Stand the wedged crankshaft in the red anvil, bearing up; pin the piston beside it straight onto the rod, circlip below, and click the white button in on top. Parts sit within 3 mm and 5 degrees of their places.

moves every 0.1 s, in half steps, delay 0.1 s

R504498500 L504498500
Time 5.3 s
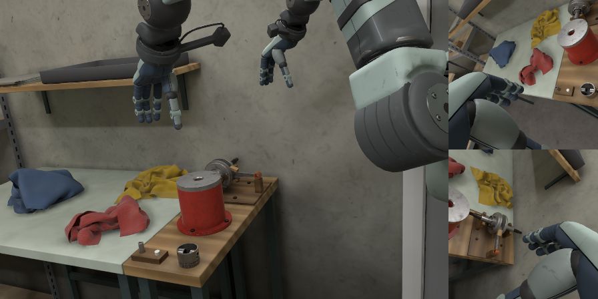C516 R524536498500600501448499586081t513490603i518589604m503590605r489590602e603476455 L468534419500600501553500415081t513510603i518411604m503411605r489410602e540468403

R504504500 L504504500
R504518500e498520502 L504516500e498520502
R504534500e498538502 L502534498e498536502
R502546500e498546502 L502546498e496544502
R502548500e496546504 L502550500e496544504
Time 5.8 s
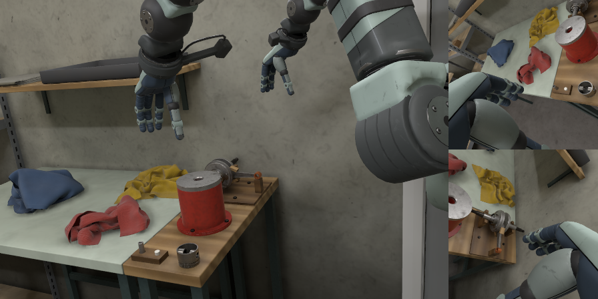C516 R524541498500600501448499586081t513490603i518589604m503590605r489590602e603480455 L468540419500600500553500415081t513510603i518411604m503411605r489410602e539471403

R504544498e498544502 L504544500e498544504
R504540498e498542500 L504536500e500542502
R504536498e498542500 L504534498e500540500
R504528498e498540498 L504528498e502540498
R504512500e498528498 Le502526498
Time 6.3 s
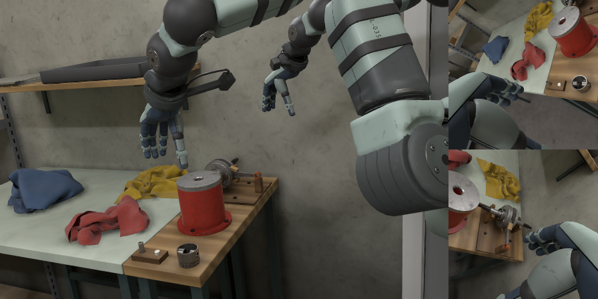C516 R524553498500600501448499586081t513490603i518589604m503590605r489590602e603492455 L468552419501600500553500415081t513510603i518411604m503411605r489410602e539483404

hold
L504498500
hold
hold
hold
Rr500499500
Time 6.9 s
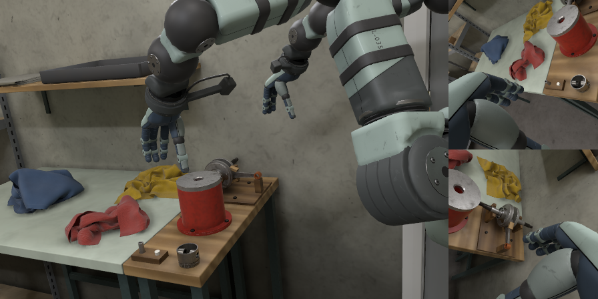C516 R524554498500600501448499586081t513490603i518589604m503590605r489590602e603495455 L468553419501600501553500415081t513510603i518411604m503411605r489410602e540486403

Ri501500500m501500500r500485501
Ri502500500r501459492
Rm502500500r502448467
Rr502463457
Rr502485467
hold
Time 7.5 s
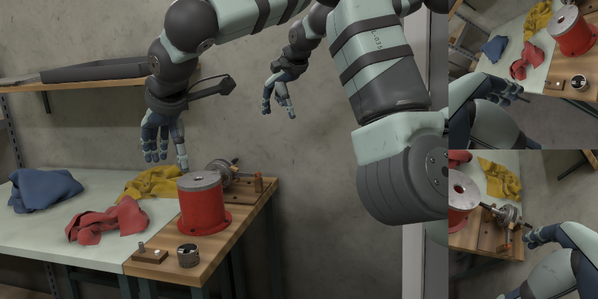C516 R524554498500600501448499586081t513490603i520589604m505590605r491534567e603495455 L468553419501600501553500415081t513510603i518411604m503411605r489410602e540486403

Rr500499494
Rr500500496
R502502504r500501497
R499506514504498502500
R496512528508496503500e494506503
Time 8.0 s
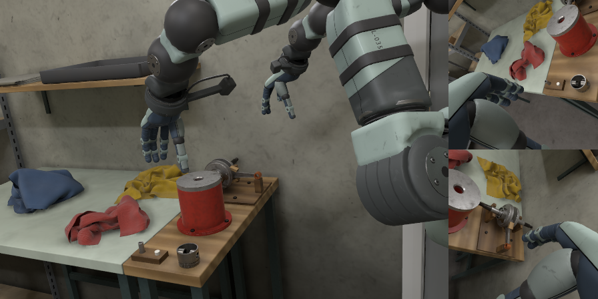C516 R523554499500600501448499585081t513489603i520589604m505590605r492534556e603495455 L468553419501600501553500415081t513510603i518411604m503411605r489410602e540486403

R496520543510494505500e492508503
R495526555512492505500e491512507
R495530565515490507500e487514511
R498534572517488509500e487516513
R502534576517484509500e487518515
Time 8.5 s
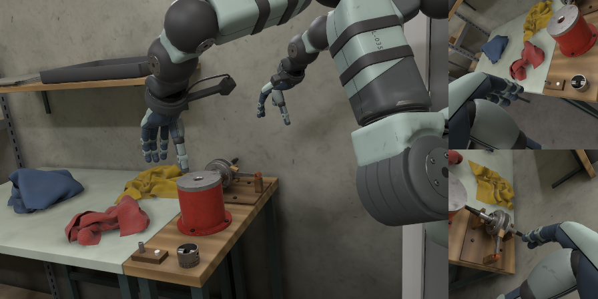C516 R521560511496599511443488581081t513489603i520589604m505590605r492534556e601497456 L468553419501600501553500415081t513510603i518411604m503411605r489410602e540486403

R508534574515484509500e487518515
R516530569515482511500e489518513
R523526560513482511500e491518513
R528522550509482511500e491518513
R532516541507484511500e491516513
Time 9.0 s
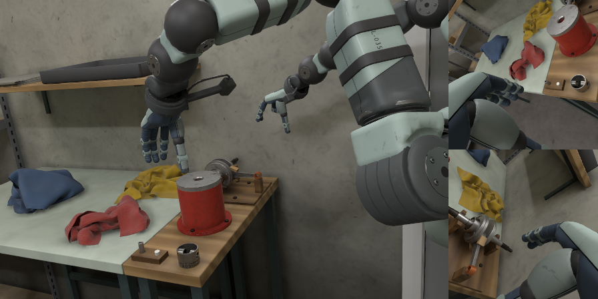C516 R524569532484596524432472567081t513489603i520589604m505590605r492534556e598502460 L468553419501600500553500415081t513510603i518411604m503411605r489410602e540486403

R533510531505486510500e491516513
R532504523501486510500e493514511
R531500515499488508500e495514510
R527498510499492508500e497512508
R520496504501494506500e497508506
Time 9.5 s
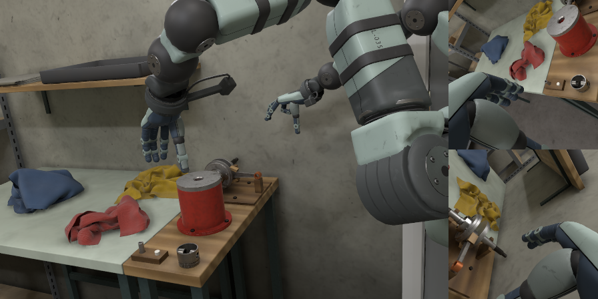C516 R532571540473593523426464557081t513489603i520589604m505590605r492534556e597505462 L468553419501600500553500415081t513510603i518411604m503411605r489410602e540486403

R514496501500496504500e497506506
R508498499e499506506
Re499506506
hold
hold
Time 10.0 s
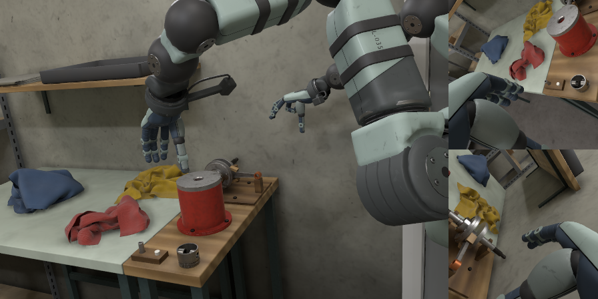C516 R534570540470593522426463556081t513489603i520589604m505590605r492534556e596505462 L468553419501600501553500415081t513510603i518411604m503411605r489410602e540486403

hold
hold
hold
R506498497
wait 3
R502498498500498500500
Re515498513
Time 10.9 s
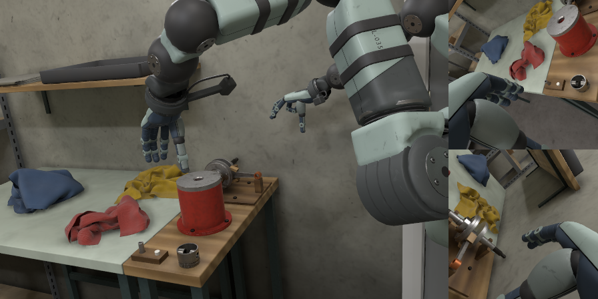C516 R534570540470593522426463555081t513489603i520589604m505590605r492534556e597505462 L468553419501600501553500415081t513510603i518411604m503411605r489410602e540486403

R502498498e524492518
Re517494515
hold
hold
hold
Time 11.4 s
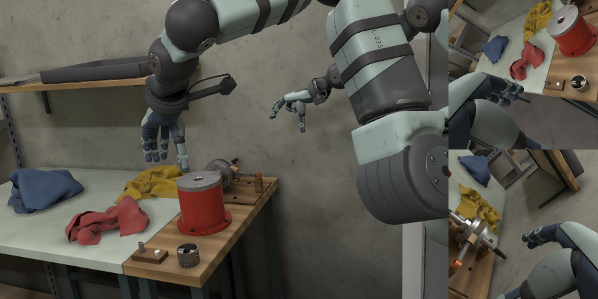C516 R534570540470593522425463555081t513489603i520589604m505590605r492534556e600503464 L468553419500600501553500415081t513510603i518411604m503411605r489410602e539486403

B505497505
B516492517
B529486530
B538482539
B544480544
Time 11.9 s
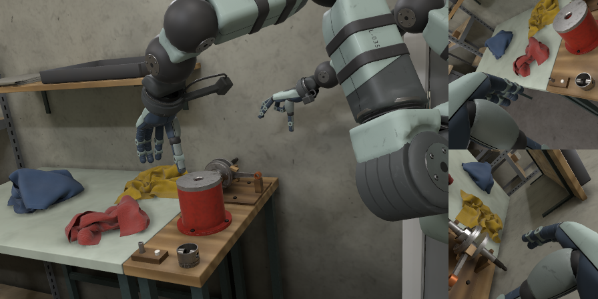C516 R520570545468593520421462549081t513489603i520589604m505590605r492534556e592504476 L464552420500600501559500419081t513510603i518411604m503411605r489410602e537486411

B543480544
B539482540
B531486533
B519492520
hold
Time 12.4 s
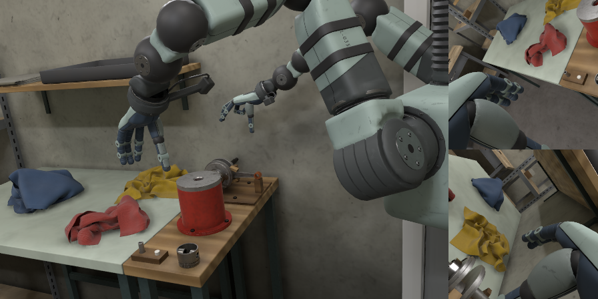C516 R496571554466593515415463538081t513489603i520589604m505590605r492534556e577503493 L457553422500600500569500428081t513510603i518411604m503411605r489410602e531486421

hold
hold
hold
hold
hold
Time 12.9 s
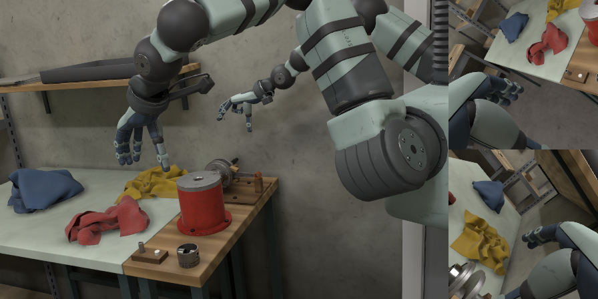C516 R496570553466593515415463538081t513489603i520589604m505590605r492534556e577503493 L457552421500600501569500428081t513510603i518411604m503411605r489410602e530486421

hold
hold
hold
hold
hold
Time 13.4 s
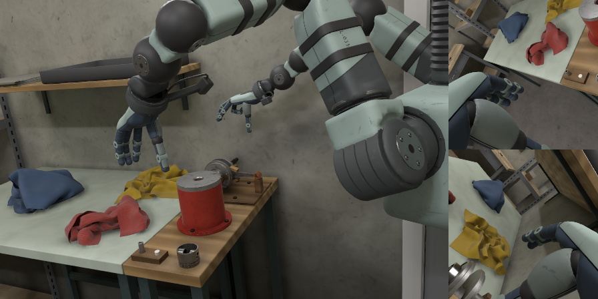C516 R496570553466593515415463538081t513489603i520589604m505590605r492534556e577503493 L457552421500600501569500428081t513510603i518411604m503411605r489410602e530486421

Le506490481
Le515480465
Le516478456
Rt500502501i500495501m500498500 L502500502t500498501i500502501m500502500r500502500e513484465
Rt500505501i500492501m500494500 L496502526504498506500t500495501i500505501m500506500r500506500e507496491
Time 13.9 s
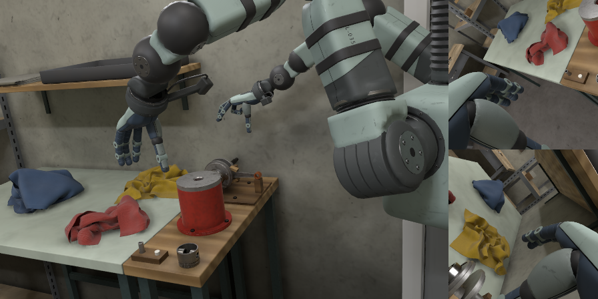C516 R496570553466593515415463538081t513490603i520588605m505589605r492534556e577503493 L457553422500600501569500428081t513510603i518411604m503411605r489410602e534482413

Rt500508501i500490501m500491500 L488506553509494511500t500492501i500508501m500509500r500509500
Rt500510501i500490500m500490500 L481512580513492515500t500490500i500510500m500510500r500510500
Rt500511500i500490500m500490500 L478514596516492519500t500489500i500510500m500510500r500510500
Rt500511500i500489500m500489500 L476514600518492519500t500489500i500510500m500511500r500510500e504520546
R504500500t500511500i500496500m500489500 L477514602518492521500t500498500i500501500m500501500r500506500
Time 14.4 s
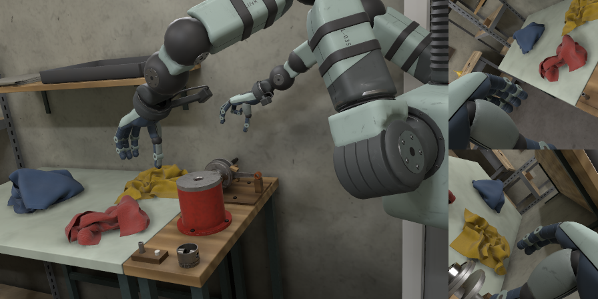C516 R496570554466593515415463538055t513505605i520571606m505574605r492534556e577503493 L451556444486598513573519434057t513495604i518426605m503426605r490425602e535485422

R499514508t500505500i500496500m500495500 L476514600518492521500t500488500i500507500m500503500r500506500e502524544
R496530518t500504500m500496500 L476516600518490521500t500499500i500501500m500502500r500501500e496518528
R494536523r500500499 L475516603518490521500t500496500i500504500m500505500r500503500e488514519
R494536523t500512499i500494500m500493499r500500498 L475516605518492521500t500497500i500502500m500501500e478516520
R494534523t500501500i500499500m500499500r499500500 L477516602518492521500t501482497i500510499m500504499e470522523
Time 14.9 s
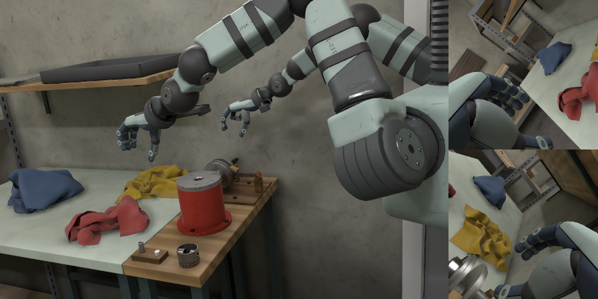C516 R494578558466593515415463538040t513513605i520566606m505566605r492534555e575509498 L443560473467591527572542445046t513489605i518431606m503430605r490431602e534490430

R494534523502498500500 L483518604518490521500t499500500i500501500m500502500e464530525
R496534522r500500501 L493520603518490521500t500505500i500499500m500502500e463536531
R496536520 L505524604518492521500e461544537
R494536521 L523528602516492519500t500504500e463550541
R494536523 L540532595516492519500e468556543
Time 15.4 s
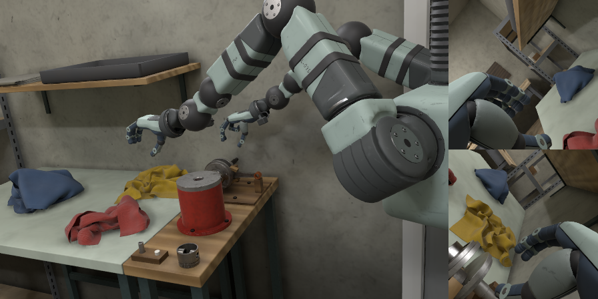C516 R492588564466593515415463537041t513512605i520566606m505566605r492534556e573519505 L442566502450578537567562459044t513489604i518433605m503432605r490432602e525500438

R496534522 L557534583513494517500e473560542
R496532520 L573536574511494513500e479564542
R496530518 L586534563511494511500e486566543
R495526516 L589534555509496509500e492568543
R499514508 L593534550507498509500e500574542
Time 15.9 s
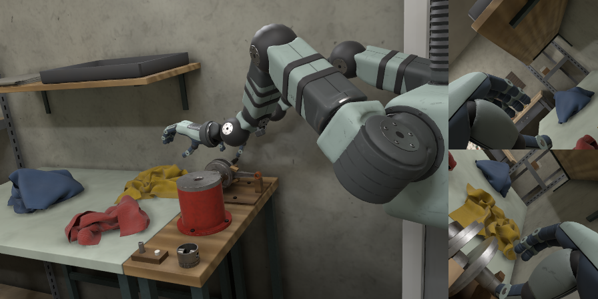C516 R490597570466593515415463537041t513512605i520566606m505566605r492534556e572530511 L462575523439567542561574470044t513489604i518433605m503432605r490432602e520516449

R500504500 L592538548507498509500e508586544
L586546547507496507500e514598543
L574560544506498505500e518608541
L547576534e512604527
L524584522502500502500e503598512
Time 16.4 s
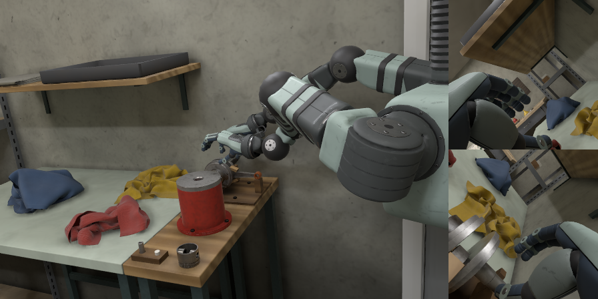C516 R490598571466593515415463537041t513512605i520566606m505566605r492534556e572531512 L482591535434562543557578475044t513489604i518433605m503432605r490432602e524541459

L507568511e498574504
L501548506e498550500
L502522502e498526496
L502504498
hold
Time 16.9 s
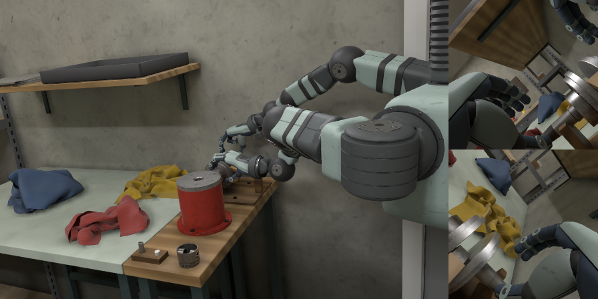C516 R490598571466593515415463537041t513512605i520566606m505566605r492534556e572531512 L482602537434561543557579475044t513489604i518433605m503432605r490432602e523553460

hold
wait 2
R500498496 L499496494
L499496492
R499496494
hold
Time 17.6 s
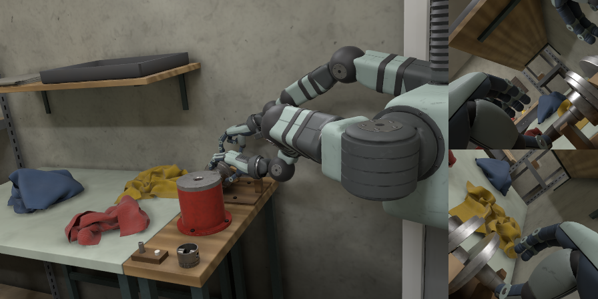C516 R490598571466593515415463537041t513512605i520566606m505566605r492534556e572531511 L482602537434561543557579475044t513489604i518433605m503432605r490432602e523552460

hold
R500502498t500501500 L500500498
R494522501502498500500t500503500i500499500m500499500 L488510503t500496500i500504500m500504500r500504500
R486544501t500509499i500496499m500496499r500500499 L474520506502500500500t500495500i500503500m500501500e488522495
R480558504t500502500i500499500m500499500r500499500 L465528509t501484498i500509499m500504500e479528494
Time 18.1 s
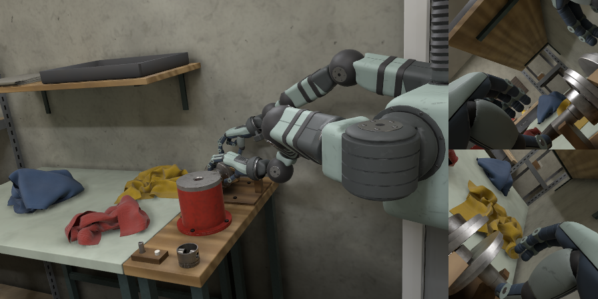C516 R488603571466593515414462535037t513515605i520565605m505565605r492534555e572537513 L480604538434561543557579476039t513486604i518435605m504434605r490434602e522554459

R478558506t500499500i500499500m500499500 L459532512t500499500i500501500m500502500e485534493
R482552504502500500500 L459532512502502500500e491536493
R488540501 L463528511e497538494
R496520498r500501500 L469522509502502500500e502534496
R502504496500500500500 L476518506e504532496
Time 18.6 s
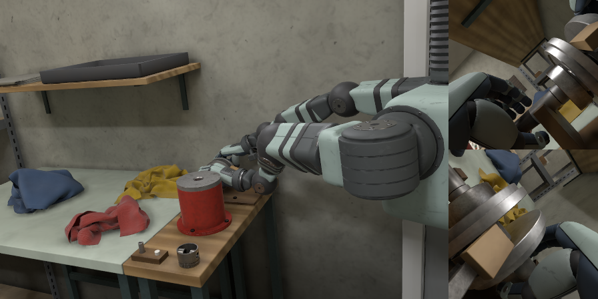C516 R483615572466593516414462535037t513515604i520564605m505564605r492533555e572555515 L469613542434561544557579476036t513485604i518437605m504436605r490435602e520563457

R503502494 L488510501
hold
hold
hold
R503500490498500500500 L499496494502500498500
R503500484r500499502 L497496492
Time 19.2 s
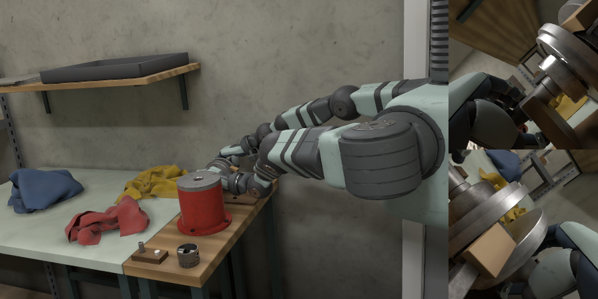C516 R483615572466593516414462535037t513515605i520564605m505564605r492534555e572555515 L467615542434561545557579476036t513485604i518436605m504436605r490435602e520565457

R503500486498500500500 L497496492500502498500
hold
L502498496500500500500
L502498496
hold
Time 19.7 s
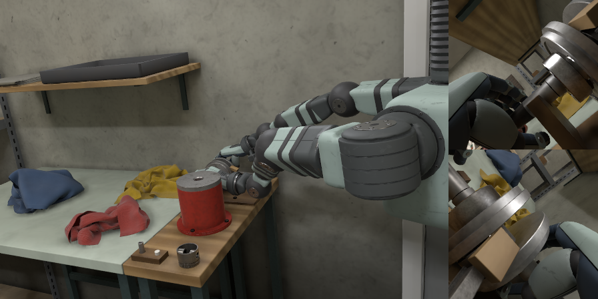C516 R483615571466593515414463536037t513515605i520564605m505564605r492533556e571554514 L467614542435561545557578476036t513485604i518436605m504436605r490435602e518564457

Rt500502500i500498500m500499500 Lt500499500i500502500m500501500r500502500
Rt500505500i500495500m500495500r500501500 Lt500496500i500505500m500505500r500505500
Li500505500r500505500
Rt500505500i500495500m500495500 Lt500496500i500505500m500505500r500505500
Rt500504500i500495500m500495500 Lt500496500i500505500m500505500r500505500
Rt500504500i500495500m500495500r500499501 Lt500496500i500505500m500505500r500505500
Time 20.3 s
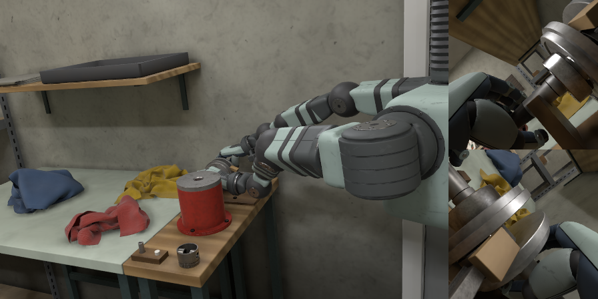C516 R483615571466593515414463536026t513520605i520558605m505558605r492534555e571554514 L467614542435561545557578476026t513481604i518442605m504442605r490441602e518564457

Rt500504500i500495500m500495500 Lt500496500i500505500m500505500r500505500
Rt500504500i500495500m500495500 Lt500496500i500505500m500505500r500505500
Rt500504500i500495500m500495500 Lt500496500i500506500m500505500r500505500
Rt500505500i500495500m500495500 Lt500496500i500506500m500505500r500505500
Rt500505500i500495500m500495500 Lt500496500i500506500m500505500r500505500
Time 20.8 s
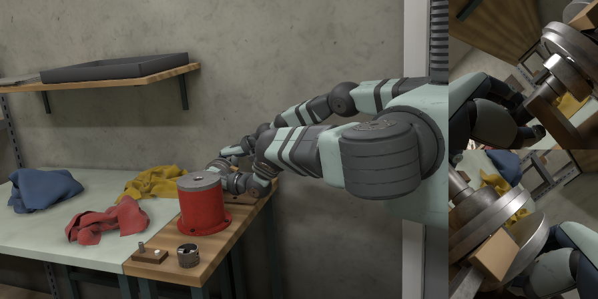C516 R483615571466593515414463536012t513526605i520550606m505551605r492534555e571554514 L467614542435561545557578476013t513475604i518451606m504450605r490449602e518564457

Rt500505500i500494500m500495500 Lt500495500i500506500m500505500r500505500
Rt500505500i500494500m500495500 Lt500495500i500505500m500505500r500505500
Rt499500500i500499500m500495500 Lt500495500m500505500r500505500
Rt501514495i498491496m499495497r500500499 Lt500499500i500504499m500500499r500504500
Rt503528487i496483492m499490493r500500498 Lt501485494i499512495m500503497r500506500
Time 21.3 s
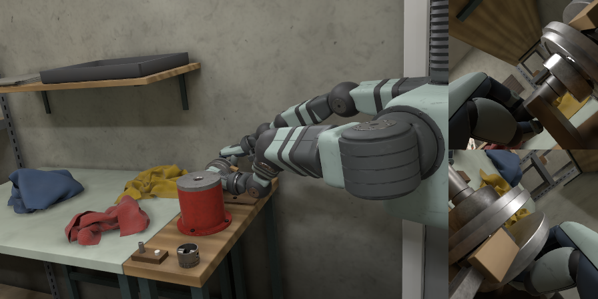C516 R483615571466593515414463536004t513528605i520548607m505543605r492534555e571554514 L467614542435561545557578476002t513471605i518455606m504457605r490457603e518564457

Rt506537478i495480489m499487490r500500498 Lt503472486i498520491m500506496
Rt505533480r500500498 Lt505465478i497524487m501509495
R501494492i494483491m499491494r500500498 L502492496t505469482
R501474492498500502500t504530482m499492495r500501498 L502470496t504472484
R501452490496502502500r500501498 L502444496496502502500m498503498
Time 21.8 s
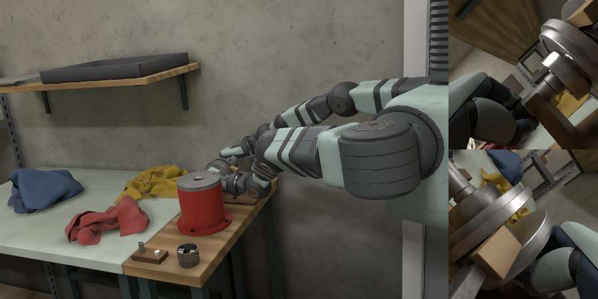C516 R483615571467593515414463536000t514535602i520543604m504537601r492535551e571552514 L467615542435562545558578476000t514465602i518458605m506462602r490462603e518563457

R499434488489504509500 L499422494489504507500t504471483
R500426482481504514500t504532481i495484492r500501498 L501408488481506512500
R506420479477506514500 L501408488477508514500
R506426479477508514500 L499416490475508514500
R502438478477508516500t504531481r500500498 L497422490475508514500
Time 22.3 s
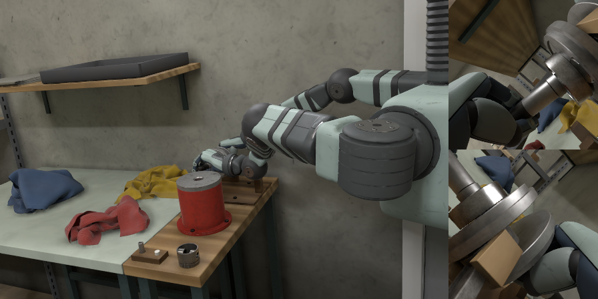C516 R483604569460592501419464547000t513534603i520543604m505537601r492536549e573540515 L466597541433563539549578461000t513464602i518458605m503463601r490462602e513544455

R500448474477508514500 L495424490475508514500
R499446468477508514500 L495424488475510518500
R499442462477510516500 L497424484478512520500
R498442456479510518500 L498426480480514520500
R494440452479510518500 L498426478480514520500
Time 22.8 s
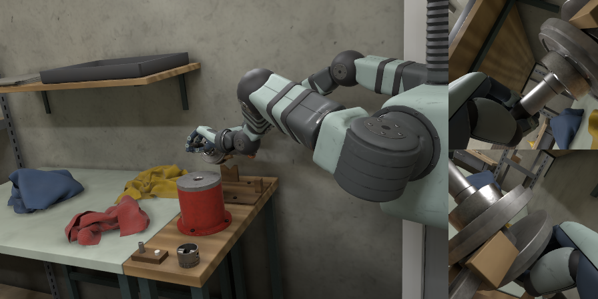C516 R482595563447584486430466562000t513535602i520543604m505537601r492536547e576530515 L464579540426559532533573440000t513464602i518459605m503463601r490462602e513526451

R494442450479510516500 L498430476480514520500
R492442449479510518500 L498430476480514520500
R492440449479510518500 L500432478480516520500
R491440447479512518500 L502434478480516520500
R491440447481512518500 L504436478480516520500
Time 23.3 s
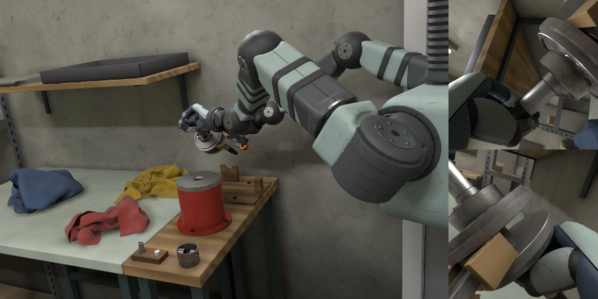C516 R480586552433571477443470576000t513535602i520543604m505537601r492536547e578520512 L462562535421551533511565425000t513464602i518458605m503463601r490462602e517509443

R489442445481510518500 L504440476480516520500t505473485i497523487
R487442447482510520500 L504446476480516520500
R487446447484512521500 L504450474482516520500
R487448445484514521500 L506454473482516522500
R487450443484514521500 L506458471482518522500
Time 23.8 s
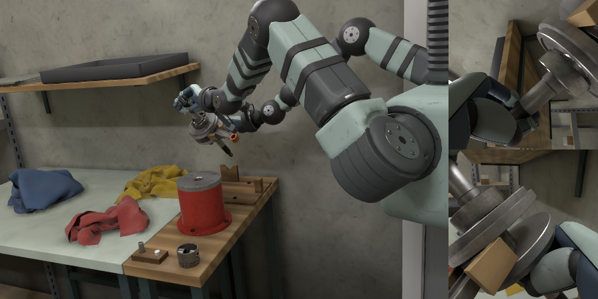C516 R477578541421556475456477587000t513535602i520543604m505537601r492536547e579514509 L461550530418544536490552415000t513464602i518459605m503463601r490462602e522499436

R487450445486514521500 L506462471484518521500
R485452445486514521500 L507464469484518521500
R483456445486514523500 L507470469484518521500
R483458447488516523500 L507474467484518521500
R484460449488516523500 L509476467486518521500i497523486m501504499
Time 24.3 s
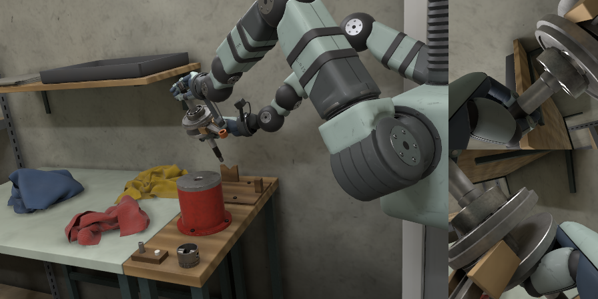C516 R472571526408534480474485595000t512535602i520543604m505537601r491537547e577513505 L461539523416532545466533412000t512462602i518460605m503462601r490462602e527491428

R483460447488516523500 L511478465486518521500
R483460447488516521500 L511480465486518521500m501504498
R484458449488518521500 L511480465486518523500t506474485
R484458451488518521500 L511482465486518521500
R486458455488516521500 L511484467486516519500i497524486
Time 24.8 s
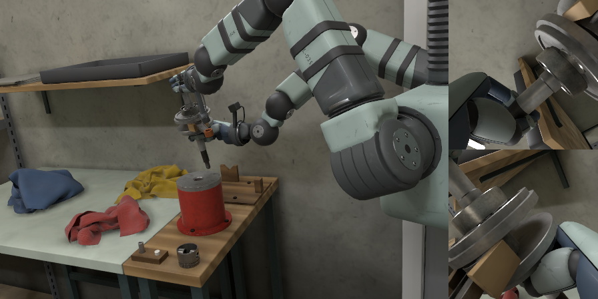C516 R467567513401513492491494599000t512535602i520543604m505537601r491537547e570521503 L462533515419521555447513416000t513462602i518460605m504462602r490462602e528487422

R489460463489514517500 L510488471487514517500
R494466474493512513500 L510492477491510513500m500505497
R501472488 L511496487495504508500i497525485
R506476497498502500500
hold
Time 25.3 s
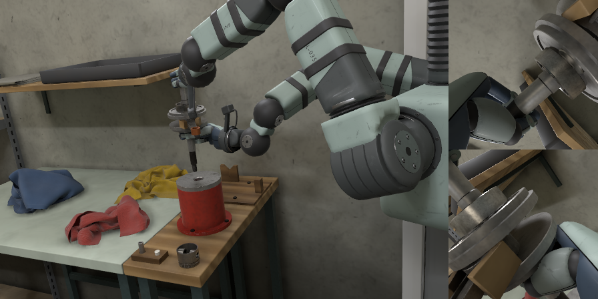C516 R463563505400500500500500600000t512535602i520543604m505537601r491537547e566527501 L463530510422517560439501421000t512462602i518459605m504462602r490462602e528486419

hold
R507488509498502496500 L505514508496500498500
R509500517493502493500 L504526520494500497500
R512512519493500493500 L506538522494500497500
R509518515496500494500 L507544515496500496500
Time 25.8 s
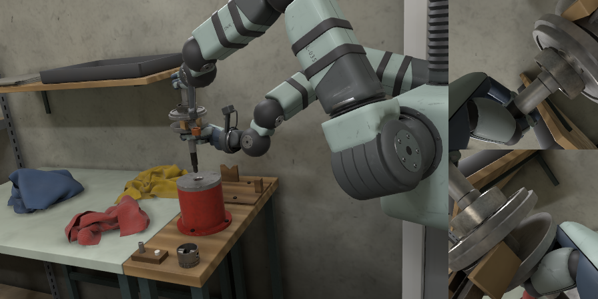C516 R464566508400502501501502600000t512535602i520543604m505537601r491537547e566529503 L463533513422520560439500421000t512462602i518460605m504463602r490462602e527488422

R509524507 L506548505
R506528499 L506552497i497525484
R506532497 L507554493
R506530499 L507552493
R508526501 L508548495i497524485
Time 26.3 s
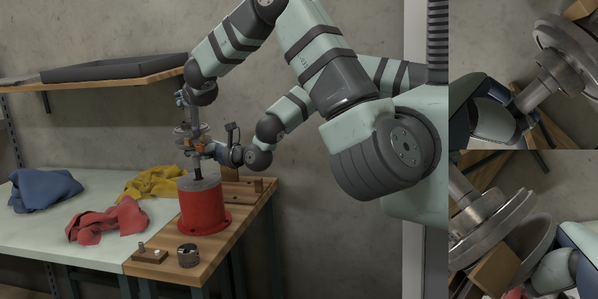C516 R465579509400503500500503600000t512535602i520543604m505537601r491537547e564535502 L463546515423522560439500421000t512462602i518461604m504462602r490462602e523492427

R508520501 L508542495
R506504499 L508526495t507475485
hold
R506480499
hold
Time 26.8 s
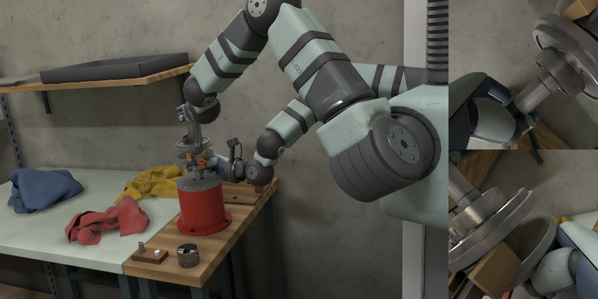C516 R465586509400502500500503600000t512535602i520543604m505537601r491537547e563539501 L463553515423522560439500421000t512462602i518460605m504462602r490462602e521494429

L506504497t505481490i497519489m500504498
Lt502493497i499507497m500501499
Lt500501500i500499500m500499500
Lr500499500
Lt500501500i499500500m500499500r500498500
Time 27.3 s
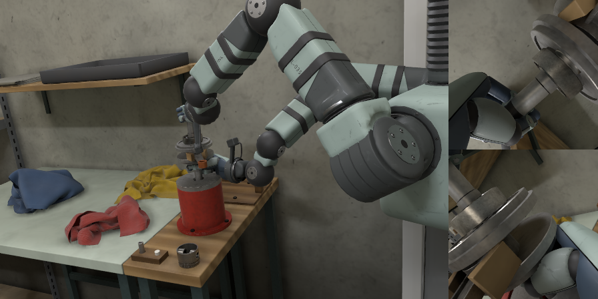C516 R465585509400502500500503600000t512535602i520543604m505537601r491537547e563538501 L463554515423522559439499421000t512463602i518458606m504462602r490462602e520494429

Lt500501500m500498500
Lt500503500i500499499m500496500r500496500
Lt500508501i500491499m500491501r500491501
Lt500514502i500485499m499486503r500487501
Lt500516502i500485500m500484503r500486500
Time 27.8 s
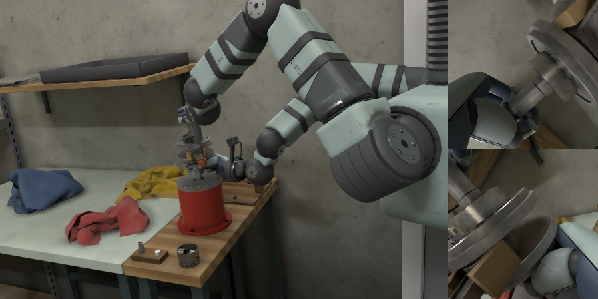C516 R465585509400503500500504600000t513535602i520543604m505537601r491537547e563538502 L463554515423522559439499421007t513470603i518449605m503453603r490453603e520494430

Lt500515501i500489500m500486502r500485499
Lt500509501m500491501r500490499
L509492493500500500500
L527484482497494490500t500500501m500498500r500498500
L543474468494488478500t500499500r500499500
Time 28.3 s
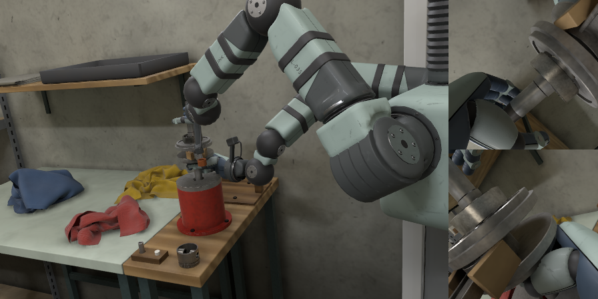C516 R465585509400503500500504600000t513535602i520543604m505537601r491537547e563538502 L464554514422525558440501420033t513484604i518438605m503439605r490438602e523493428

L559466457493482468500
L558464453495476462500
L541478460496470458500
L518494472496466456500
L504502482498464454500e503494484
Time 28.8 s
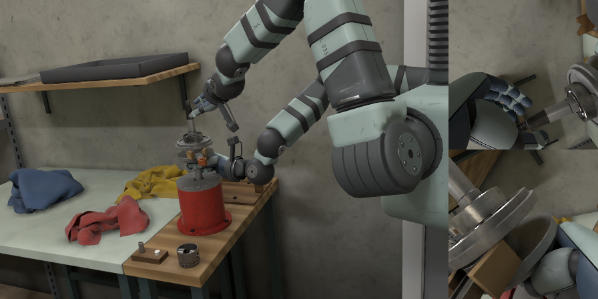C516 R465585509400502500500504600000t513535602i520543604m505537601r491537547e563538501 L475549503426555539463515408033t513483604i518438605m503438605r490438602e539483419

L501504486500462456500e482496481
L499502484502460454500
L500502482502460456500
L500504482500462456500
L499504484500462456500
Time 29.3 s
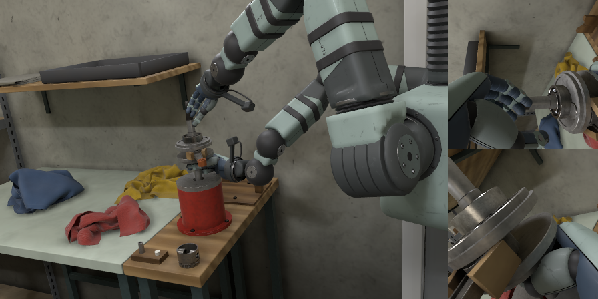C516 R465585509400503500500504600000t513535602i520543604m505537601r491537547e563538502 L474552499447583516506522403033t513483604i518438605m503438605r490438602e537482415

L497506484502460458500
L496508482503458460500
L498508482503458462500
L501508484505456461500
L499510484505454463500
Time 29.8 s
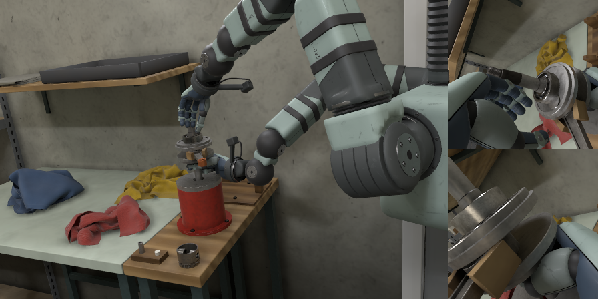C516 R465585509400503500500504600000t513535602i520543604m505537601r491537547e563538502 L473556495481598504550513414033t513483604i518438605m503438605r490438602e532483415

L499510484503452466500
L499510486503452468500
L501512486506450471500
L501512484504448474500
L501512484504448474500
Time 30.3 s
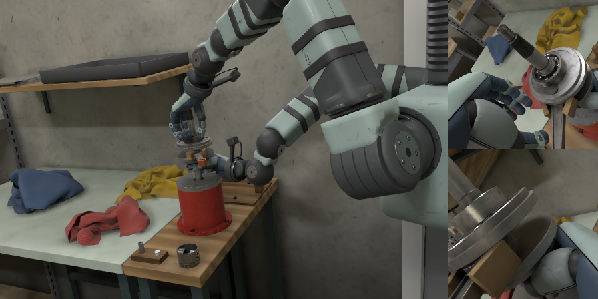C516 R465585509400503500500504600000t513535602i520543604m505537601r491537547e563538502 L471560491510599505585494447033t513483604i518438605m503438605r490438602e527485417

L501514486504448476500
L501514488502446478500
L503516488502446478500
L505516488502446480500
L505518488502446480500
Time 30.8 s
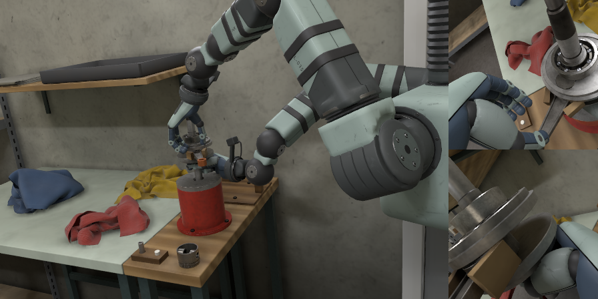C516 R465585509400503500500504600000t513535602i520543604m505537601r491537547e563538502 L471565489526595516596475489033t513483604i518438605m503438605r490438602e523488420

L507524489502452480500
L514538499501466486500
L521550506499482494500
L523548510500494498500
L521536508
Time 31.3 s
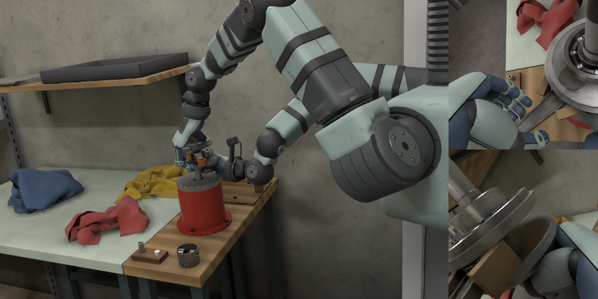C516 R465585509400503500500504600000t513535602i520543604m505537601r491537547e563538502 L473576489532591526591462519033t513483604i518438605m503438605r490438602e518492424

L514518503
L510504499
hold
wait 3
L508494497
L510494497
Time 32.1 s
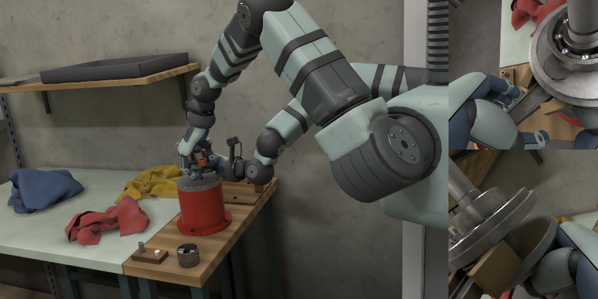C516 R465585509400503500500504600000t513535602i520543604m505537601r491537547e563538502 L475580491532591526591462519033t513483604i518438605m503438605r490438602e517494426

L510494497
hold
hold
hold
R506490497500500500500
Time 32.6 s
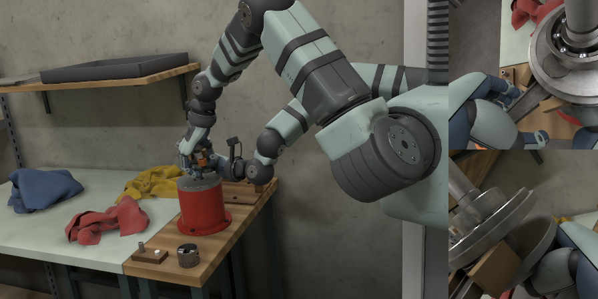C516 R465585509400503500500504600000t513535602i520543604m505537601r491537547e563538502 L475580491532591526591462519033t513483604i518438605m503438605r490438602e517494426

hold
hold
hold
R506478499t505527484i496486493m499493495 L506492497500498504500r500501500
R506482501500500496500t502513494i498493497m500497498 L506490497500496504500t500496500i500503500m500504500r500504500
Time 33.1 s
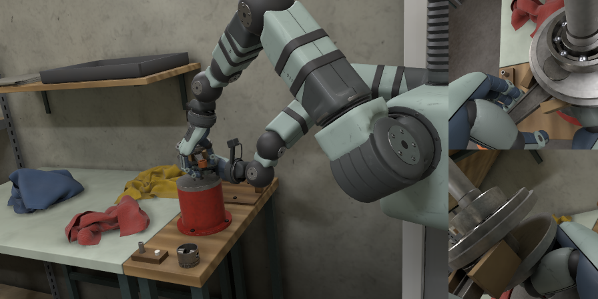C516 R465586509400502500500504600000t513535602i520543604m505537601r491537547e563539501 L475579491531591526591463520033t513483604i518438605m503438605r490438602e518493426

Rt500499500i500500501m500500501 L506490497502496504500t500495500i500504500r500505500
R506484499i500501500m500501500 L504490498502496504500m500505500r500505500
Rt500500499m499502500 Lt500496500i500504500m500505500r500505500
Rt500500499i500500499m500502500 L506494496500500502500t500496500i500504500m500505500r500505500
Rt500499499i501502499m500503500 Li500504500m500505500r500505500
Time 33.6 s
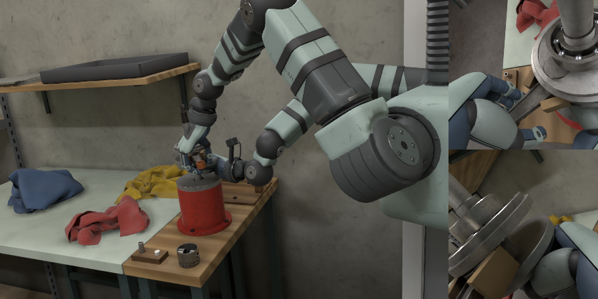C516 R464585509400502500500504600000t512531602i519544604m505539601r491537547e563538501 L474578491529592528591465522020t513477604i518444605m503445605r490445602e519493426

Rt501495500i501508500m500509501r500500501 Lt500496500i500504500m500505500r500505500
Rt501489502i501514500m501518502r500500503 Lt500496500i500504500m500505500r500505500
R508486503502502496500t501482503i502520501m500522503r500499505 L508496499t500496500i500499500m500505500r500505500
R508486503t501481502i502522501m500518502r500497508 Lt500496500m500505500r500505500
Rt502484500i503520500m500507501r500499506 Lt500496500m500505500r500505500
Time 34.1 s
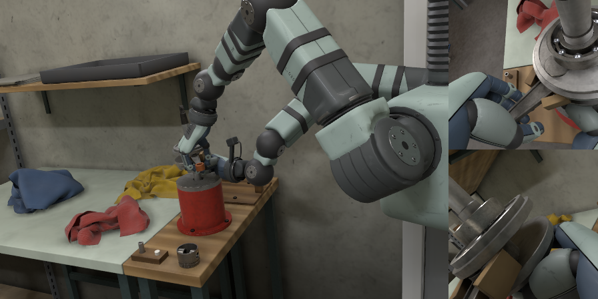C516 R464585508400502500500505600033t512515604i518559604m505562604r492535552e563539502 L475578490529592528591465522011t513472604i518444605m503453605r489452603e519493426

Rt502490500i502516500r500500503 Lt500496500m500505500r500500499
Rm500498501r500499503 L506492499t500496500m500499500r500499499
Rt502505500i503500501r500499501 L504482502t500496500
Rt503510500i504497501m500498500r500499500 L504472504t499496500m500499499
R506490503t503511500i504496501r500500498 L504466504t500498499i500502500m500503499
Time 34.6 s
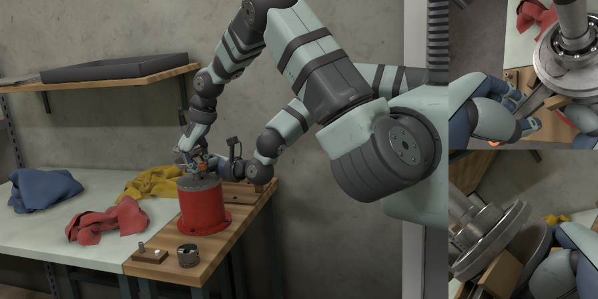C516 R465585509400503500500506600044t510509604i516569604m505563605r492534556e563539502 L475577491529592527591465522006t513466604i518443606m503452606r489452602e519493426

R506494499t502509499i504495500m500498499 L504464504t501487494i499510497m501508497r501502499
R508498495t501508499i504494500m500496499r500500498 L506472501t503476487i499519494m501512495r501504498
R507502493t501507499i503493500m500496499r500501498 Lt505468479i499525490m501515492r501506498
R507504491t500507499i503493500 Lt505470480
R507504491t499494501i502498500m500504501r500500502 Lt505470480i499523491r500504499
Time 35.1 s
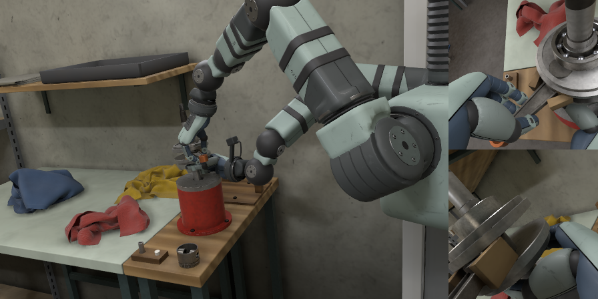C516 R465586510400502501501505600025t513523603i518563605m505558604r492534553e563539502 L475574493529592527591464521001t513463603i518443605m502455605r490453601e520492426

hold
Ri502500500 Lr500504499
Ri502499501
Ri503499501
R508500495
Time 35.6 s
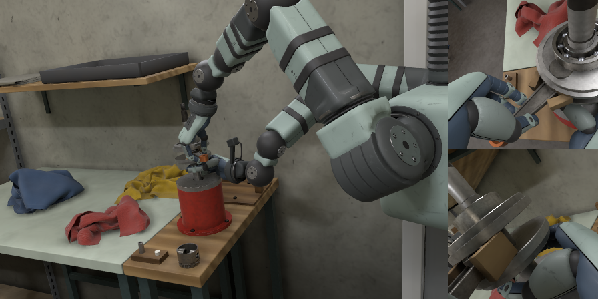C516 R465586510400503501501504600034t512516604i520563606m505563605r492534555e563539502 L475574493530591528591464521001t513462603i517443605m501455605r489455602e520492426

R528498494i502498500 Lm503511495r501505498
R550494494
R564490497
R572488500
R577488508502496500500
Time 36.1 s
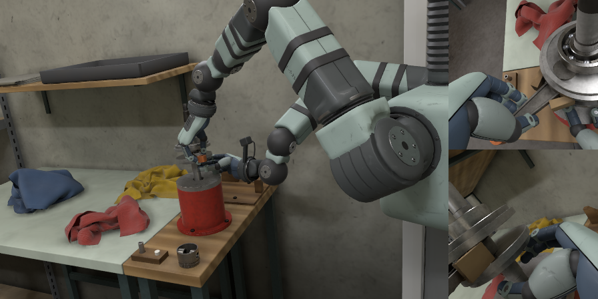C516 R477586510400504500501504600033t512516604i521561606m505563605r492534555e569537509 L475574493530591528591464521001t513462603i517444605m504454605r489455602e520492426

R578486519502494502500
R571484538500488502500i500501499 L495484492500504504500
R565486557498484500500 L489486493500512504500
R560484563500486498500i499501500 L485486493500516504500
R554484564500488498500e470442406 L486488495500514504500
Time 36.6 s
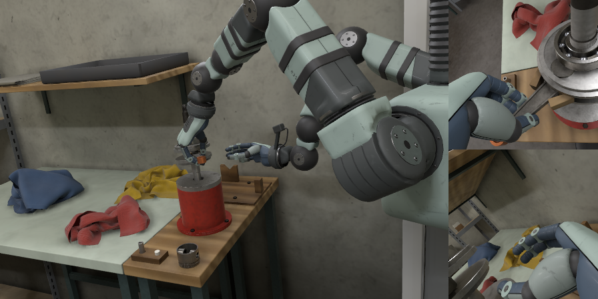C516 R495583522401504489489504599033t512516604i521562605m505563605r492534555e573515502 L474575492532591525592464514001t514462603i517444605m504454605r489455602e518493425

R543484555500490500500e467478424 L488490495500514504500
R533486539500492500500e472502452 L490492497500516504500
R522492520e484508479 L490494497500516504500
L490496497500516504500
R504498502 L490500499500516502500
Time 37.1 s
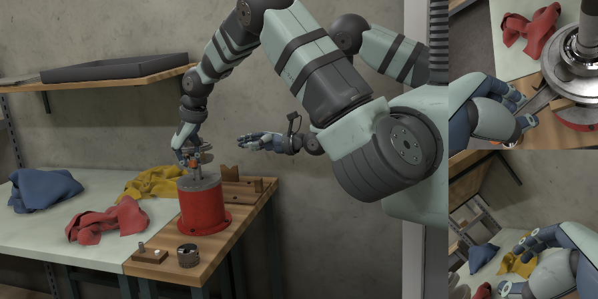C516 R501580530402504483483504598034t512516604i520562605m505563605r492534555e568512490 L470576491534592521594465500000t513463603i517445605m504455605r489455602e516494424

L492504499500514502500
L492506499500514502500
L490508501500516502500
L490504501498516502500
L492508501498516502500
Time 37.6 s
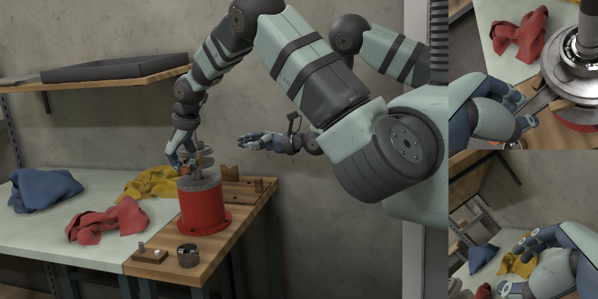C516 R501580530402504483483504598034t512516604i520562605m505563605r492534555e568512490 L467580490537592516593465486000t512463603i517446605m504455605r489455602e512496424

L492514501500514502500
L494520501500514502500t506469479i500518493
L496526500500514500500
R504498500 L496526502500512500500
L496526502500512502500
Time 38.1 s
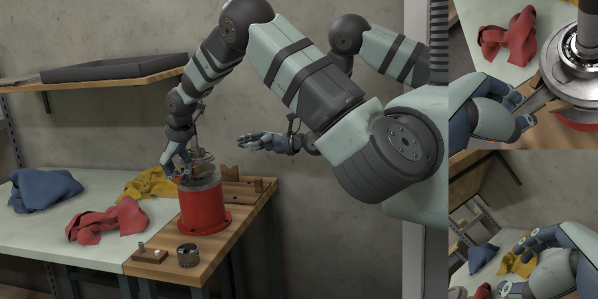C516 R501580530402504483483504598034t512516604i520562605m505563605r492534555e568512490 L464587490539592511590465474000t512461602i517449603m504456605r489455601e507500425

L498522500500510502500
L502510500500506502500
L506502501
hold
Lt507471481i500513495m500510494r501506498
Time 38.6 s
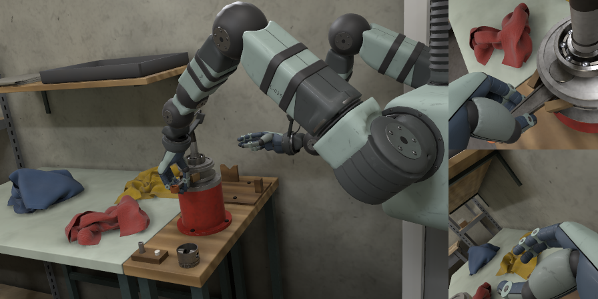C516 R501580530402504483483504598034t512516604i520562605m505563605r492534555e568512490 L463591490538592510589466470000t512461602i517450603m504457605r489455602e505502425

hold
hold
R504498502
R506498503 Lm503508497
hold
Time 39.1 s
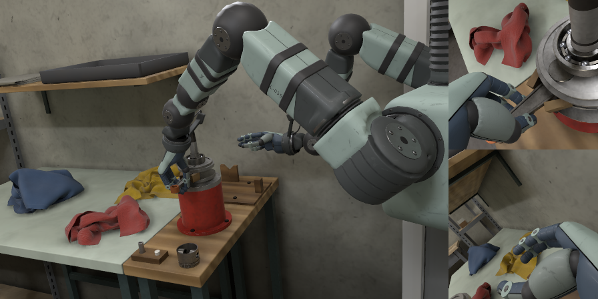C516 R502580531402504483483504598034t512516604i520562605m505563605r492534555e568512490 L463591490538592510589466470000t512461602i517451603m503458604r489456602e505502426

hold
L504496506498504500500i500512496m499510495r501506497
L503496506498506500500
L503494506500506502500
R504498502 L503494506500506502500
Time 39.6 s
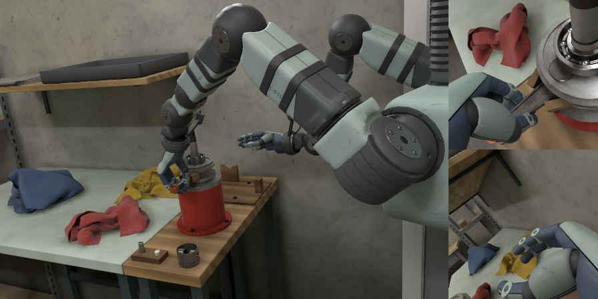C516 R502580531402504483483504598034t512516604i520562605m505563605r492534555e567513490 L462591490539592508588466467000t513461602i518451603m504458605r490457601e505502426

hold
L506494503500502500500
L506494503
hold
L504490500
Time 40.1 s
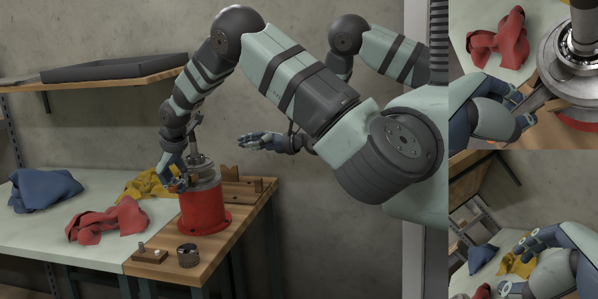C516 R502580531402504483483504598034t512516604i520562605m505563605r492534555e567513490 L461591490539592507587466465000t513461602i518451603m504458605r490457601e504503426

hold
hold
hold
Rt500499500i500501500m500501500 L506496503t506474484i499511496m500508495r500503498
Rt500495500i500505500m500505500e505502512 L510504505500500502500t502489495i499505499m500503498r500501499
Rt500492500i500508500m500508500 L510504505t500501500i500500501m501500500r500500501
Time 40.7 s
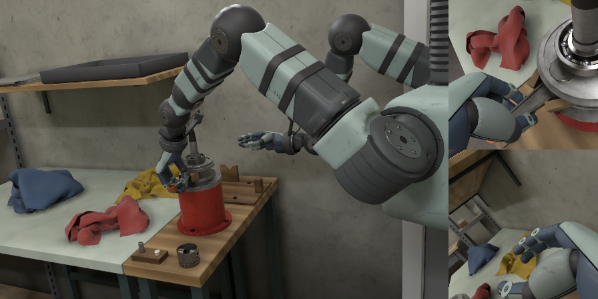C516 R502580531402504483483504598036t512515604i520564605m505564605r492534555e568512491 L461591490539592507587466465000t513461602i518450604m503458604r490456600e504503426

Rt500490500i500510500m500510500e503504514 Li500499500m501499501r500499500
Rt500489500i500511500m500511500 L508502503m500499500
Rt501488500i500511500m500511500 L508502503t500500499i500500499r500499499
Rt501488500i499511500m500511500 L506502501t501501500i500498500m500498500r500498500
Rt500489499i499510499m500511500 L502504500t501508501i501493501m500492500r500492501
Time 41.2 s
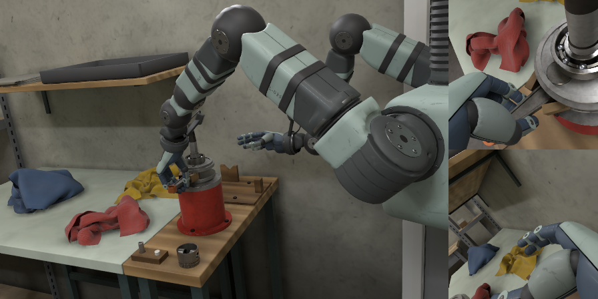C516 R502580531402504483483504598066t512500605i520579606m505579605r492534555e568512492 L462591491538592508587467465000t512464602i518449604m504456605r489455601e504503426

Rt500492499i500508499m500509500 Lt501515501i500487501m500486500r500488501
Rt500495499 L500500498t500518501i500485501m500487500r500488501
L496488498t499516501i499486501m500486501r500487501
L490474497t499513501i499488501m500487501r500488501
L485456493500498500500t500512501i500488500m500487500r500488500
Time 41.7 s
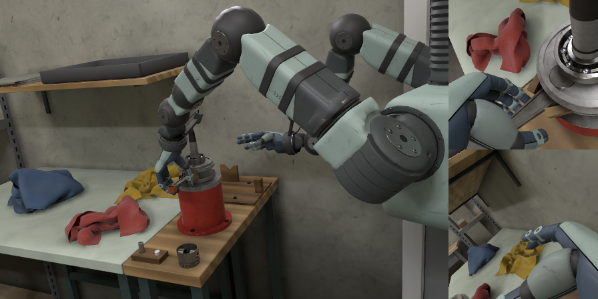C516 R502580531402504483483504598081t513490603i520589604m505590605r492534555e568512492 L460589491538592507587466465041t512485604i518428606m504436606r489436602e504503426

L485446489502494502500t500512500i500489499m500488499r500488500
L502454474509480509500t500510500i500491500m500491500r500490500
L522470456515466515500i500496500
L537482445520456518500i500501500
L543496444522452520500
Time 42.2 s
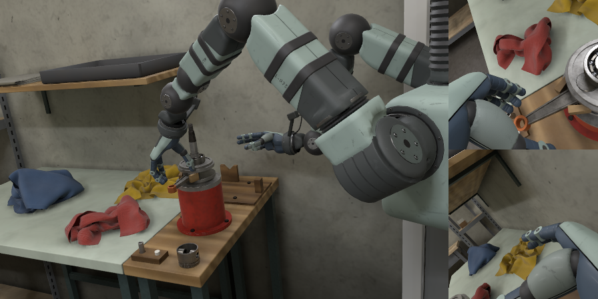C516 R502580531402504483483504598081t513489603i520589604m505590605r492534555e568512492 L460580485529593521595475480066t512498605i518417606m504423606r489423603e508495419

L542510446522450520500i500502500
L538522449522450520500i500502500
L532532451522450520500i500503500
L528542451522448522500i500503500
L524552452522448522500i500502500
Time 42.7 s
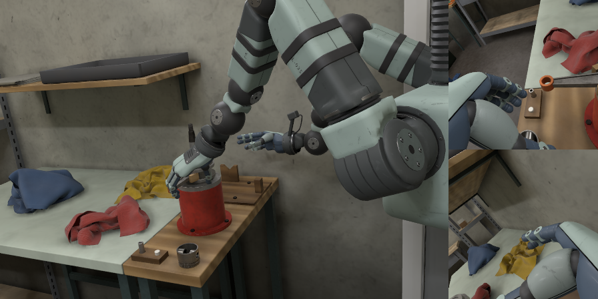C516 R502580531402504483483504598081t513489603i520589604m505590605r492534555e568512492 L470586470490587548596496527064t512499605i518422606m504423606r489423602e521488419

L520558454524450522500
L518562456524450520500i500501500e511574605
L519564458524450520500e486594598
L517562460524452520500e477606586
L515556463522454520500e490606575
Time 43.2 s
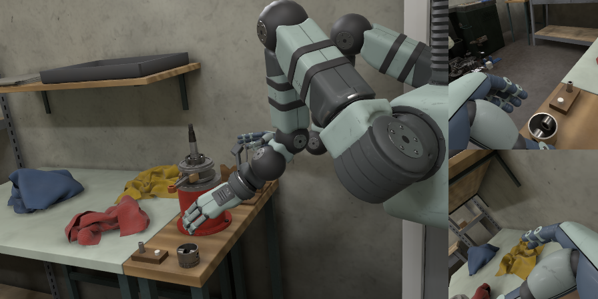C516 R502580531402504483483504598081t513489603i520589604m505590605r492534555e568512492 L474603458452571552574502567063t512499605i518423606m504423606r489423602e523509445

L512542471517464517500
L510528479513476513500
L507514487507486507500
hold
hold
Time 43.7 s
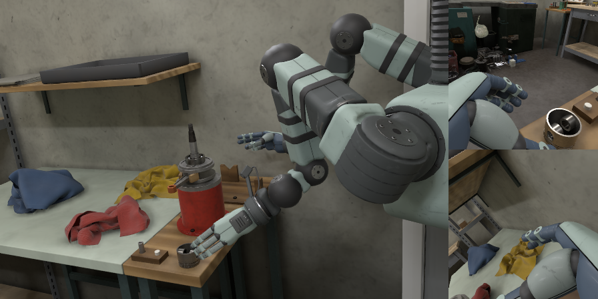C516 R502580531402504483483504598081t513489603i520589604m505590605r492534555e568512492 L475610454436561546559501581063t512499605i518423606m504423606r489423602e525522454

hold
L500498498
hold
R500498496 L498500498
L496502498
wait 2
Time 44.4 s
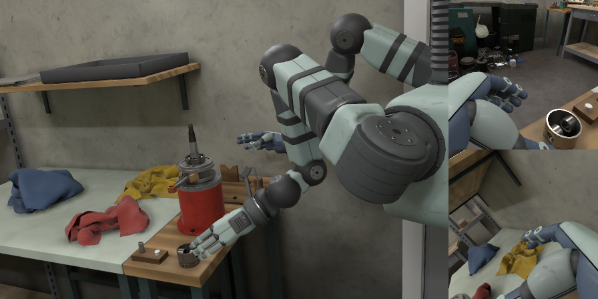C516 R502580531402504483483504598081t513489603i520589604m505590605r492534555e569512492 L475610454436561546559501580063t512499605i518423606m504423606r489423602e524522454

hold
L487510509502498500500
L470524521502496498500
L462532527500496498500
L464532527500496500500
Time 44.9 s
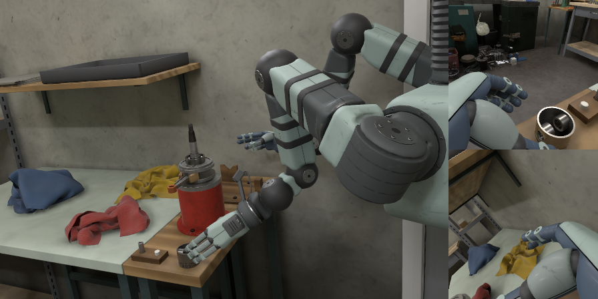C516 R502580531402504483483504598081t513489603i520589604m505590605r492534555e569512492 L470614457436562545558500582063t512499605i518423606m504423606r489423602e522524454

L470528523502496500500e468532497
L475522518502496498500e459528489
L485512509e473518492
L494504503
hold
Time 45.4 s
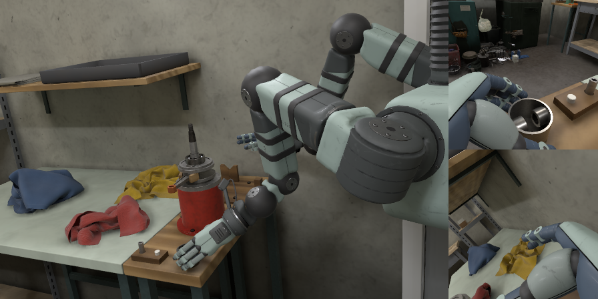C516 R502580531402504483483504598081t513489603i520589604m505590605r492534555e569512492 L463620462435562544555499583063t512499605i518423606m504423606r489423602e514531453

hold
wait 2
Lt500497500i500502500m500503500r500503500
Lt500494500i500506500m500507500r500506500
Lt500491500i500509500m500510500r500509500
Lt500496500i500505500m500505500r500504500
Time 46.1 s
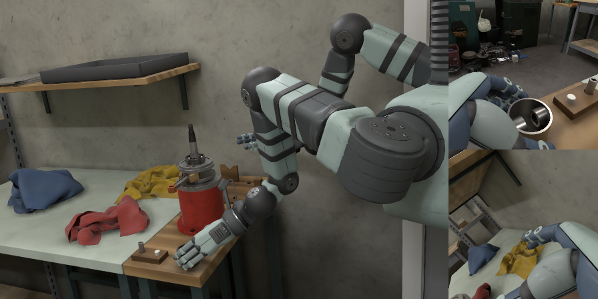C516 R502580531402504483483504598081t513489603i520589604m505590605r492534555e569512492 L463620462435562544555499583052t512494605i518428606m504429606r489428602e514531453

L502498500t500496500i500504500m500500499r500505500
Lt500496500i500503500
hold
L502494498498500500500m500502500r500504500
L501470494492506497500t501489499i500507499m500505500
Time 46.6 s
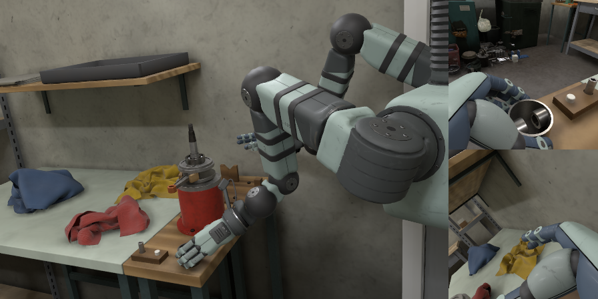C516 R502580531402504483483504598081t513489603i520589604m505590605r492534555e569512492 L463620462435562544555499583048t512490605i518432606m504429605r489433603e515531453

L501446490481514494500t502481497i500511498m500507499
L497438490471520490500t502479496i500512498r500504499
L494440497463526485500t502478496i500513498m500508499
L488454503458532481500t501480496m500507499
L485466507456534482500t501482497i499511499
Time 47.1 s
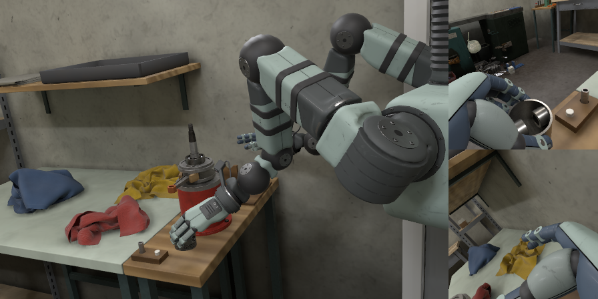C516 R502580531402504483483504598081t513489603i520589604m505590605r492534555e569512492 L462606461451580535572514568044t513489605i518433605m503432605r489436602e515513444

L485470509454534482500t500484498i499510499m500506499
L485470511452534482500t500486498i499509499m500505499r501502500
L487472511454536482500t500487498i500508499r501501500
L485472511454536482500t500488499m500504500
L485472511452536482500t500489499i500507500r500501500
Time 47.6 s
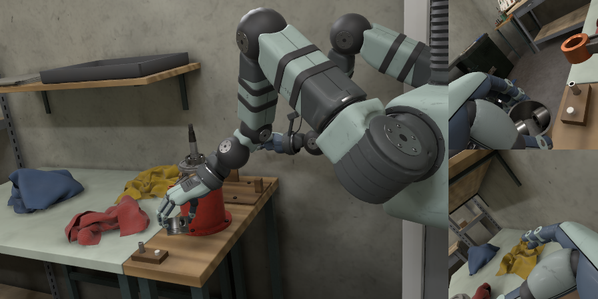C516 R502580531402504483483504598081t513489603i520589604m505590605r492534555e569512492 L458599463474596509592522532045t513490604i518433605m503432605r490436602e515504437

L487474513454534482500
L487476513454534484500i500506499
L489476513456534484500
L491478517456532484500t499489499i500506499m500503499
L492480519458532483500
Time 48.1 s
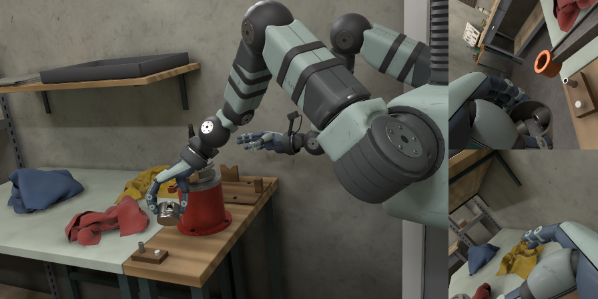C516 R502580531402504483483504598081t513489603i520589604m505590605r492534555e569512492 L454593466487596474599512494045t513490605i518433605m503432606r490436602e518503438

L494484519461530485500
L496486520463528487500
L498490520465526487500t500487498i500507499m500504499
L498490520467524487500e502532526
L500492518473522488500e496530520
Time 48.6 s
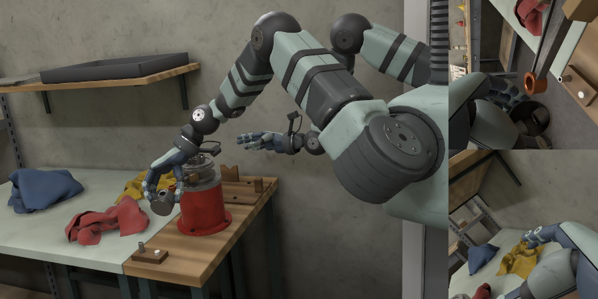C516 R502580531402504483483504598081t513489603i520589604m505590605r492534555e569512492 L452590471488583445594492468045t512490604i518433605m503432605r489436602e521509445

L499494512479516492500e497526516
L501494506490508497500t500487499
hold
L502498498500500500500
hold
hold
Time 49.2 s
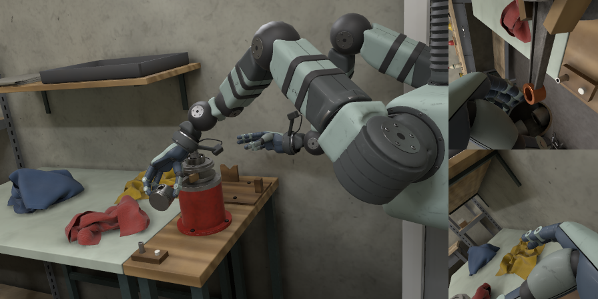C516 R502580531402504483483504598081t513489603i520589604m505590605r492534555e569512492 L452589473487578438591485462045t512490605i518433605m503432605r489436602e521511446

Le486506499
Le475510494
L502498498e469512493
L502498500e471514494
L504500504494502503500e489520507
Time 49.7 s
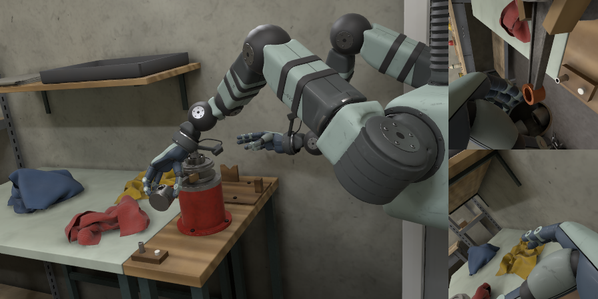C516 R502580531402504483483504598081t513489603i520589604m505590605r492534555e569512492 L452589473487578439591485462045t512490605i518433605m503432605r489436602e516512444

L507502507488504505500
L507500511486504505500
L509498513487504507500
L509500513487506507500
L507500513487506507500
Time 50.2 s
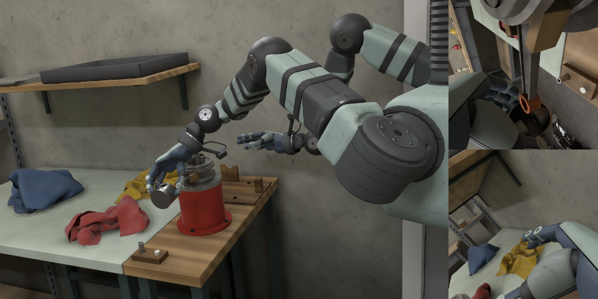C516 R502580531402504483483504598081t513489603i520589604m505590605r492534555e569512492 L453589476481569430590485460045t512490605i518433605m503432605r489436602e520519451

L505500510488504505500
L507500507490502505500
L504500504494502503500
hold
L502498496
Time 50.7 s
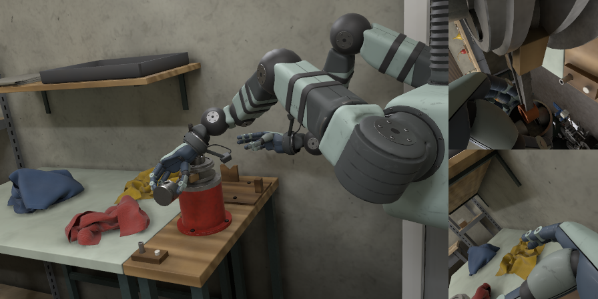C516 R502580531402504483483504598081t513489603i520589604m505590605r492534555e569512492 L454589478477563426590485459045t512490605i518433605m503432605r489436602e523524454

hold
hold
Le486512499
hold
L502498498e484514499
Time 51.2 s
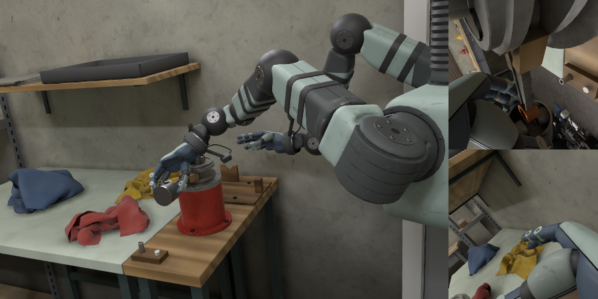C516 R502580531402504483483504598081t513489603i520589604m505590605r492534555e569512492 L454589478477563426590485459045t512490605i518433605m503432605r489436602e522524454

L504498506e492520503
L509498511
L511498515
L509498515500502500500
L509498513t501488499i499507500m501505499
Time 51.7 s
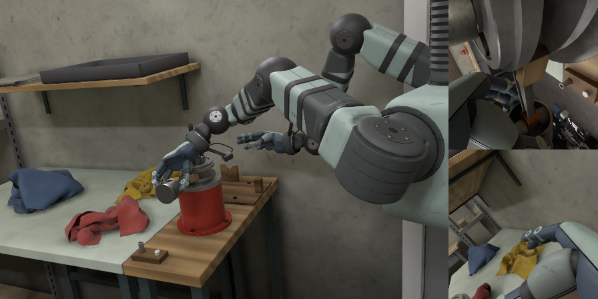C516 R502580531402504483483504598081t513489603i520589604m505590605r492534555e569512492 L455589481477563426590485459045t512490605i518433605m503432605r489436602e522528455

L509498511
hold
hold
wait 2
L502498496502500498500
L504498496
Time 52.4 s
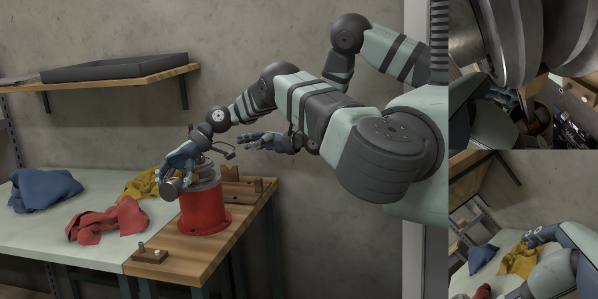C516 R502580531402504483483504598081t513489603i520589604m505590605r492534555e569512492 L456589483477563426590484458045t513490605i517433606m504432605r489436602e523530457

L503498494500500500500
hold
hold
hold
L502500498t500494500i500503500m500502500
L502500500t499500500i500501500m500501500r500501500
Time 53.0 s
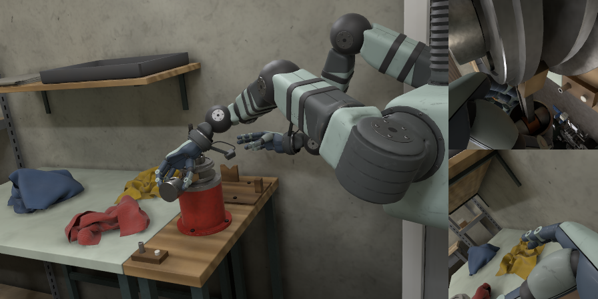C516 R502580531402504483483504598081t513489603i520589604m505590605r492534555e569512492 L456589483477564426590484458045t513490605i517433606m504432605r489436602e523530456

L502500500t500501500i500499500m500499500r500499500
hold
Lt501500500i500499500m500498500r500498500
Lt500501500i500498500r500498500
Lt500505500i500495500m500495500r500494500
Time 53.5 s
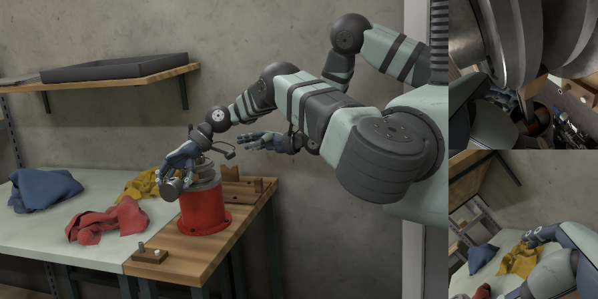C516 R502580531402504483483504598081t513489603i520589604m505590605r492534555e569512492 L456589483477563426590484458048t513492605i518432606m504430605r489435602e523530457

Lt500506500i500493500m500494500r500489500
Lt500504500
hold
L502496496
L499476492504502498500
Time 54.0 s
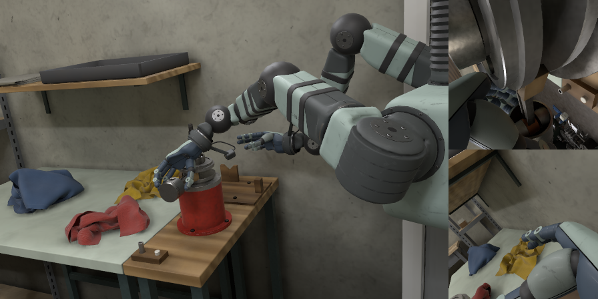C516 R502580531402504483483504598081t513489603i520589604m505590605r492534555e569512492 L456589483477563426590484458060t513497605i518425606m504425605r489424602e523530457

L497456488507508493500
L488448479515516487500
L478452472523522482500
L467470465528528478500
L459488463532532473500
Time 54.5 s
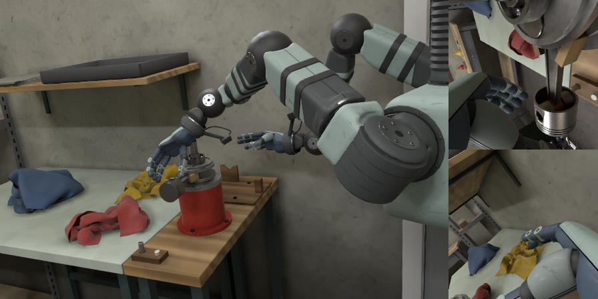C516 R502580531402504483483504598081t513489603i520589604m505590605r492534555e569512492 L452579480475575439581481444060t513497605i518424606m504424605r489424602e513507438

L457498464532532471500
L457504466534534471500
L459518469534534473500
L462532473534534473500
L464556483532532475500
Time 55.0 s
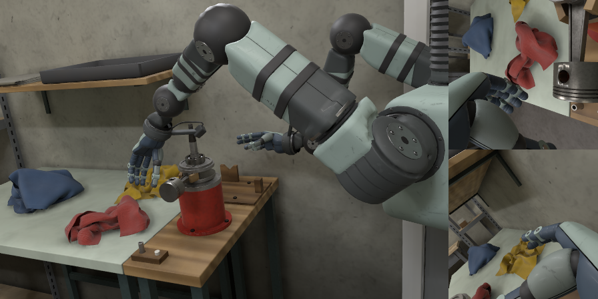C516 R502580531402504483483504598081t513489603i520589604m505590605r492534555e569512492 L441582472483595472554485417060t513497605i518424606m504424605r489424602e492505407

L467578493528528478500
L476584502522524480500
L484578505519520484500
L490560505515514489500
L494540503511508493500
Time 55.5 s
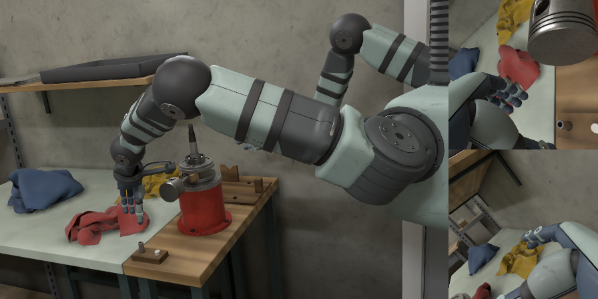C516 R501580531402504483483504598081t513489603i520589604m505590605r492534555e569512492 L433603472498600496532497405060t513497605i518424606m504424605r489424602e480523399

L500520500506504497500
hold
L502498500500500500500
hold
hold
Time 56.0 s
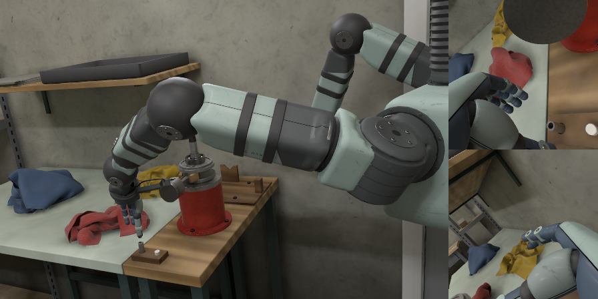C516 R502580531402504483483504598081t513489603i520589604m505590605r492534555e569512492 L433607472500600500529500404060t513497605i518424606m504424605r489424602e479526399

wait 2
L504496502
L506496503
hold
L504498502
hold
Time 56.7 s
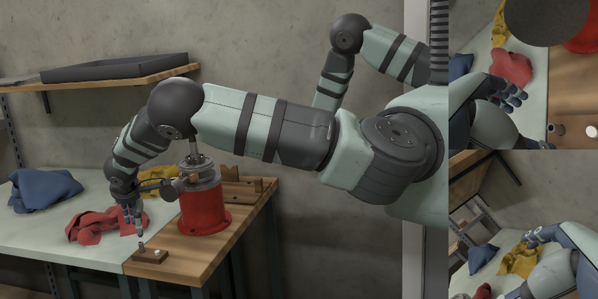C516 R502580531402504483483504598081t513489603i520589604m505590605r492534555e569512492 L433607473500600500529500404060t513497605i518424606m504424605r489424602e479526399

hold
L502512498t500498500i500501500m499503500r500503500
L502528498t500494500i500504500m499507500r500506500
L502536498t500491500i500508500m500510500r500509500
L502532500t500489500i500510500m500511500r500511500
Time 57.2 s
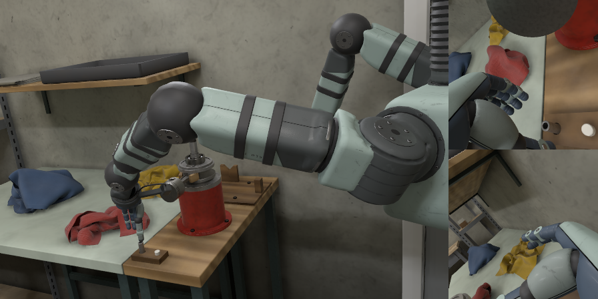C516 R502580531402504483483504598081t513489603i520589604m505590605r492534555e569512492 L433612472500600500529500404050t513492605i518428606m503431605r489430602e478529400

L504530500t500490500i500510500m500511500r500511500
L504526500500502500500t500490500i500510500m500505500r500505500
L502516500t500497500i500506500m500505500r500505500
Lt500497500i500504500
Lt500498499i500504499
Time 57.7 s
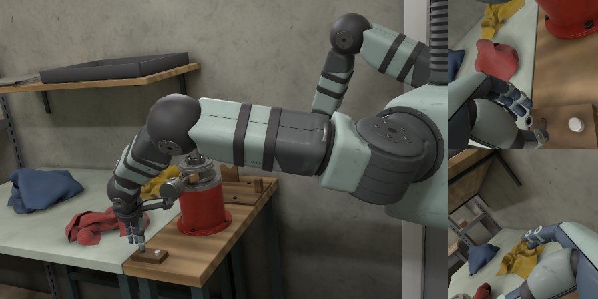C516 R502580531402504483483504598081t513489603i520589604m505590605r492534555e569512492 L433618472500600500529500404028t513482605i518441606m503442605r489441602e477532401

L504496500t500492498i500506498m500503499
Lt499500500i500501500m500500499
Lt499500500i500498500m500499500
Lt500502501i500497501
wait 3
Lt500497500i500503500m500502500r500502500
Lt500494500i500506500m500505500r500505500
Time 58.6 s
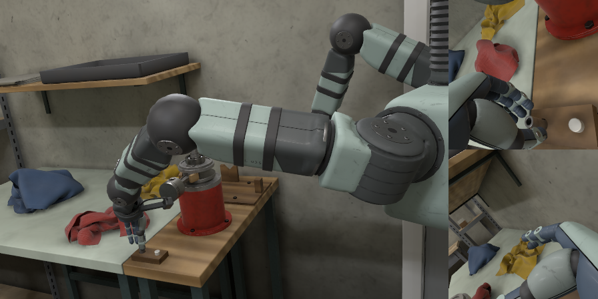C516 R502580531402504483483504598081t513489603i520589604m505590605r492534555e569512492 L433618472500600500529500404023t513479605i518443606m503442605r489442602e477532401

Li500506500r500505500
Lt500495500i500506500m500505500r500506500
Lt500495500i500506500m500505500r500506500
Lt500495500i500506500m500505500r500506500
Lt500495500i500507500m500505500r500506500
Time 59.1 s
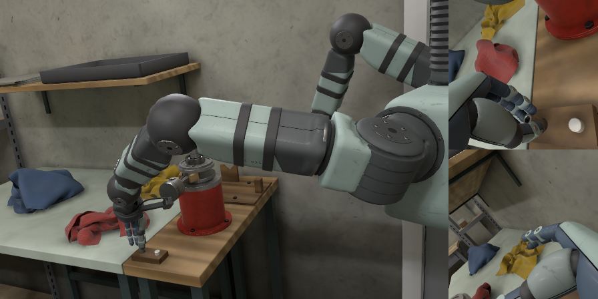C516 R502580531402504483483504598081t513489603i520589604m505590605r492534555e569512492 L433618472500600500529500404009t513472605i518451606m503450605r489450602e477532401

L502494500t500498499m500501499r500506500
L502474498t500493498i500504498m500501499r500505500e501494492
L504446498500498500500t501488496i499505497m500502499
L510420495500492500500t501488495i499504497m500504498
L516404495500486500500t500492497i500499499
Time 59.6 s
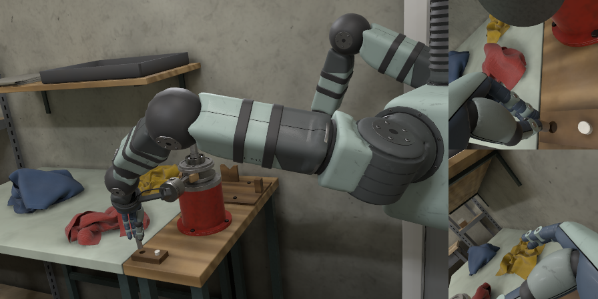C516 R501580531402504483483504598081t513489603i520589604m505590605r492534555e569512492 L433608472500600500531500405001t513468604i517458605m503450606r489458603e478526398

L520396494500480500500t500491498i500502499m501508497r500503500
L520392494498476500500t500492498
L524394496498474500500m501509497
L528400500500470500500
L533422507500466500500e528460504
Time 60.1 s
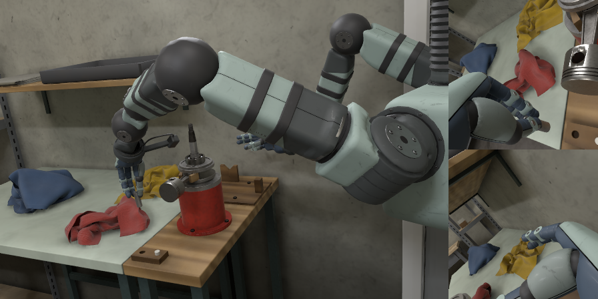C516 R502580531402504483483504598081t513489603i520589604m505590605r492534555e569512492 L439580471501600501552500414001t514467604i517457605m503450606r489460603e486509392

L535444513498462500500e524468518
L536470519498462500500t499491497i500503498e523474532
L538484523500462502500
L538492523500462500500m501509496
L538492523500462500500
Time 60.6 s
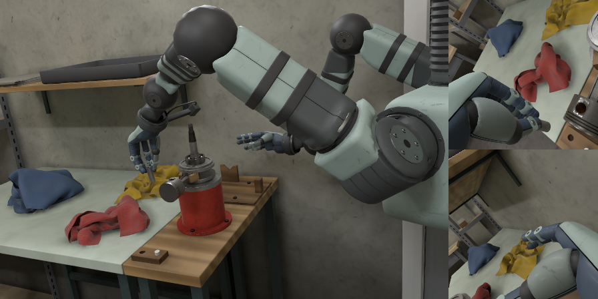C516 R502580531402504483483504598081t513489603i520589604m505590605r492534555e569512492 L448571476500600501579500438000t514467604i518459604m503450606r489460603e493502399

L538492521498464500500t498490497i500501500
L534494519498466500500
L525500516500474500500t498490496m501510495
L519506508500484500500i500502499
L510504503500492500500t498489496
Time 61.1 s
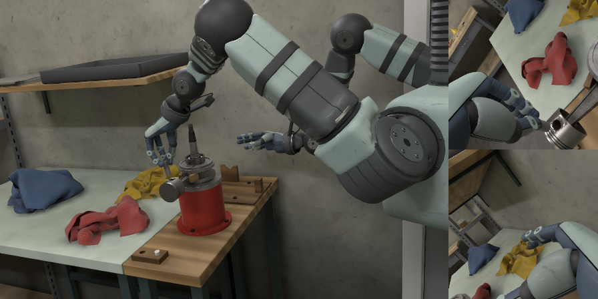C516 R502580531402504483483504598081t513489603i520589604m505590605r492534555e569512492 L455571481500600500592500461000t514467604i518459604m503450606r489460603e499499411

hold
Lt498489496
hold
Li499505498
hold
L502500498
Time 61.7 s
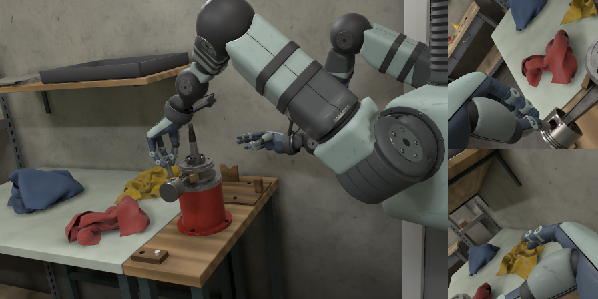C516 R502580531402504483483504598081t513489603i520589604m505590605r492534555e569512492 L455571481501600500593499462000t513467604i518459604m503450606r489460603e499499411

L500500498
hold
hold
hold
L506500501499500506500
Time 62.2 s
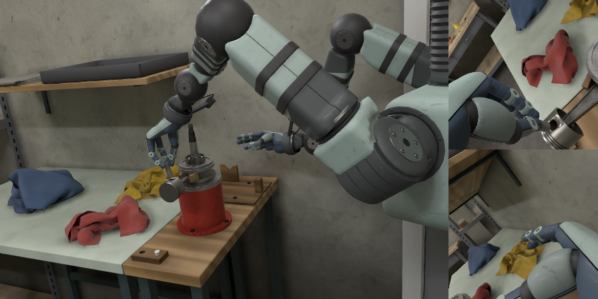C516 R502580531402504483483504598081t513489603i520589604m505590605r492534555e569512492 L455572481501600500592499462000t513467604i517459604m503450606r489460603e499499411

L508502503497500512500
L508504505497500514500
L509504507497500514500
L508504505497500514500
L508504503497500512500
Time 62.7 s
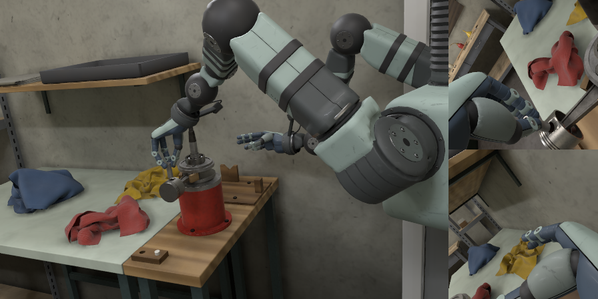C516 R502580531402504483483504598081t513489603i520589604m505590605r492534555e569512492 L456573483490599497592509462000t513467604i517459604m503450606r489460603e502499415

L506502501
hold
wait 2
L502500500
L502504500
L502508500
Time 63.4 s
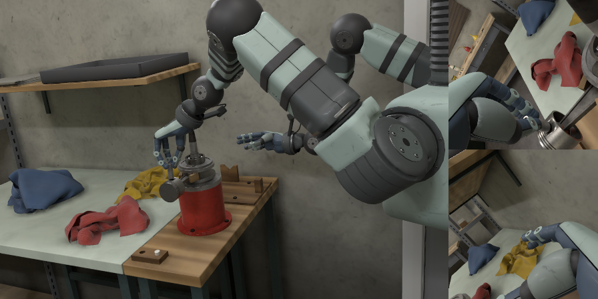C516 R502580531402504483483504598081t513489603i520589604m505590605r492534555e569512492 L457574483486599496592512462000t513467604i517459604m503450606r489460603e503499417

L502510498t498490496
L502508498
L502508498
L502508498
L502508498
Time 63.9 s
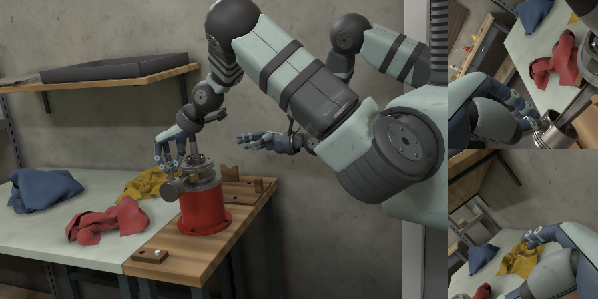C516 R502580531402504483483504598081t513489603i520589604m505590605r492534555e569512492 L457577483486599496592512462000t513468604i517460604m503450606r489460603e502500418

L500508498
L500510498
L502510498
L504508498
L504504500
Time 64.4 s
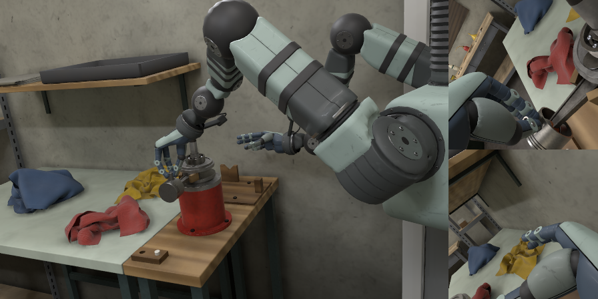C516 R502580531402504483483504598081t513489603i520589604m505590605r492534555e569512492 L456579483486599496592512462000t512468604i517460604m503450606r489460603e501501418

hold
hold
Lt499490497i500501500
Lt499501500i501489503m500502498r501502497
Lt499520503i501476505m500489502r503510485
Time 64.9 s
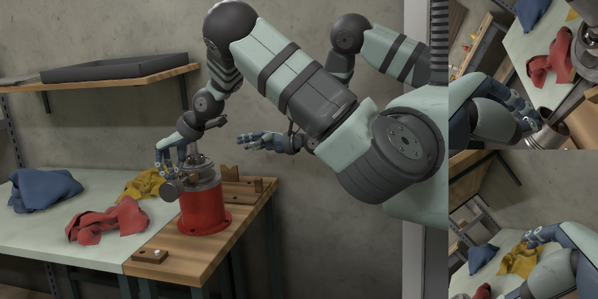C516 R502580531402504483483504598081t513489603i520589604m505590605r492534555e569512492 L456580483486599496592512462000t512468604i517460604m503450606r489460603e501501418

Lt499529502i503458502m500470502r503511467
Lt501533499i501468499m502467501r501504462
Lt501526496i501480497r499495471
Li500488497m502486497
Li500490497m501492498
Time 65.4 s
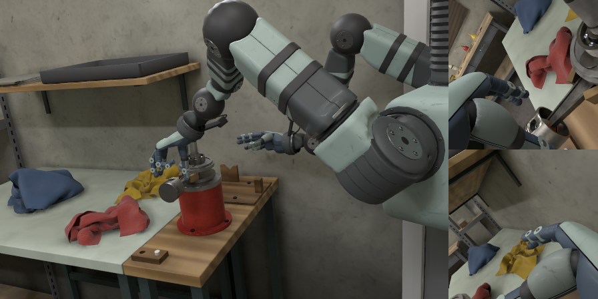C516 R502580531402504483483504598081t513489603i520589604m505590605r492534555e569512492 L456580483486599496592512462075t512505605i520419607m505417607r492468558e501501418

Li500494498r500499498
L500488498500504500500t500495501i500502500m500502499r500500499
L497470494500514498500t500491501i500507501m500507500
L489466485500526496500t500488501i500509500m500510500
L476482472499538494500t500489500i501506499m500511500
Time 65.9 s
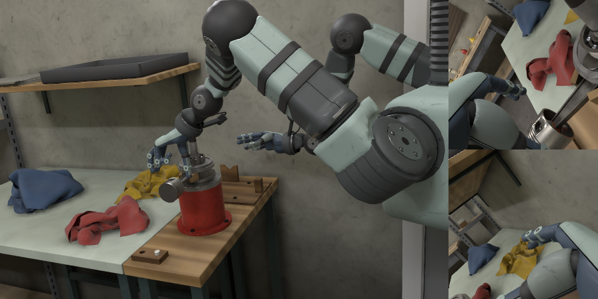C516 R502580531402504483483504598081t513489603i520589604m505590605r492534555e569512492 L456576483486599497589511455073t512503605i519420607m505416605r492466555e500499412

L465496465497548492500t500489500i501504498m500511500
L459502463497552490500t500490500i500504499m500511500e453528418
L461506465499554490500t500489500i500507500m500511500
L463516463499554490500t500489500i500510500m500511500
L471538466499550492500t500491500i500511500m500511500
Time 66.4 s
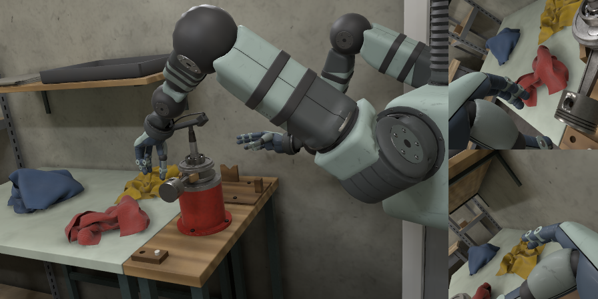C516 R502580531402504483483504598081t513489603i520589604m505590605r492534555e569512492 L445576473494600500560504420043t512487605i520429606m505433605r492466555e489506391

L482566475499540494500t500497500i500511500m500505500
L491586483498530496500t500497500i500505500m500504500
L499596490498520498500t500500499i500501500m500501500
L506592496500512498500t501495499i500502499m500504499
L508586495502508498500t500499500i500502500m500501500
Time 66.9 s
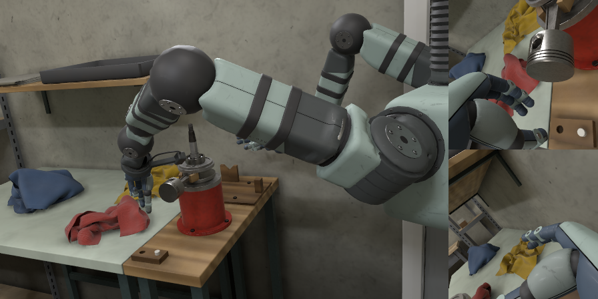C516 R502580531402504483483504598081t513489603i520589604m505590605r492534555e569512492 L442598468499600500534500406027t512480604i520440606m505442605r492466555e481518390

L506572496502508498500t500497500i500503500m500502500
L506554497500506500500t500493498i500504499m500503499r500500498
L504530500t500501500i500501500m500499500r500500501
L504510500500500500500i500499500r500500501
Lr500500501
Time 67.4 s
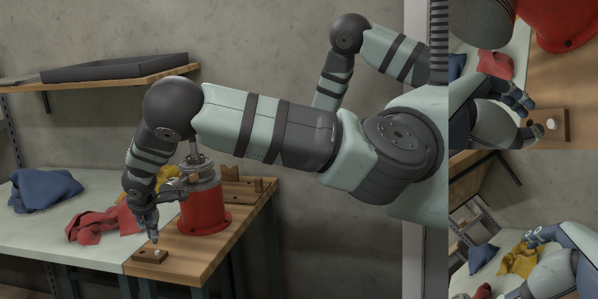C516 R502580531402504483483504598081t513489603i520589604m505590605r492534555e569512492 L442613467499600500530500404020t513476604i520444605m505444605r492466555e478525392

hold
hold
L504510500
L504522502500502500500
L504526502
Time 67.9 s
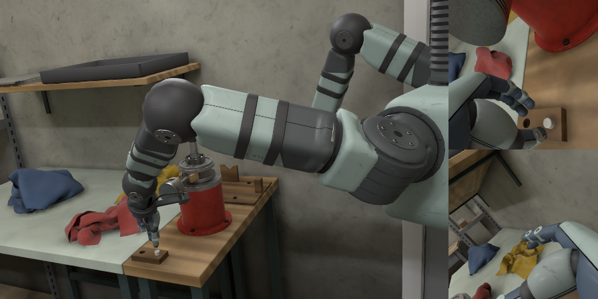C516 R502580531402504483483504598081t513489603i520589604m505590605r492534555e569512492 L442615467500600500529500404024t513479604i520442605m505442605r492466556e478526393

L504524502e493524507
L504524502
L504522500
L504512500
hold
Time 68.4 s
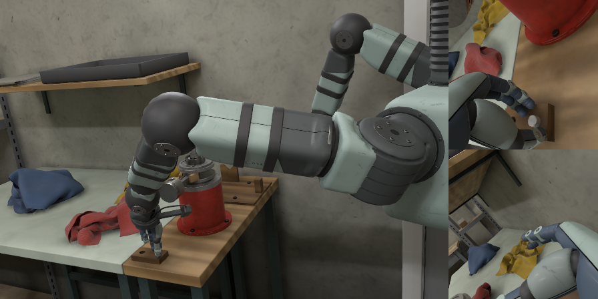C516 R502580531402504483483504598081t513489603i520589604m505590605r492534555e569512492 L443621467500600500529500404024t513479604i520443605m505442605r492466556e477530394

hold
R502500500
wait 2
L502500500t500498500i500501500m500501500
L502498500t500495500i500504500m500505500
hold
Lt500495500i500504500m500505500
Lt500496500i500504500m500505500
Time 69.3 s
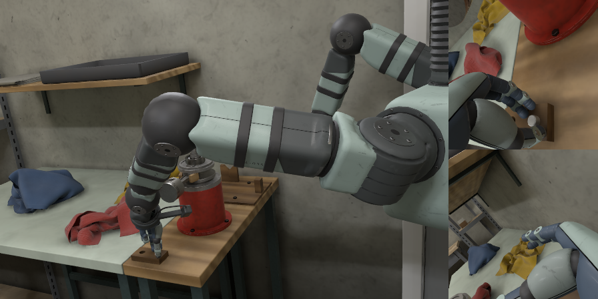C516 R502580531402504483483504598081t513489603i520589604m505590605r492534555e569512492 L443621467500600500529500404017t513476604i520446605m505447605r492466556e477530394

Lt500495500i500504500m500505500
Lt500495500i500504500m500505500
Lt500495500i500504500m500505500
Lt500499500i500504500m500500499
Li500505500m500499499
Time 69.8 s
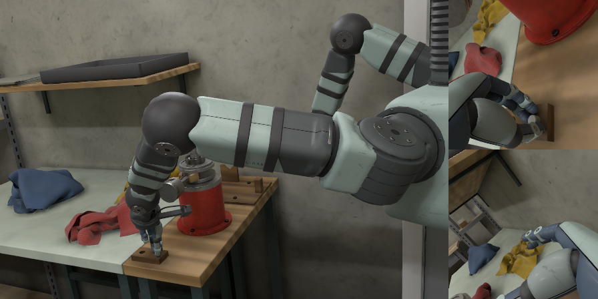C516 R502580531402504483483504598081t513489603i520589604m505590605r492534555e569512492 L443621467500600500529500404008t513473605i520452605m505452606r492466556e477530394

Li500505500
Lt500496499i500501500m500501500
Lt501491498i499501499m500503500r500500499
Lt501487496i499503498m500505498r500500497
Lt501489497
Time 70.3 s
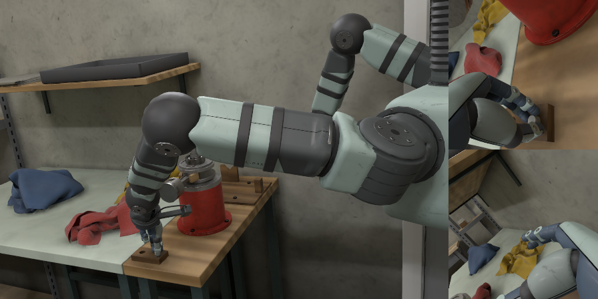C516 R502580531402504483483504598081t513489603i520589604m505590605r492534555e569512492 L443621467500600500529500404006t512472605i520454606m505452606r492466555e477530394

L502498500t501490497i499505498
L502496500r500500498
L502488500m499505498r500500498
L504482500
L504486500r500500498
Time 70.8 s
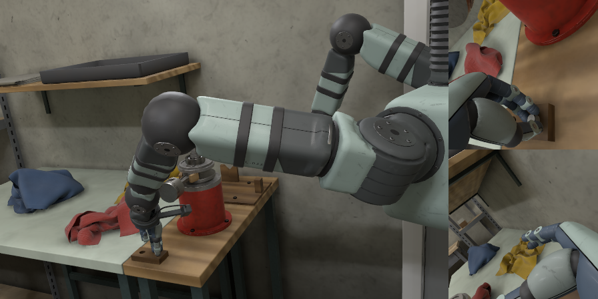C516 R501580531402504483483504598081t513489603i520589604m505590605r492534555e569512492 L442620467500600500529500404005t513471605i520454605m506452605r492466552e477530394

hold
hold
L502498500r500499498
L502494500
L502472500500498500500
L500444502500494500500
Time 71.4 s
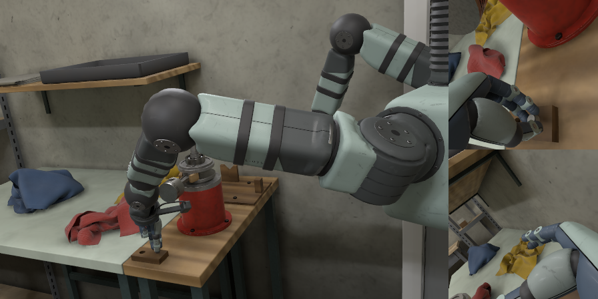C516 R502580531402504483483504598081t513489603i520589604m505590605r492534555e569512492 L443619467500600500529500404005t513471605i520454605m505452605r492465548e477529393

L496416504500488500500r500499499
L494400504500482500500
L495392506498480500500
L495392508498480500500
L497394512500476500500
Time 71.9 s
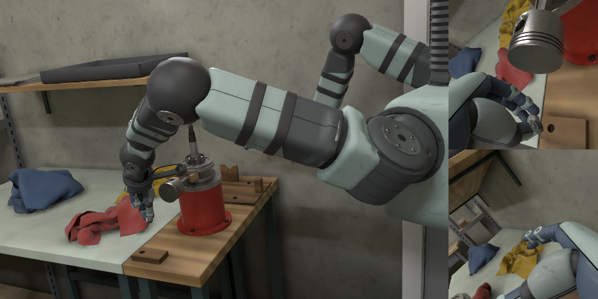C516 R502580530402504483483504598081t513489603i520589604m505590605r492534555e569512492 L441594469500600500542500409005t513471605i520454605m505452605r492464547e484514391

L503400514500472500500e525458514
L513426517498466502500e524466520
L524458520498464502500e521474530
L532486521500462500500e519480539
L534500523500462500500e518484543
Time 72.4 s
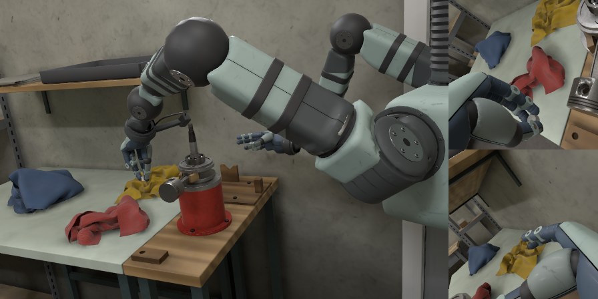C516 R502580531402504483483504598081t513489603i520589604m505590605r492534555e569512492 L443575474500600500567500425005t513471605i520454605m505452605r492464547e490505396

L536506523500462500500
L538506521500462500500
L538506521500464500500
L534506519500468500500
L525510516500474500500
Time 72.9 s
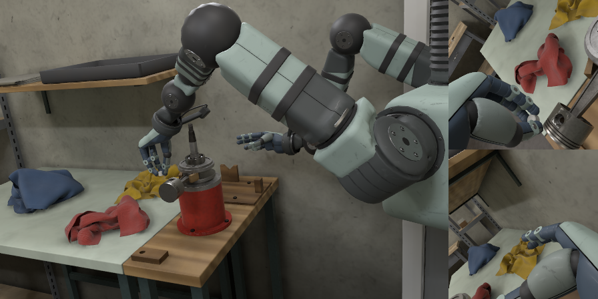C516 R502580531402504483483504598081t513489603i520589604m505590605r492534555e569512492 L452576480501600500588500453005t513471605i520454605m505452605r492464547e496501409

L517512509500484500500
L510508503500492500500
hold
hold
hold
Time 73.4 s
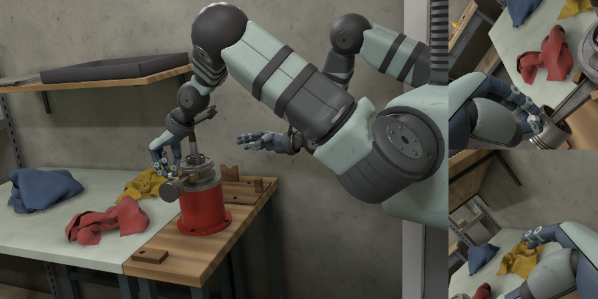C516 R502580531402504483483504598081t513489603i520589604m505590605r492534555e569512492 L455578482501600500593500463005t513471605i520454605m505452605r492464547e497502413

L502498500
L502502500
L502506500
L502506500
L502506498
L502504498
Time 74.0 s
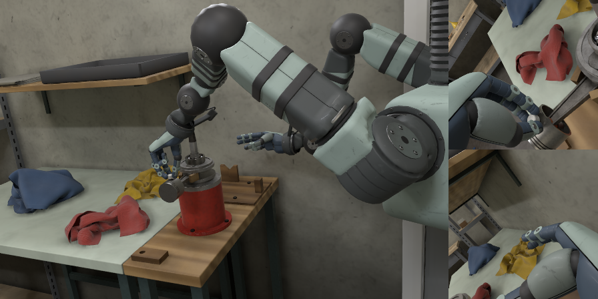C516 R502580531402504483483504598081t513489603i520589604m505590605r492534555e569512492 L455580482501600500593500462005t513471605i520454605m505452605r492464547e497502413

L502504498
hold
hold
L504500498
hold
L504502498
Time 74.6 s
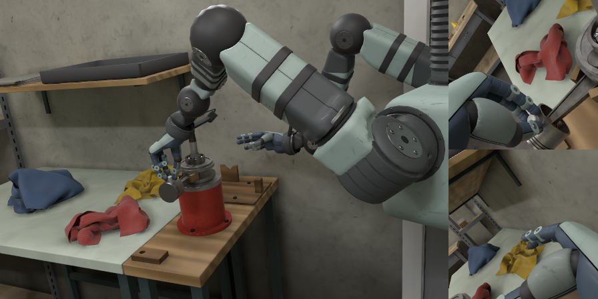C516 R502580531402504483483504598081t513489603i520589604m505590605r492534555e569512492 L455580482500600500593500463005t513471605i520454605m505452605r492464547e496503413

hold
hold
L502498500500500500500
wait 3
L504500498t500495499i499503499m500503499
L504500498498502500500t500499500i500501500m500501500
Lt500501500i500499500m500499500
L504500498500500500500
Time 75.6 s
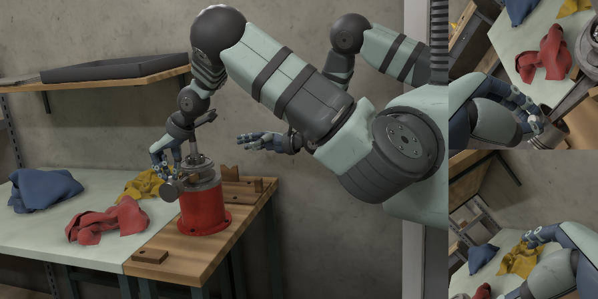C516 R502580531402504483483504598081t513489603i520589604m505590605r492534555e569512492 L455580482500600500592499462007t512472605i521453605m505451605r492464547e497502413

Li500499500m500499500
L502500500t500501500i500499500m500499500
L502492500500500502500t500504500i500495500m500495500
L502486498500500504500t500506500i500491500m500493500r500501503
L506486496505500512500t500503500m500495500r500501504
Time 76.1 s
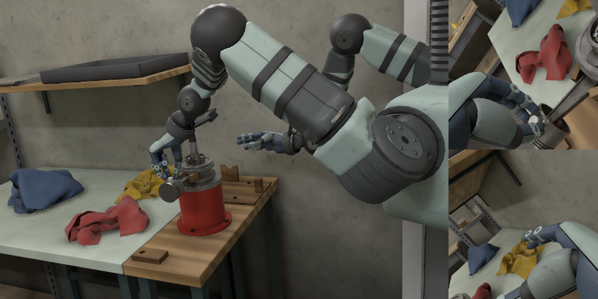C516 R502580531402504483483504598081t513489603i520589604m505590605r492534555e569512492 L455579481499600500592501462016t512476605i521448605m505446605r492465548e497502413

L507492493508500517500i499496500m500498500r500501505
L507496491508500521500r500501505
L507496491508500523500
L507496493508500519500r500500503
L506498496505500514500
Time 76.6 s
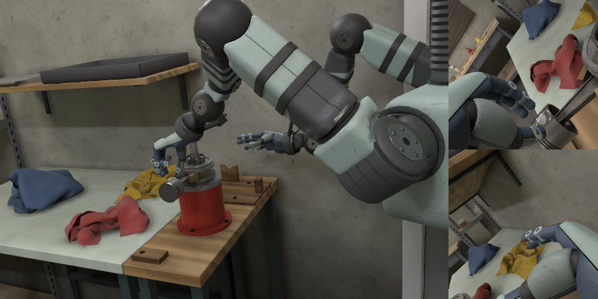C516 R502580531402504483483504598081t513489603i520589604m505590605r492534555e569512492 L456578480481598507590520463020t512477605i520444605m505444605r492466555e499499411

L504498496503500508500
L502498498
hold
hold
hold
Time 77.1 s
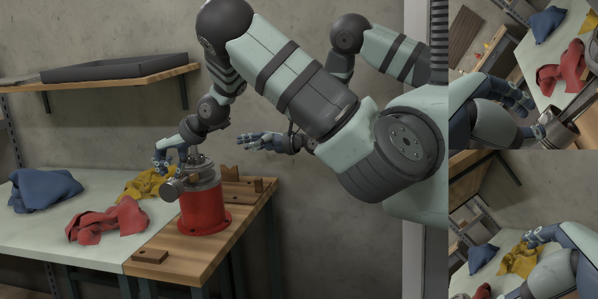C516 R502580531402504483483504598081t513489603i520589604m505590605r492534555e569512492 L456578480478597509590524463020t512477605i520444605m505444605r492466556e499499411

hold
hold
hold
hold
hold
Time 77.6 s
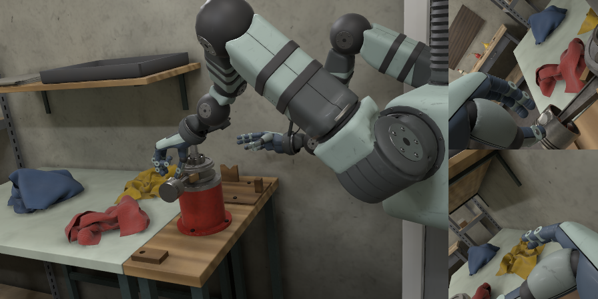C516 R502580531402504483483504598081t513489603i520589604m505590605r492534555e569512492 L456578480478597509590524463020t512477605i520444605m505444605r492466556e499499411

hold
hold
hold
hold
hold
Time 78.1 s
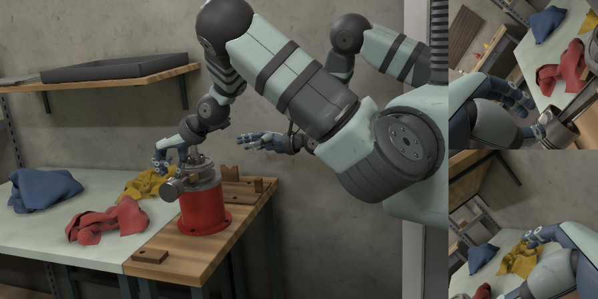C516 R502580531402504483483504598081t513489603i520589604m505590605r492534555e569512492 L456578480478597509590524463020t512477605i520444605m505444605r492466556e499499411

hold
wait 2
Lt508496500i501493501m500498501
Lt530483494i502477500m500487504r500502510
Lt541467482i503454491m500460501r498487534
Lt534455469i502448479m499438486r495447543
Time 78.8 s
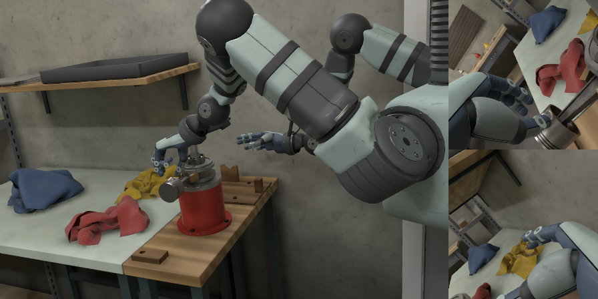C516 R502580531402504483483504598081t513489603i520589604m505590605r492534555e569512492 L456578480478597509590524463026t541462600i522420605m505428610r491467570e499499411

Lt506451463i500463479m499444476r494414515
Li499483487r496427492
Lt494485487i500492493m499491493r499469488
Lt496497498i498502503m499503503r500494495
Lt499509506i493526518m499526516r501514509
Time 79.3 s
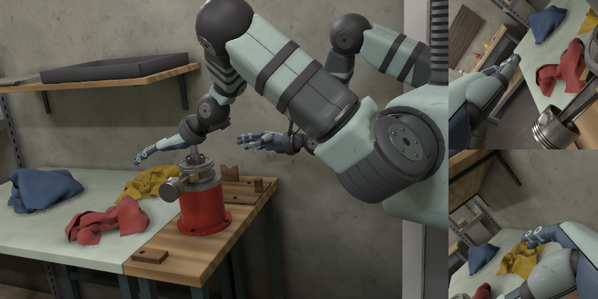C516 R502580531402504483483504598081t513489603i520589604m505590605r492534555e569512492 L456578480478597509590524463025t551416564i522382584m504374588r486384588e499499411

Lt492520511i492554524m500568510r502549512
Lt482532508i495565515m501581477r505576487
Lt472538498i499550503m502558459r505563460
Li500525498m501522464r504531458
Lt487516495r501506477
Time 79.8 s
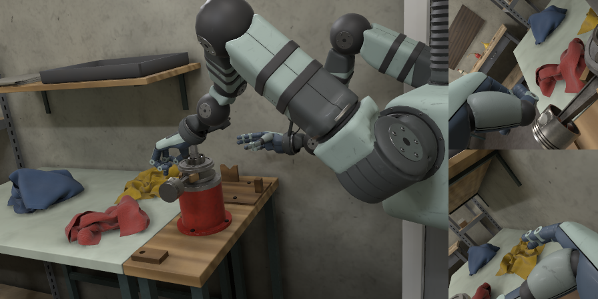C516 R502580531402504483483504598081t513489603i520589604m505590605r492534555e569512492 L456578480478597509590524463000t525456571i514455606m505463567r491466563e499499411

Lt494507497i500503499r500501493
Lt497502498r500500497
L504500500t498502498i501504499
L506502501
L506504501
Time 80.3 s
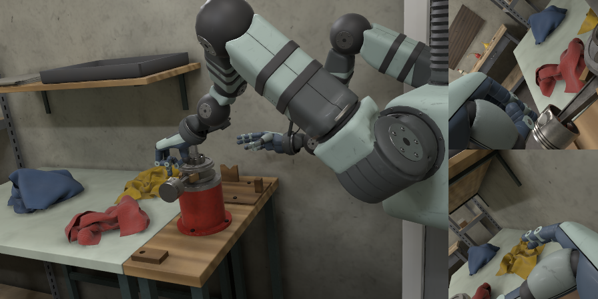C516 R502580531402504483483504598081t513489603i520589604m505590605r492534555e569512492 L456578480478597509590524463000t518462568i514459605m505463563r492466556e499499411

L504504502i500501500
hold
L504502500
L504504500
hold
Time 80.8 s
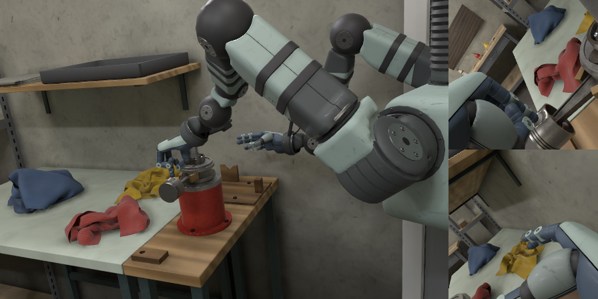C516 R502580531402504483483504598081t513489603i520589604m505590605r492534555e569512492 L457579480478597509590524463000t518463567i515460605m505463563r492466556e499500413

L502502500
hold
L504500498
hold
hold
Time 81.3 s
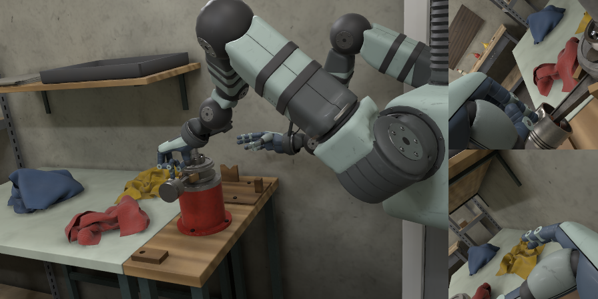C516 R502580531402504483483504598081t513489603i520589604m505590605r492534555e569512492 L457580480478597509590524463000t518463567i515460605m505463563r492466556e499500413

hold
L502498500
L502494500
L500494498
L498496496
hold
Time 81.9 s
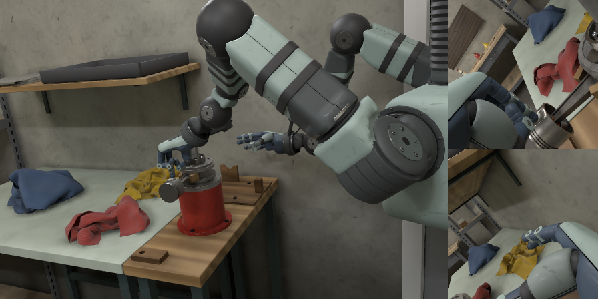C516 R502580531402504483483504598081t513489603i520589604m505590605r492534555e569512492 L457579480478597509590524463000t518463567i515460605m505463563r492466556e499500412

hold
L502498500
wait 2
L502504500
L500508500
L500512500
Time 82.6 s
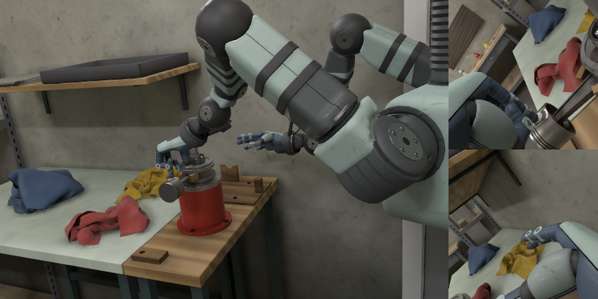C516 R502580531402504483483504598081t513489603i520589604m505590605r492534555e569512492 L456580480478597509590524463000t518463567i515460605m505463563r492466556e499500413

L502516498
L502522496
L502526496
L502528498
L502530498
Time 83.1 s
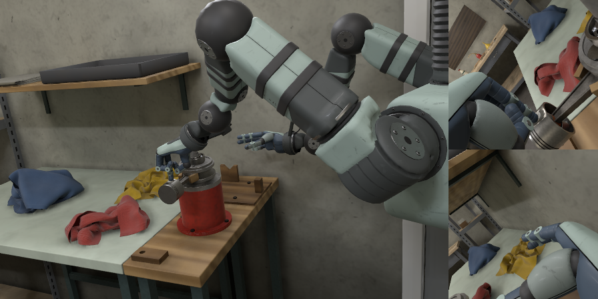C516 R502580530402504483483504598081t513489603i520589604m505590605r492534555e569512492 L456581480476597510590526464000t518463567i515460605m505463563r492466556e498501413

L502534496
L502536496
L502536496
L502538496i500501500
L502540496
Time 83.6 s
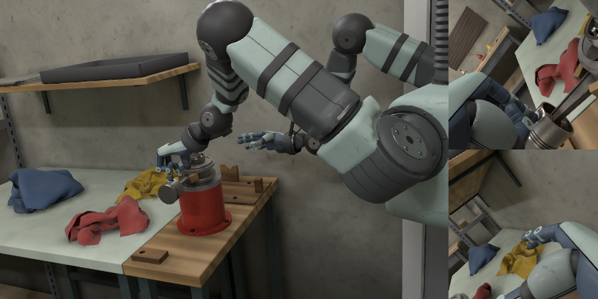C516 R502579530402504483483504598081t513489603i520589604m505590605r492534555e569513493 L456581480475596511589527464000t518463567i514459605m505463563r492466556e498501413

hold
L502542496i499500500
hold
hold
L500518496i500501500
L498494496493500493500
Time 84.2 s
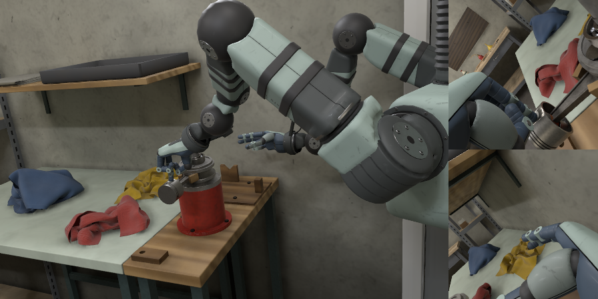C516 R502579530402504483483504598081t513489603i520589604m505590605r492534555e569513493 L456581480475596511589527464000t518463567i514458605m505463563r492466556e498501414

L500466496493500491500i500503499
L505438492493500487500i500502499
L513418487492500479500i500501500
L517416483490500473500i500499500
L513436487490500477500
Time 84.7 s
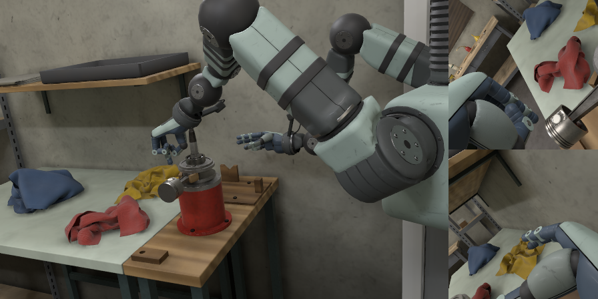C516 R502579530402504483483504598081t513489603i520589604m505590605r492534555e569512492 L458566477492600503592508462000t518463567i515461604m505463563r492466556e502495406

L510456495492500483500
L506478497
hold
hold
hold
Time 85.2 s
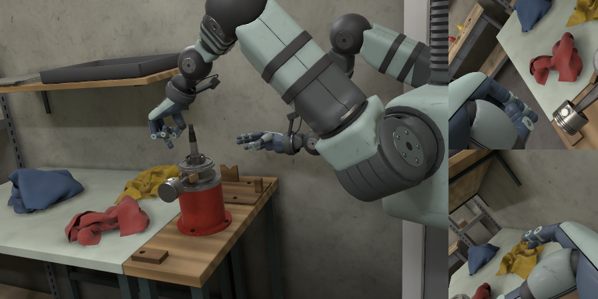C516 R502580531402504483483504598081t513489603i520589604m505590605r492534555e569512492 L459560476500600500593500462000t518463567i515460604m505463563r492466556e504493405

L502500500t500500502i500497501
Lt499501515i499485504m500499509r500501504
Lt497516532i500468503m499491526r499499521
Lt496536534i502464501m499467539r498477542
Lt496544520i504469497m499450531r498454542
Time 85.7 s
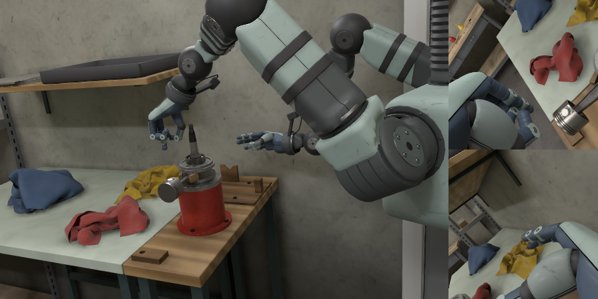C516 R502580531402504483483504598081t513489603i520589604m505590605r492534555e569512492 L459560476500600500593500462008t516470591i514438608m504460582r491468570e504493405

Li503478495m500463515r499447523
Lm500479502r500468505
Lt500507499m500490500r500484498
Lr500493499
hold
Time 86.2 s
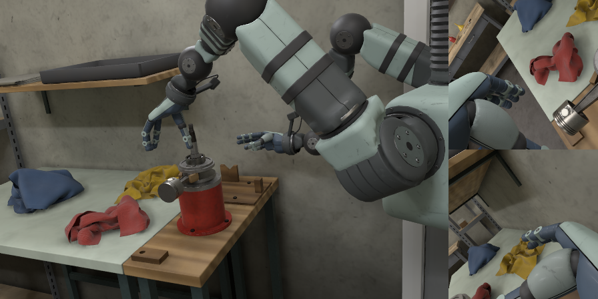C516 R502580531402504483483504598081t513489603i520589604m505590605r492534555e569512492 L459560476500600500593500462081t513510603i517415605m504411606r490412603e504493405

hold
L497524506t500497501i500501500m500503500r500503500
L491552513500502500500t500494501i500505500m500506500r500507500
L486574519500504498500t500491501i501507500m500509500r500510500
L484584521i501506499m500511500r500510500
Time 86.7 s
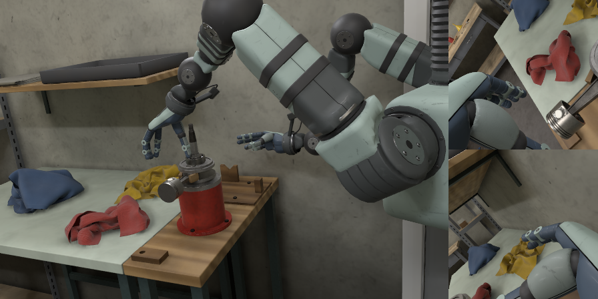C516 R502580531402504483483504598081t513489603i520589604m505590605r492534555e569512492 L457570479501600500592499461073t513504605i517421607m504416606r490417603e500497409

L489578515500502500500t500495500m500504500r500504500e468542529
L497562506t500495500i500498499m500504500r500503500
L502548500t500499500i500498500m500500499
L504538498t500495501i500502500m500502500
L502522498t500499500i500500499
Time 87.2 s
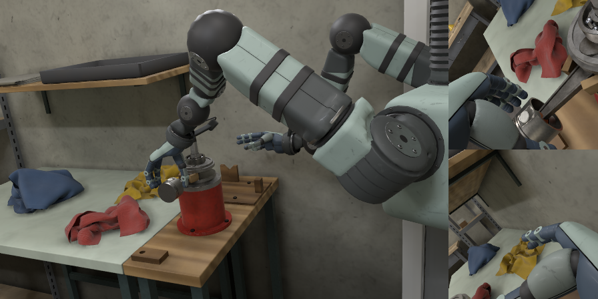C516 R502580531402504483483504598081t513489603i520589604m505590605r492534555e569512492 L455587481500600499592499460063t513498605i518423606m504423605r490423603e495505414

Lt500498500i500499500
Lt500495500i500501500m500502500
Lt499501500i500501500m499500500
Lt500497500i500504500m500501500
Lt500502500i499500500m500499500
Lt500498500i500503500m500504500r500503500
Lt500497500i500505500m500505500r500504500
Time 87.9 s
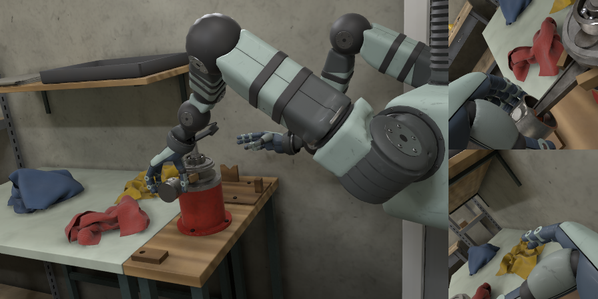C516 R502580531402504483483504598081t513489603i520589604m505590605r492534555e569512492 L455588481500600499592499460058t513495605i517426605m503424605r490423603e494505414

Lt500497500m500505500r500504500
Lt500497500i500504500m500505500r500504500
Lt500497500i500503500r500504500
Li500499500m500501500r500504500
L506498497t500500499i500501500m500501500r500504500
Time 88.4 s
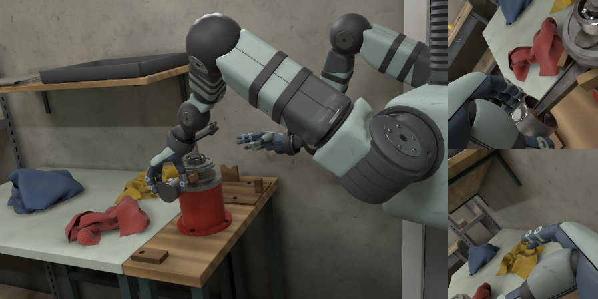C516 R502580531402504483483504598081t513489603i520589604m505590605r492534555e569512492 L455588481500600499592499460048t513491605i518431605m503431606r490430603e494505414

L508498497t500494499i500504499m500503499r500505500
L510498497500498500500t500489499i500508499m500505499r500502499
Lt500488499i500508499r500502499
Lt500486498i500510499m500506499r500502499
Lt500488499i500509500r500502500
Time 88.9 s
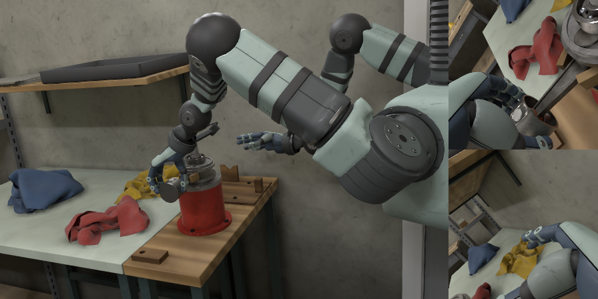C516 R502580531402504483483504598081t513489603i520589604m505590605r492534555e569512492 L456588481501600499592499461046t513490604i518431605m503431605r490432602e495505414

L502498500t500490499i500507500
Lt500495500i500503500m500502500r500501500
Lt500499500i500499500m500499500r500499500
Lt500499500
Lt500500499i500499500m500499500r500499500
Lt500501500i500499500m500499500r500498500
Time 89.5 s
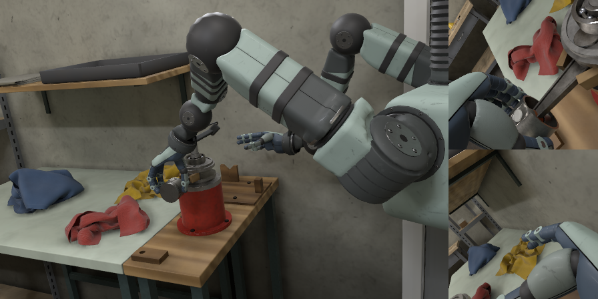C516 R502580531402504483483504598081t513489603i520589604m505590605r492534555e569512492 L456588481501600499592499461048t513491604i518431605m503431605r490431602e495505414

Li500498500m500498500
L502484500t500505500i500495500m500495500r500494500
L502460500t500507500i500492500m500492500r500492500
L504436498t500509500i500491500m500491500r500490500
L504416498
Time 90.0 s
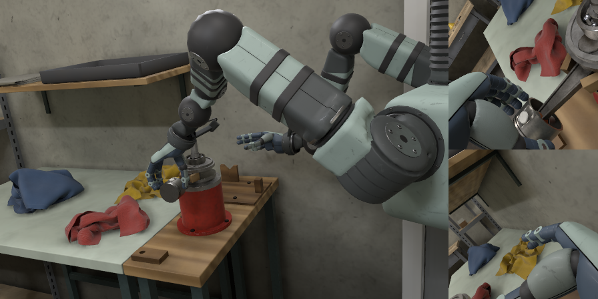C516 R502580531402504483483504598081t513489603i520589604m505590605r492534555e569512492 L455583481501600499592499461061t513497604i518424605m503424605r490424602e497502412

L504408500
L504408500
L502420500
L502440500
L502462500
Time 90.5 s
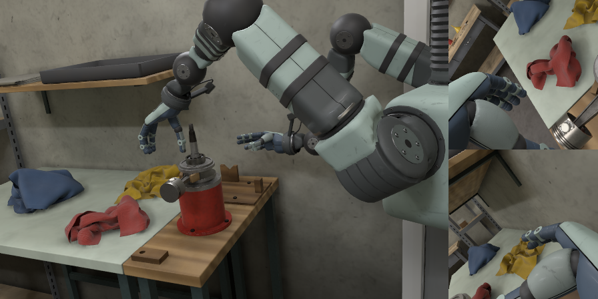C516 R502580531402504483483504598081t513489603i520589604m505590605r492534555e569512492 L456562481501600500592499461070t513502604i518419605m503420605r490419602e503495410

L502484498
hold
hold
hold
L504498500
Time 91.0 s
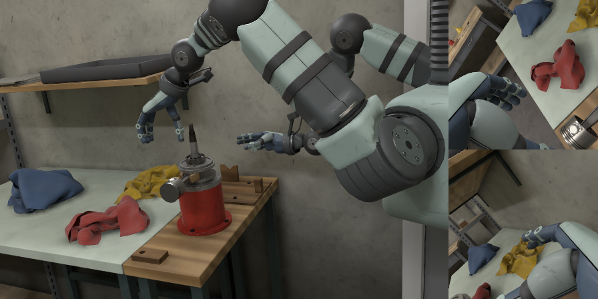C516 R502580531402504483483504598081t513489603i520589604m505590605r492534555e569512492 L456557481501600499592499461070t513502604i518419605m503420605r490419602e505494409

hold
hold
hold
hold
hold
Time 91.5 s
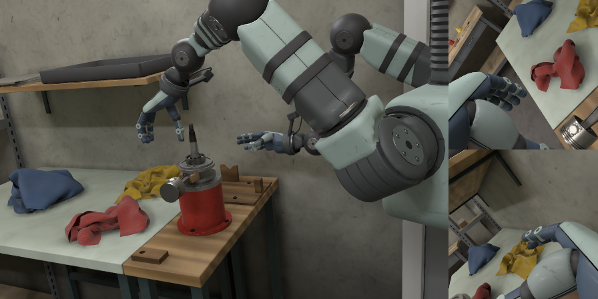C516 R502580531402504483483504598081t513489603i520589604m505590605r492534555e569512492 L456557481501600499592499461070t513502604i518419605m503420605r490419602e505494409

done
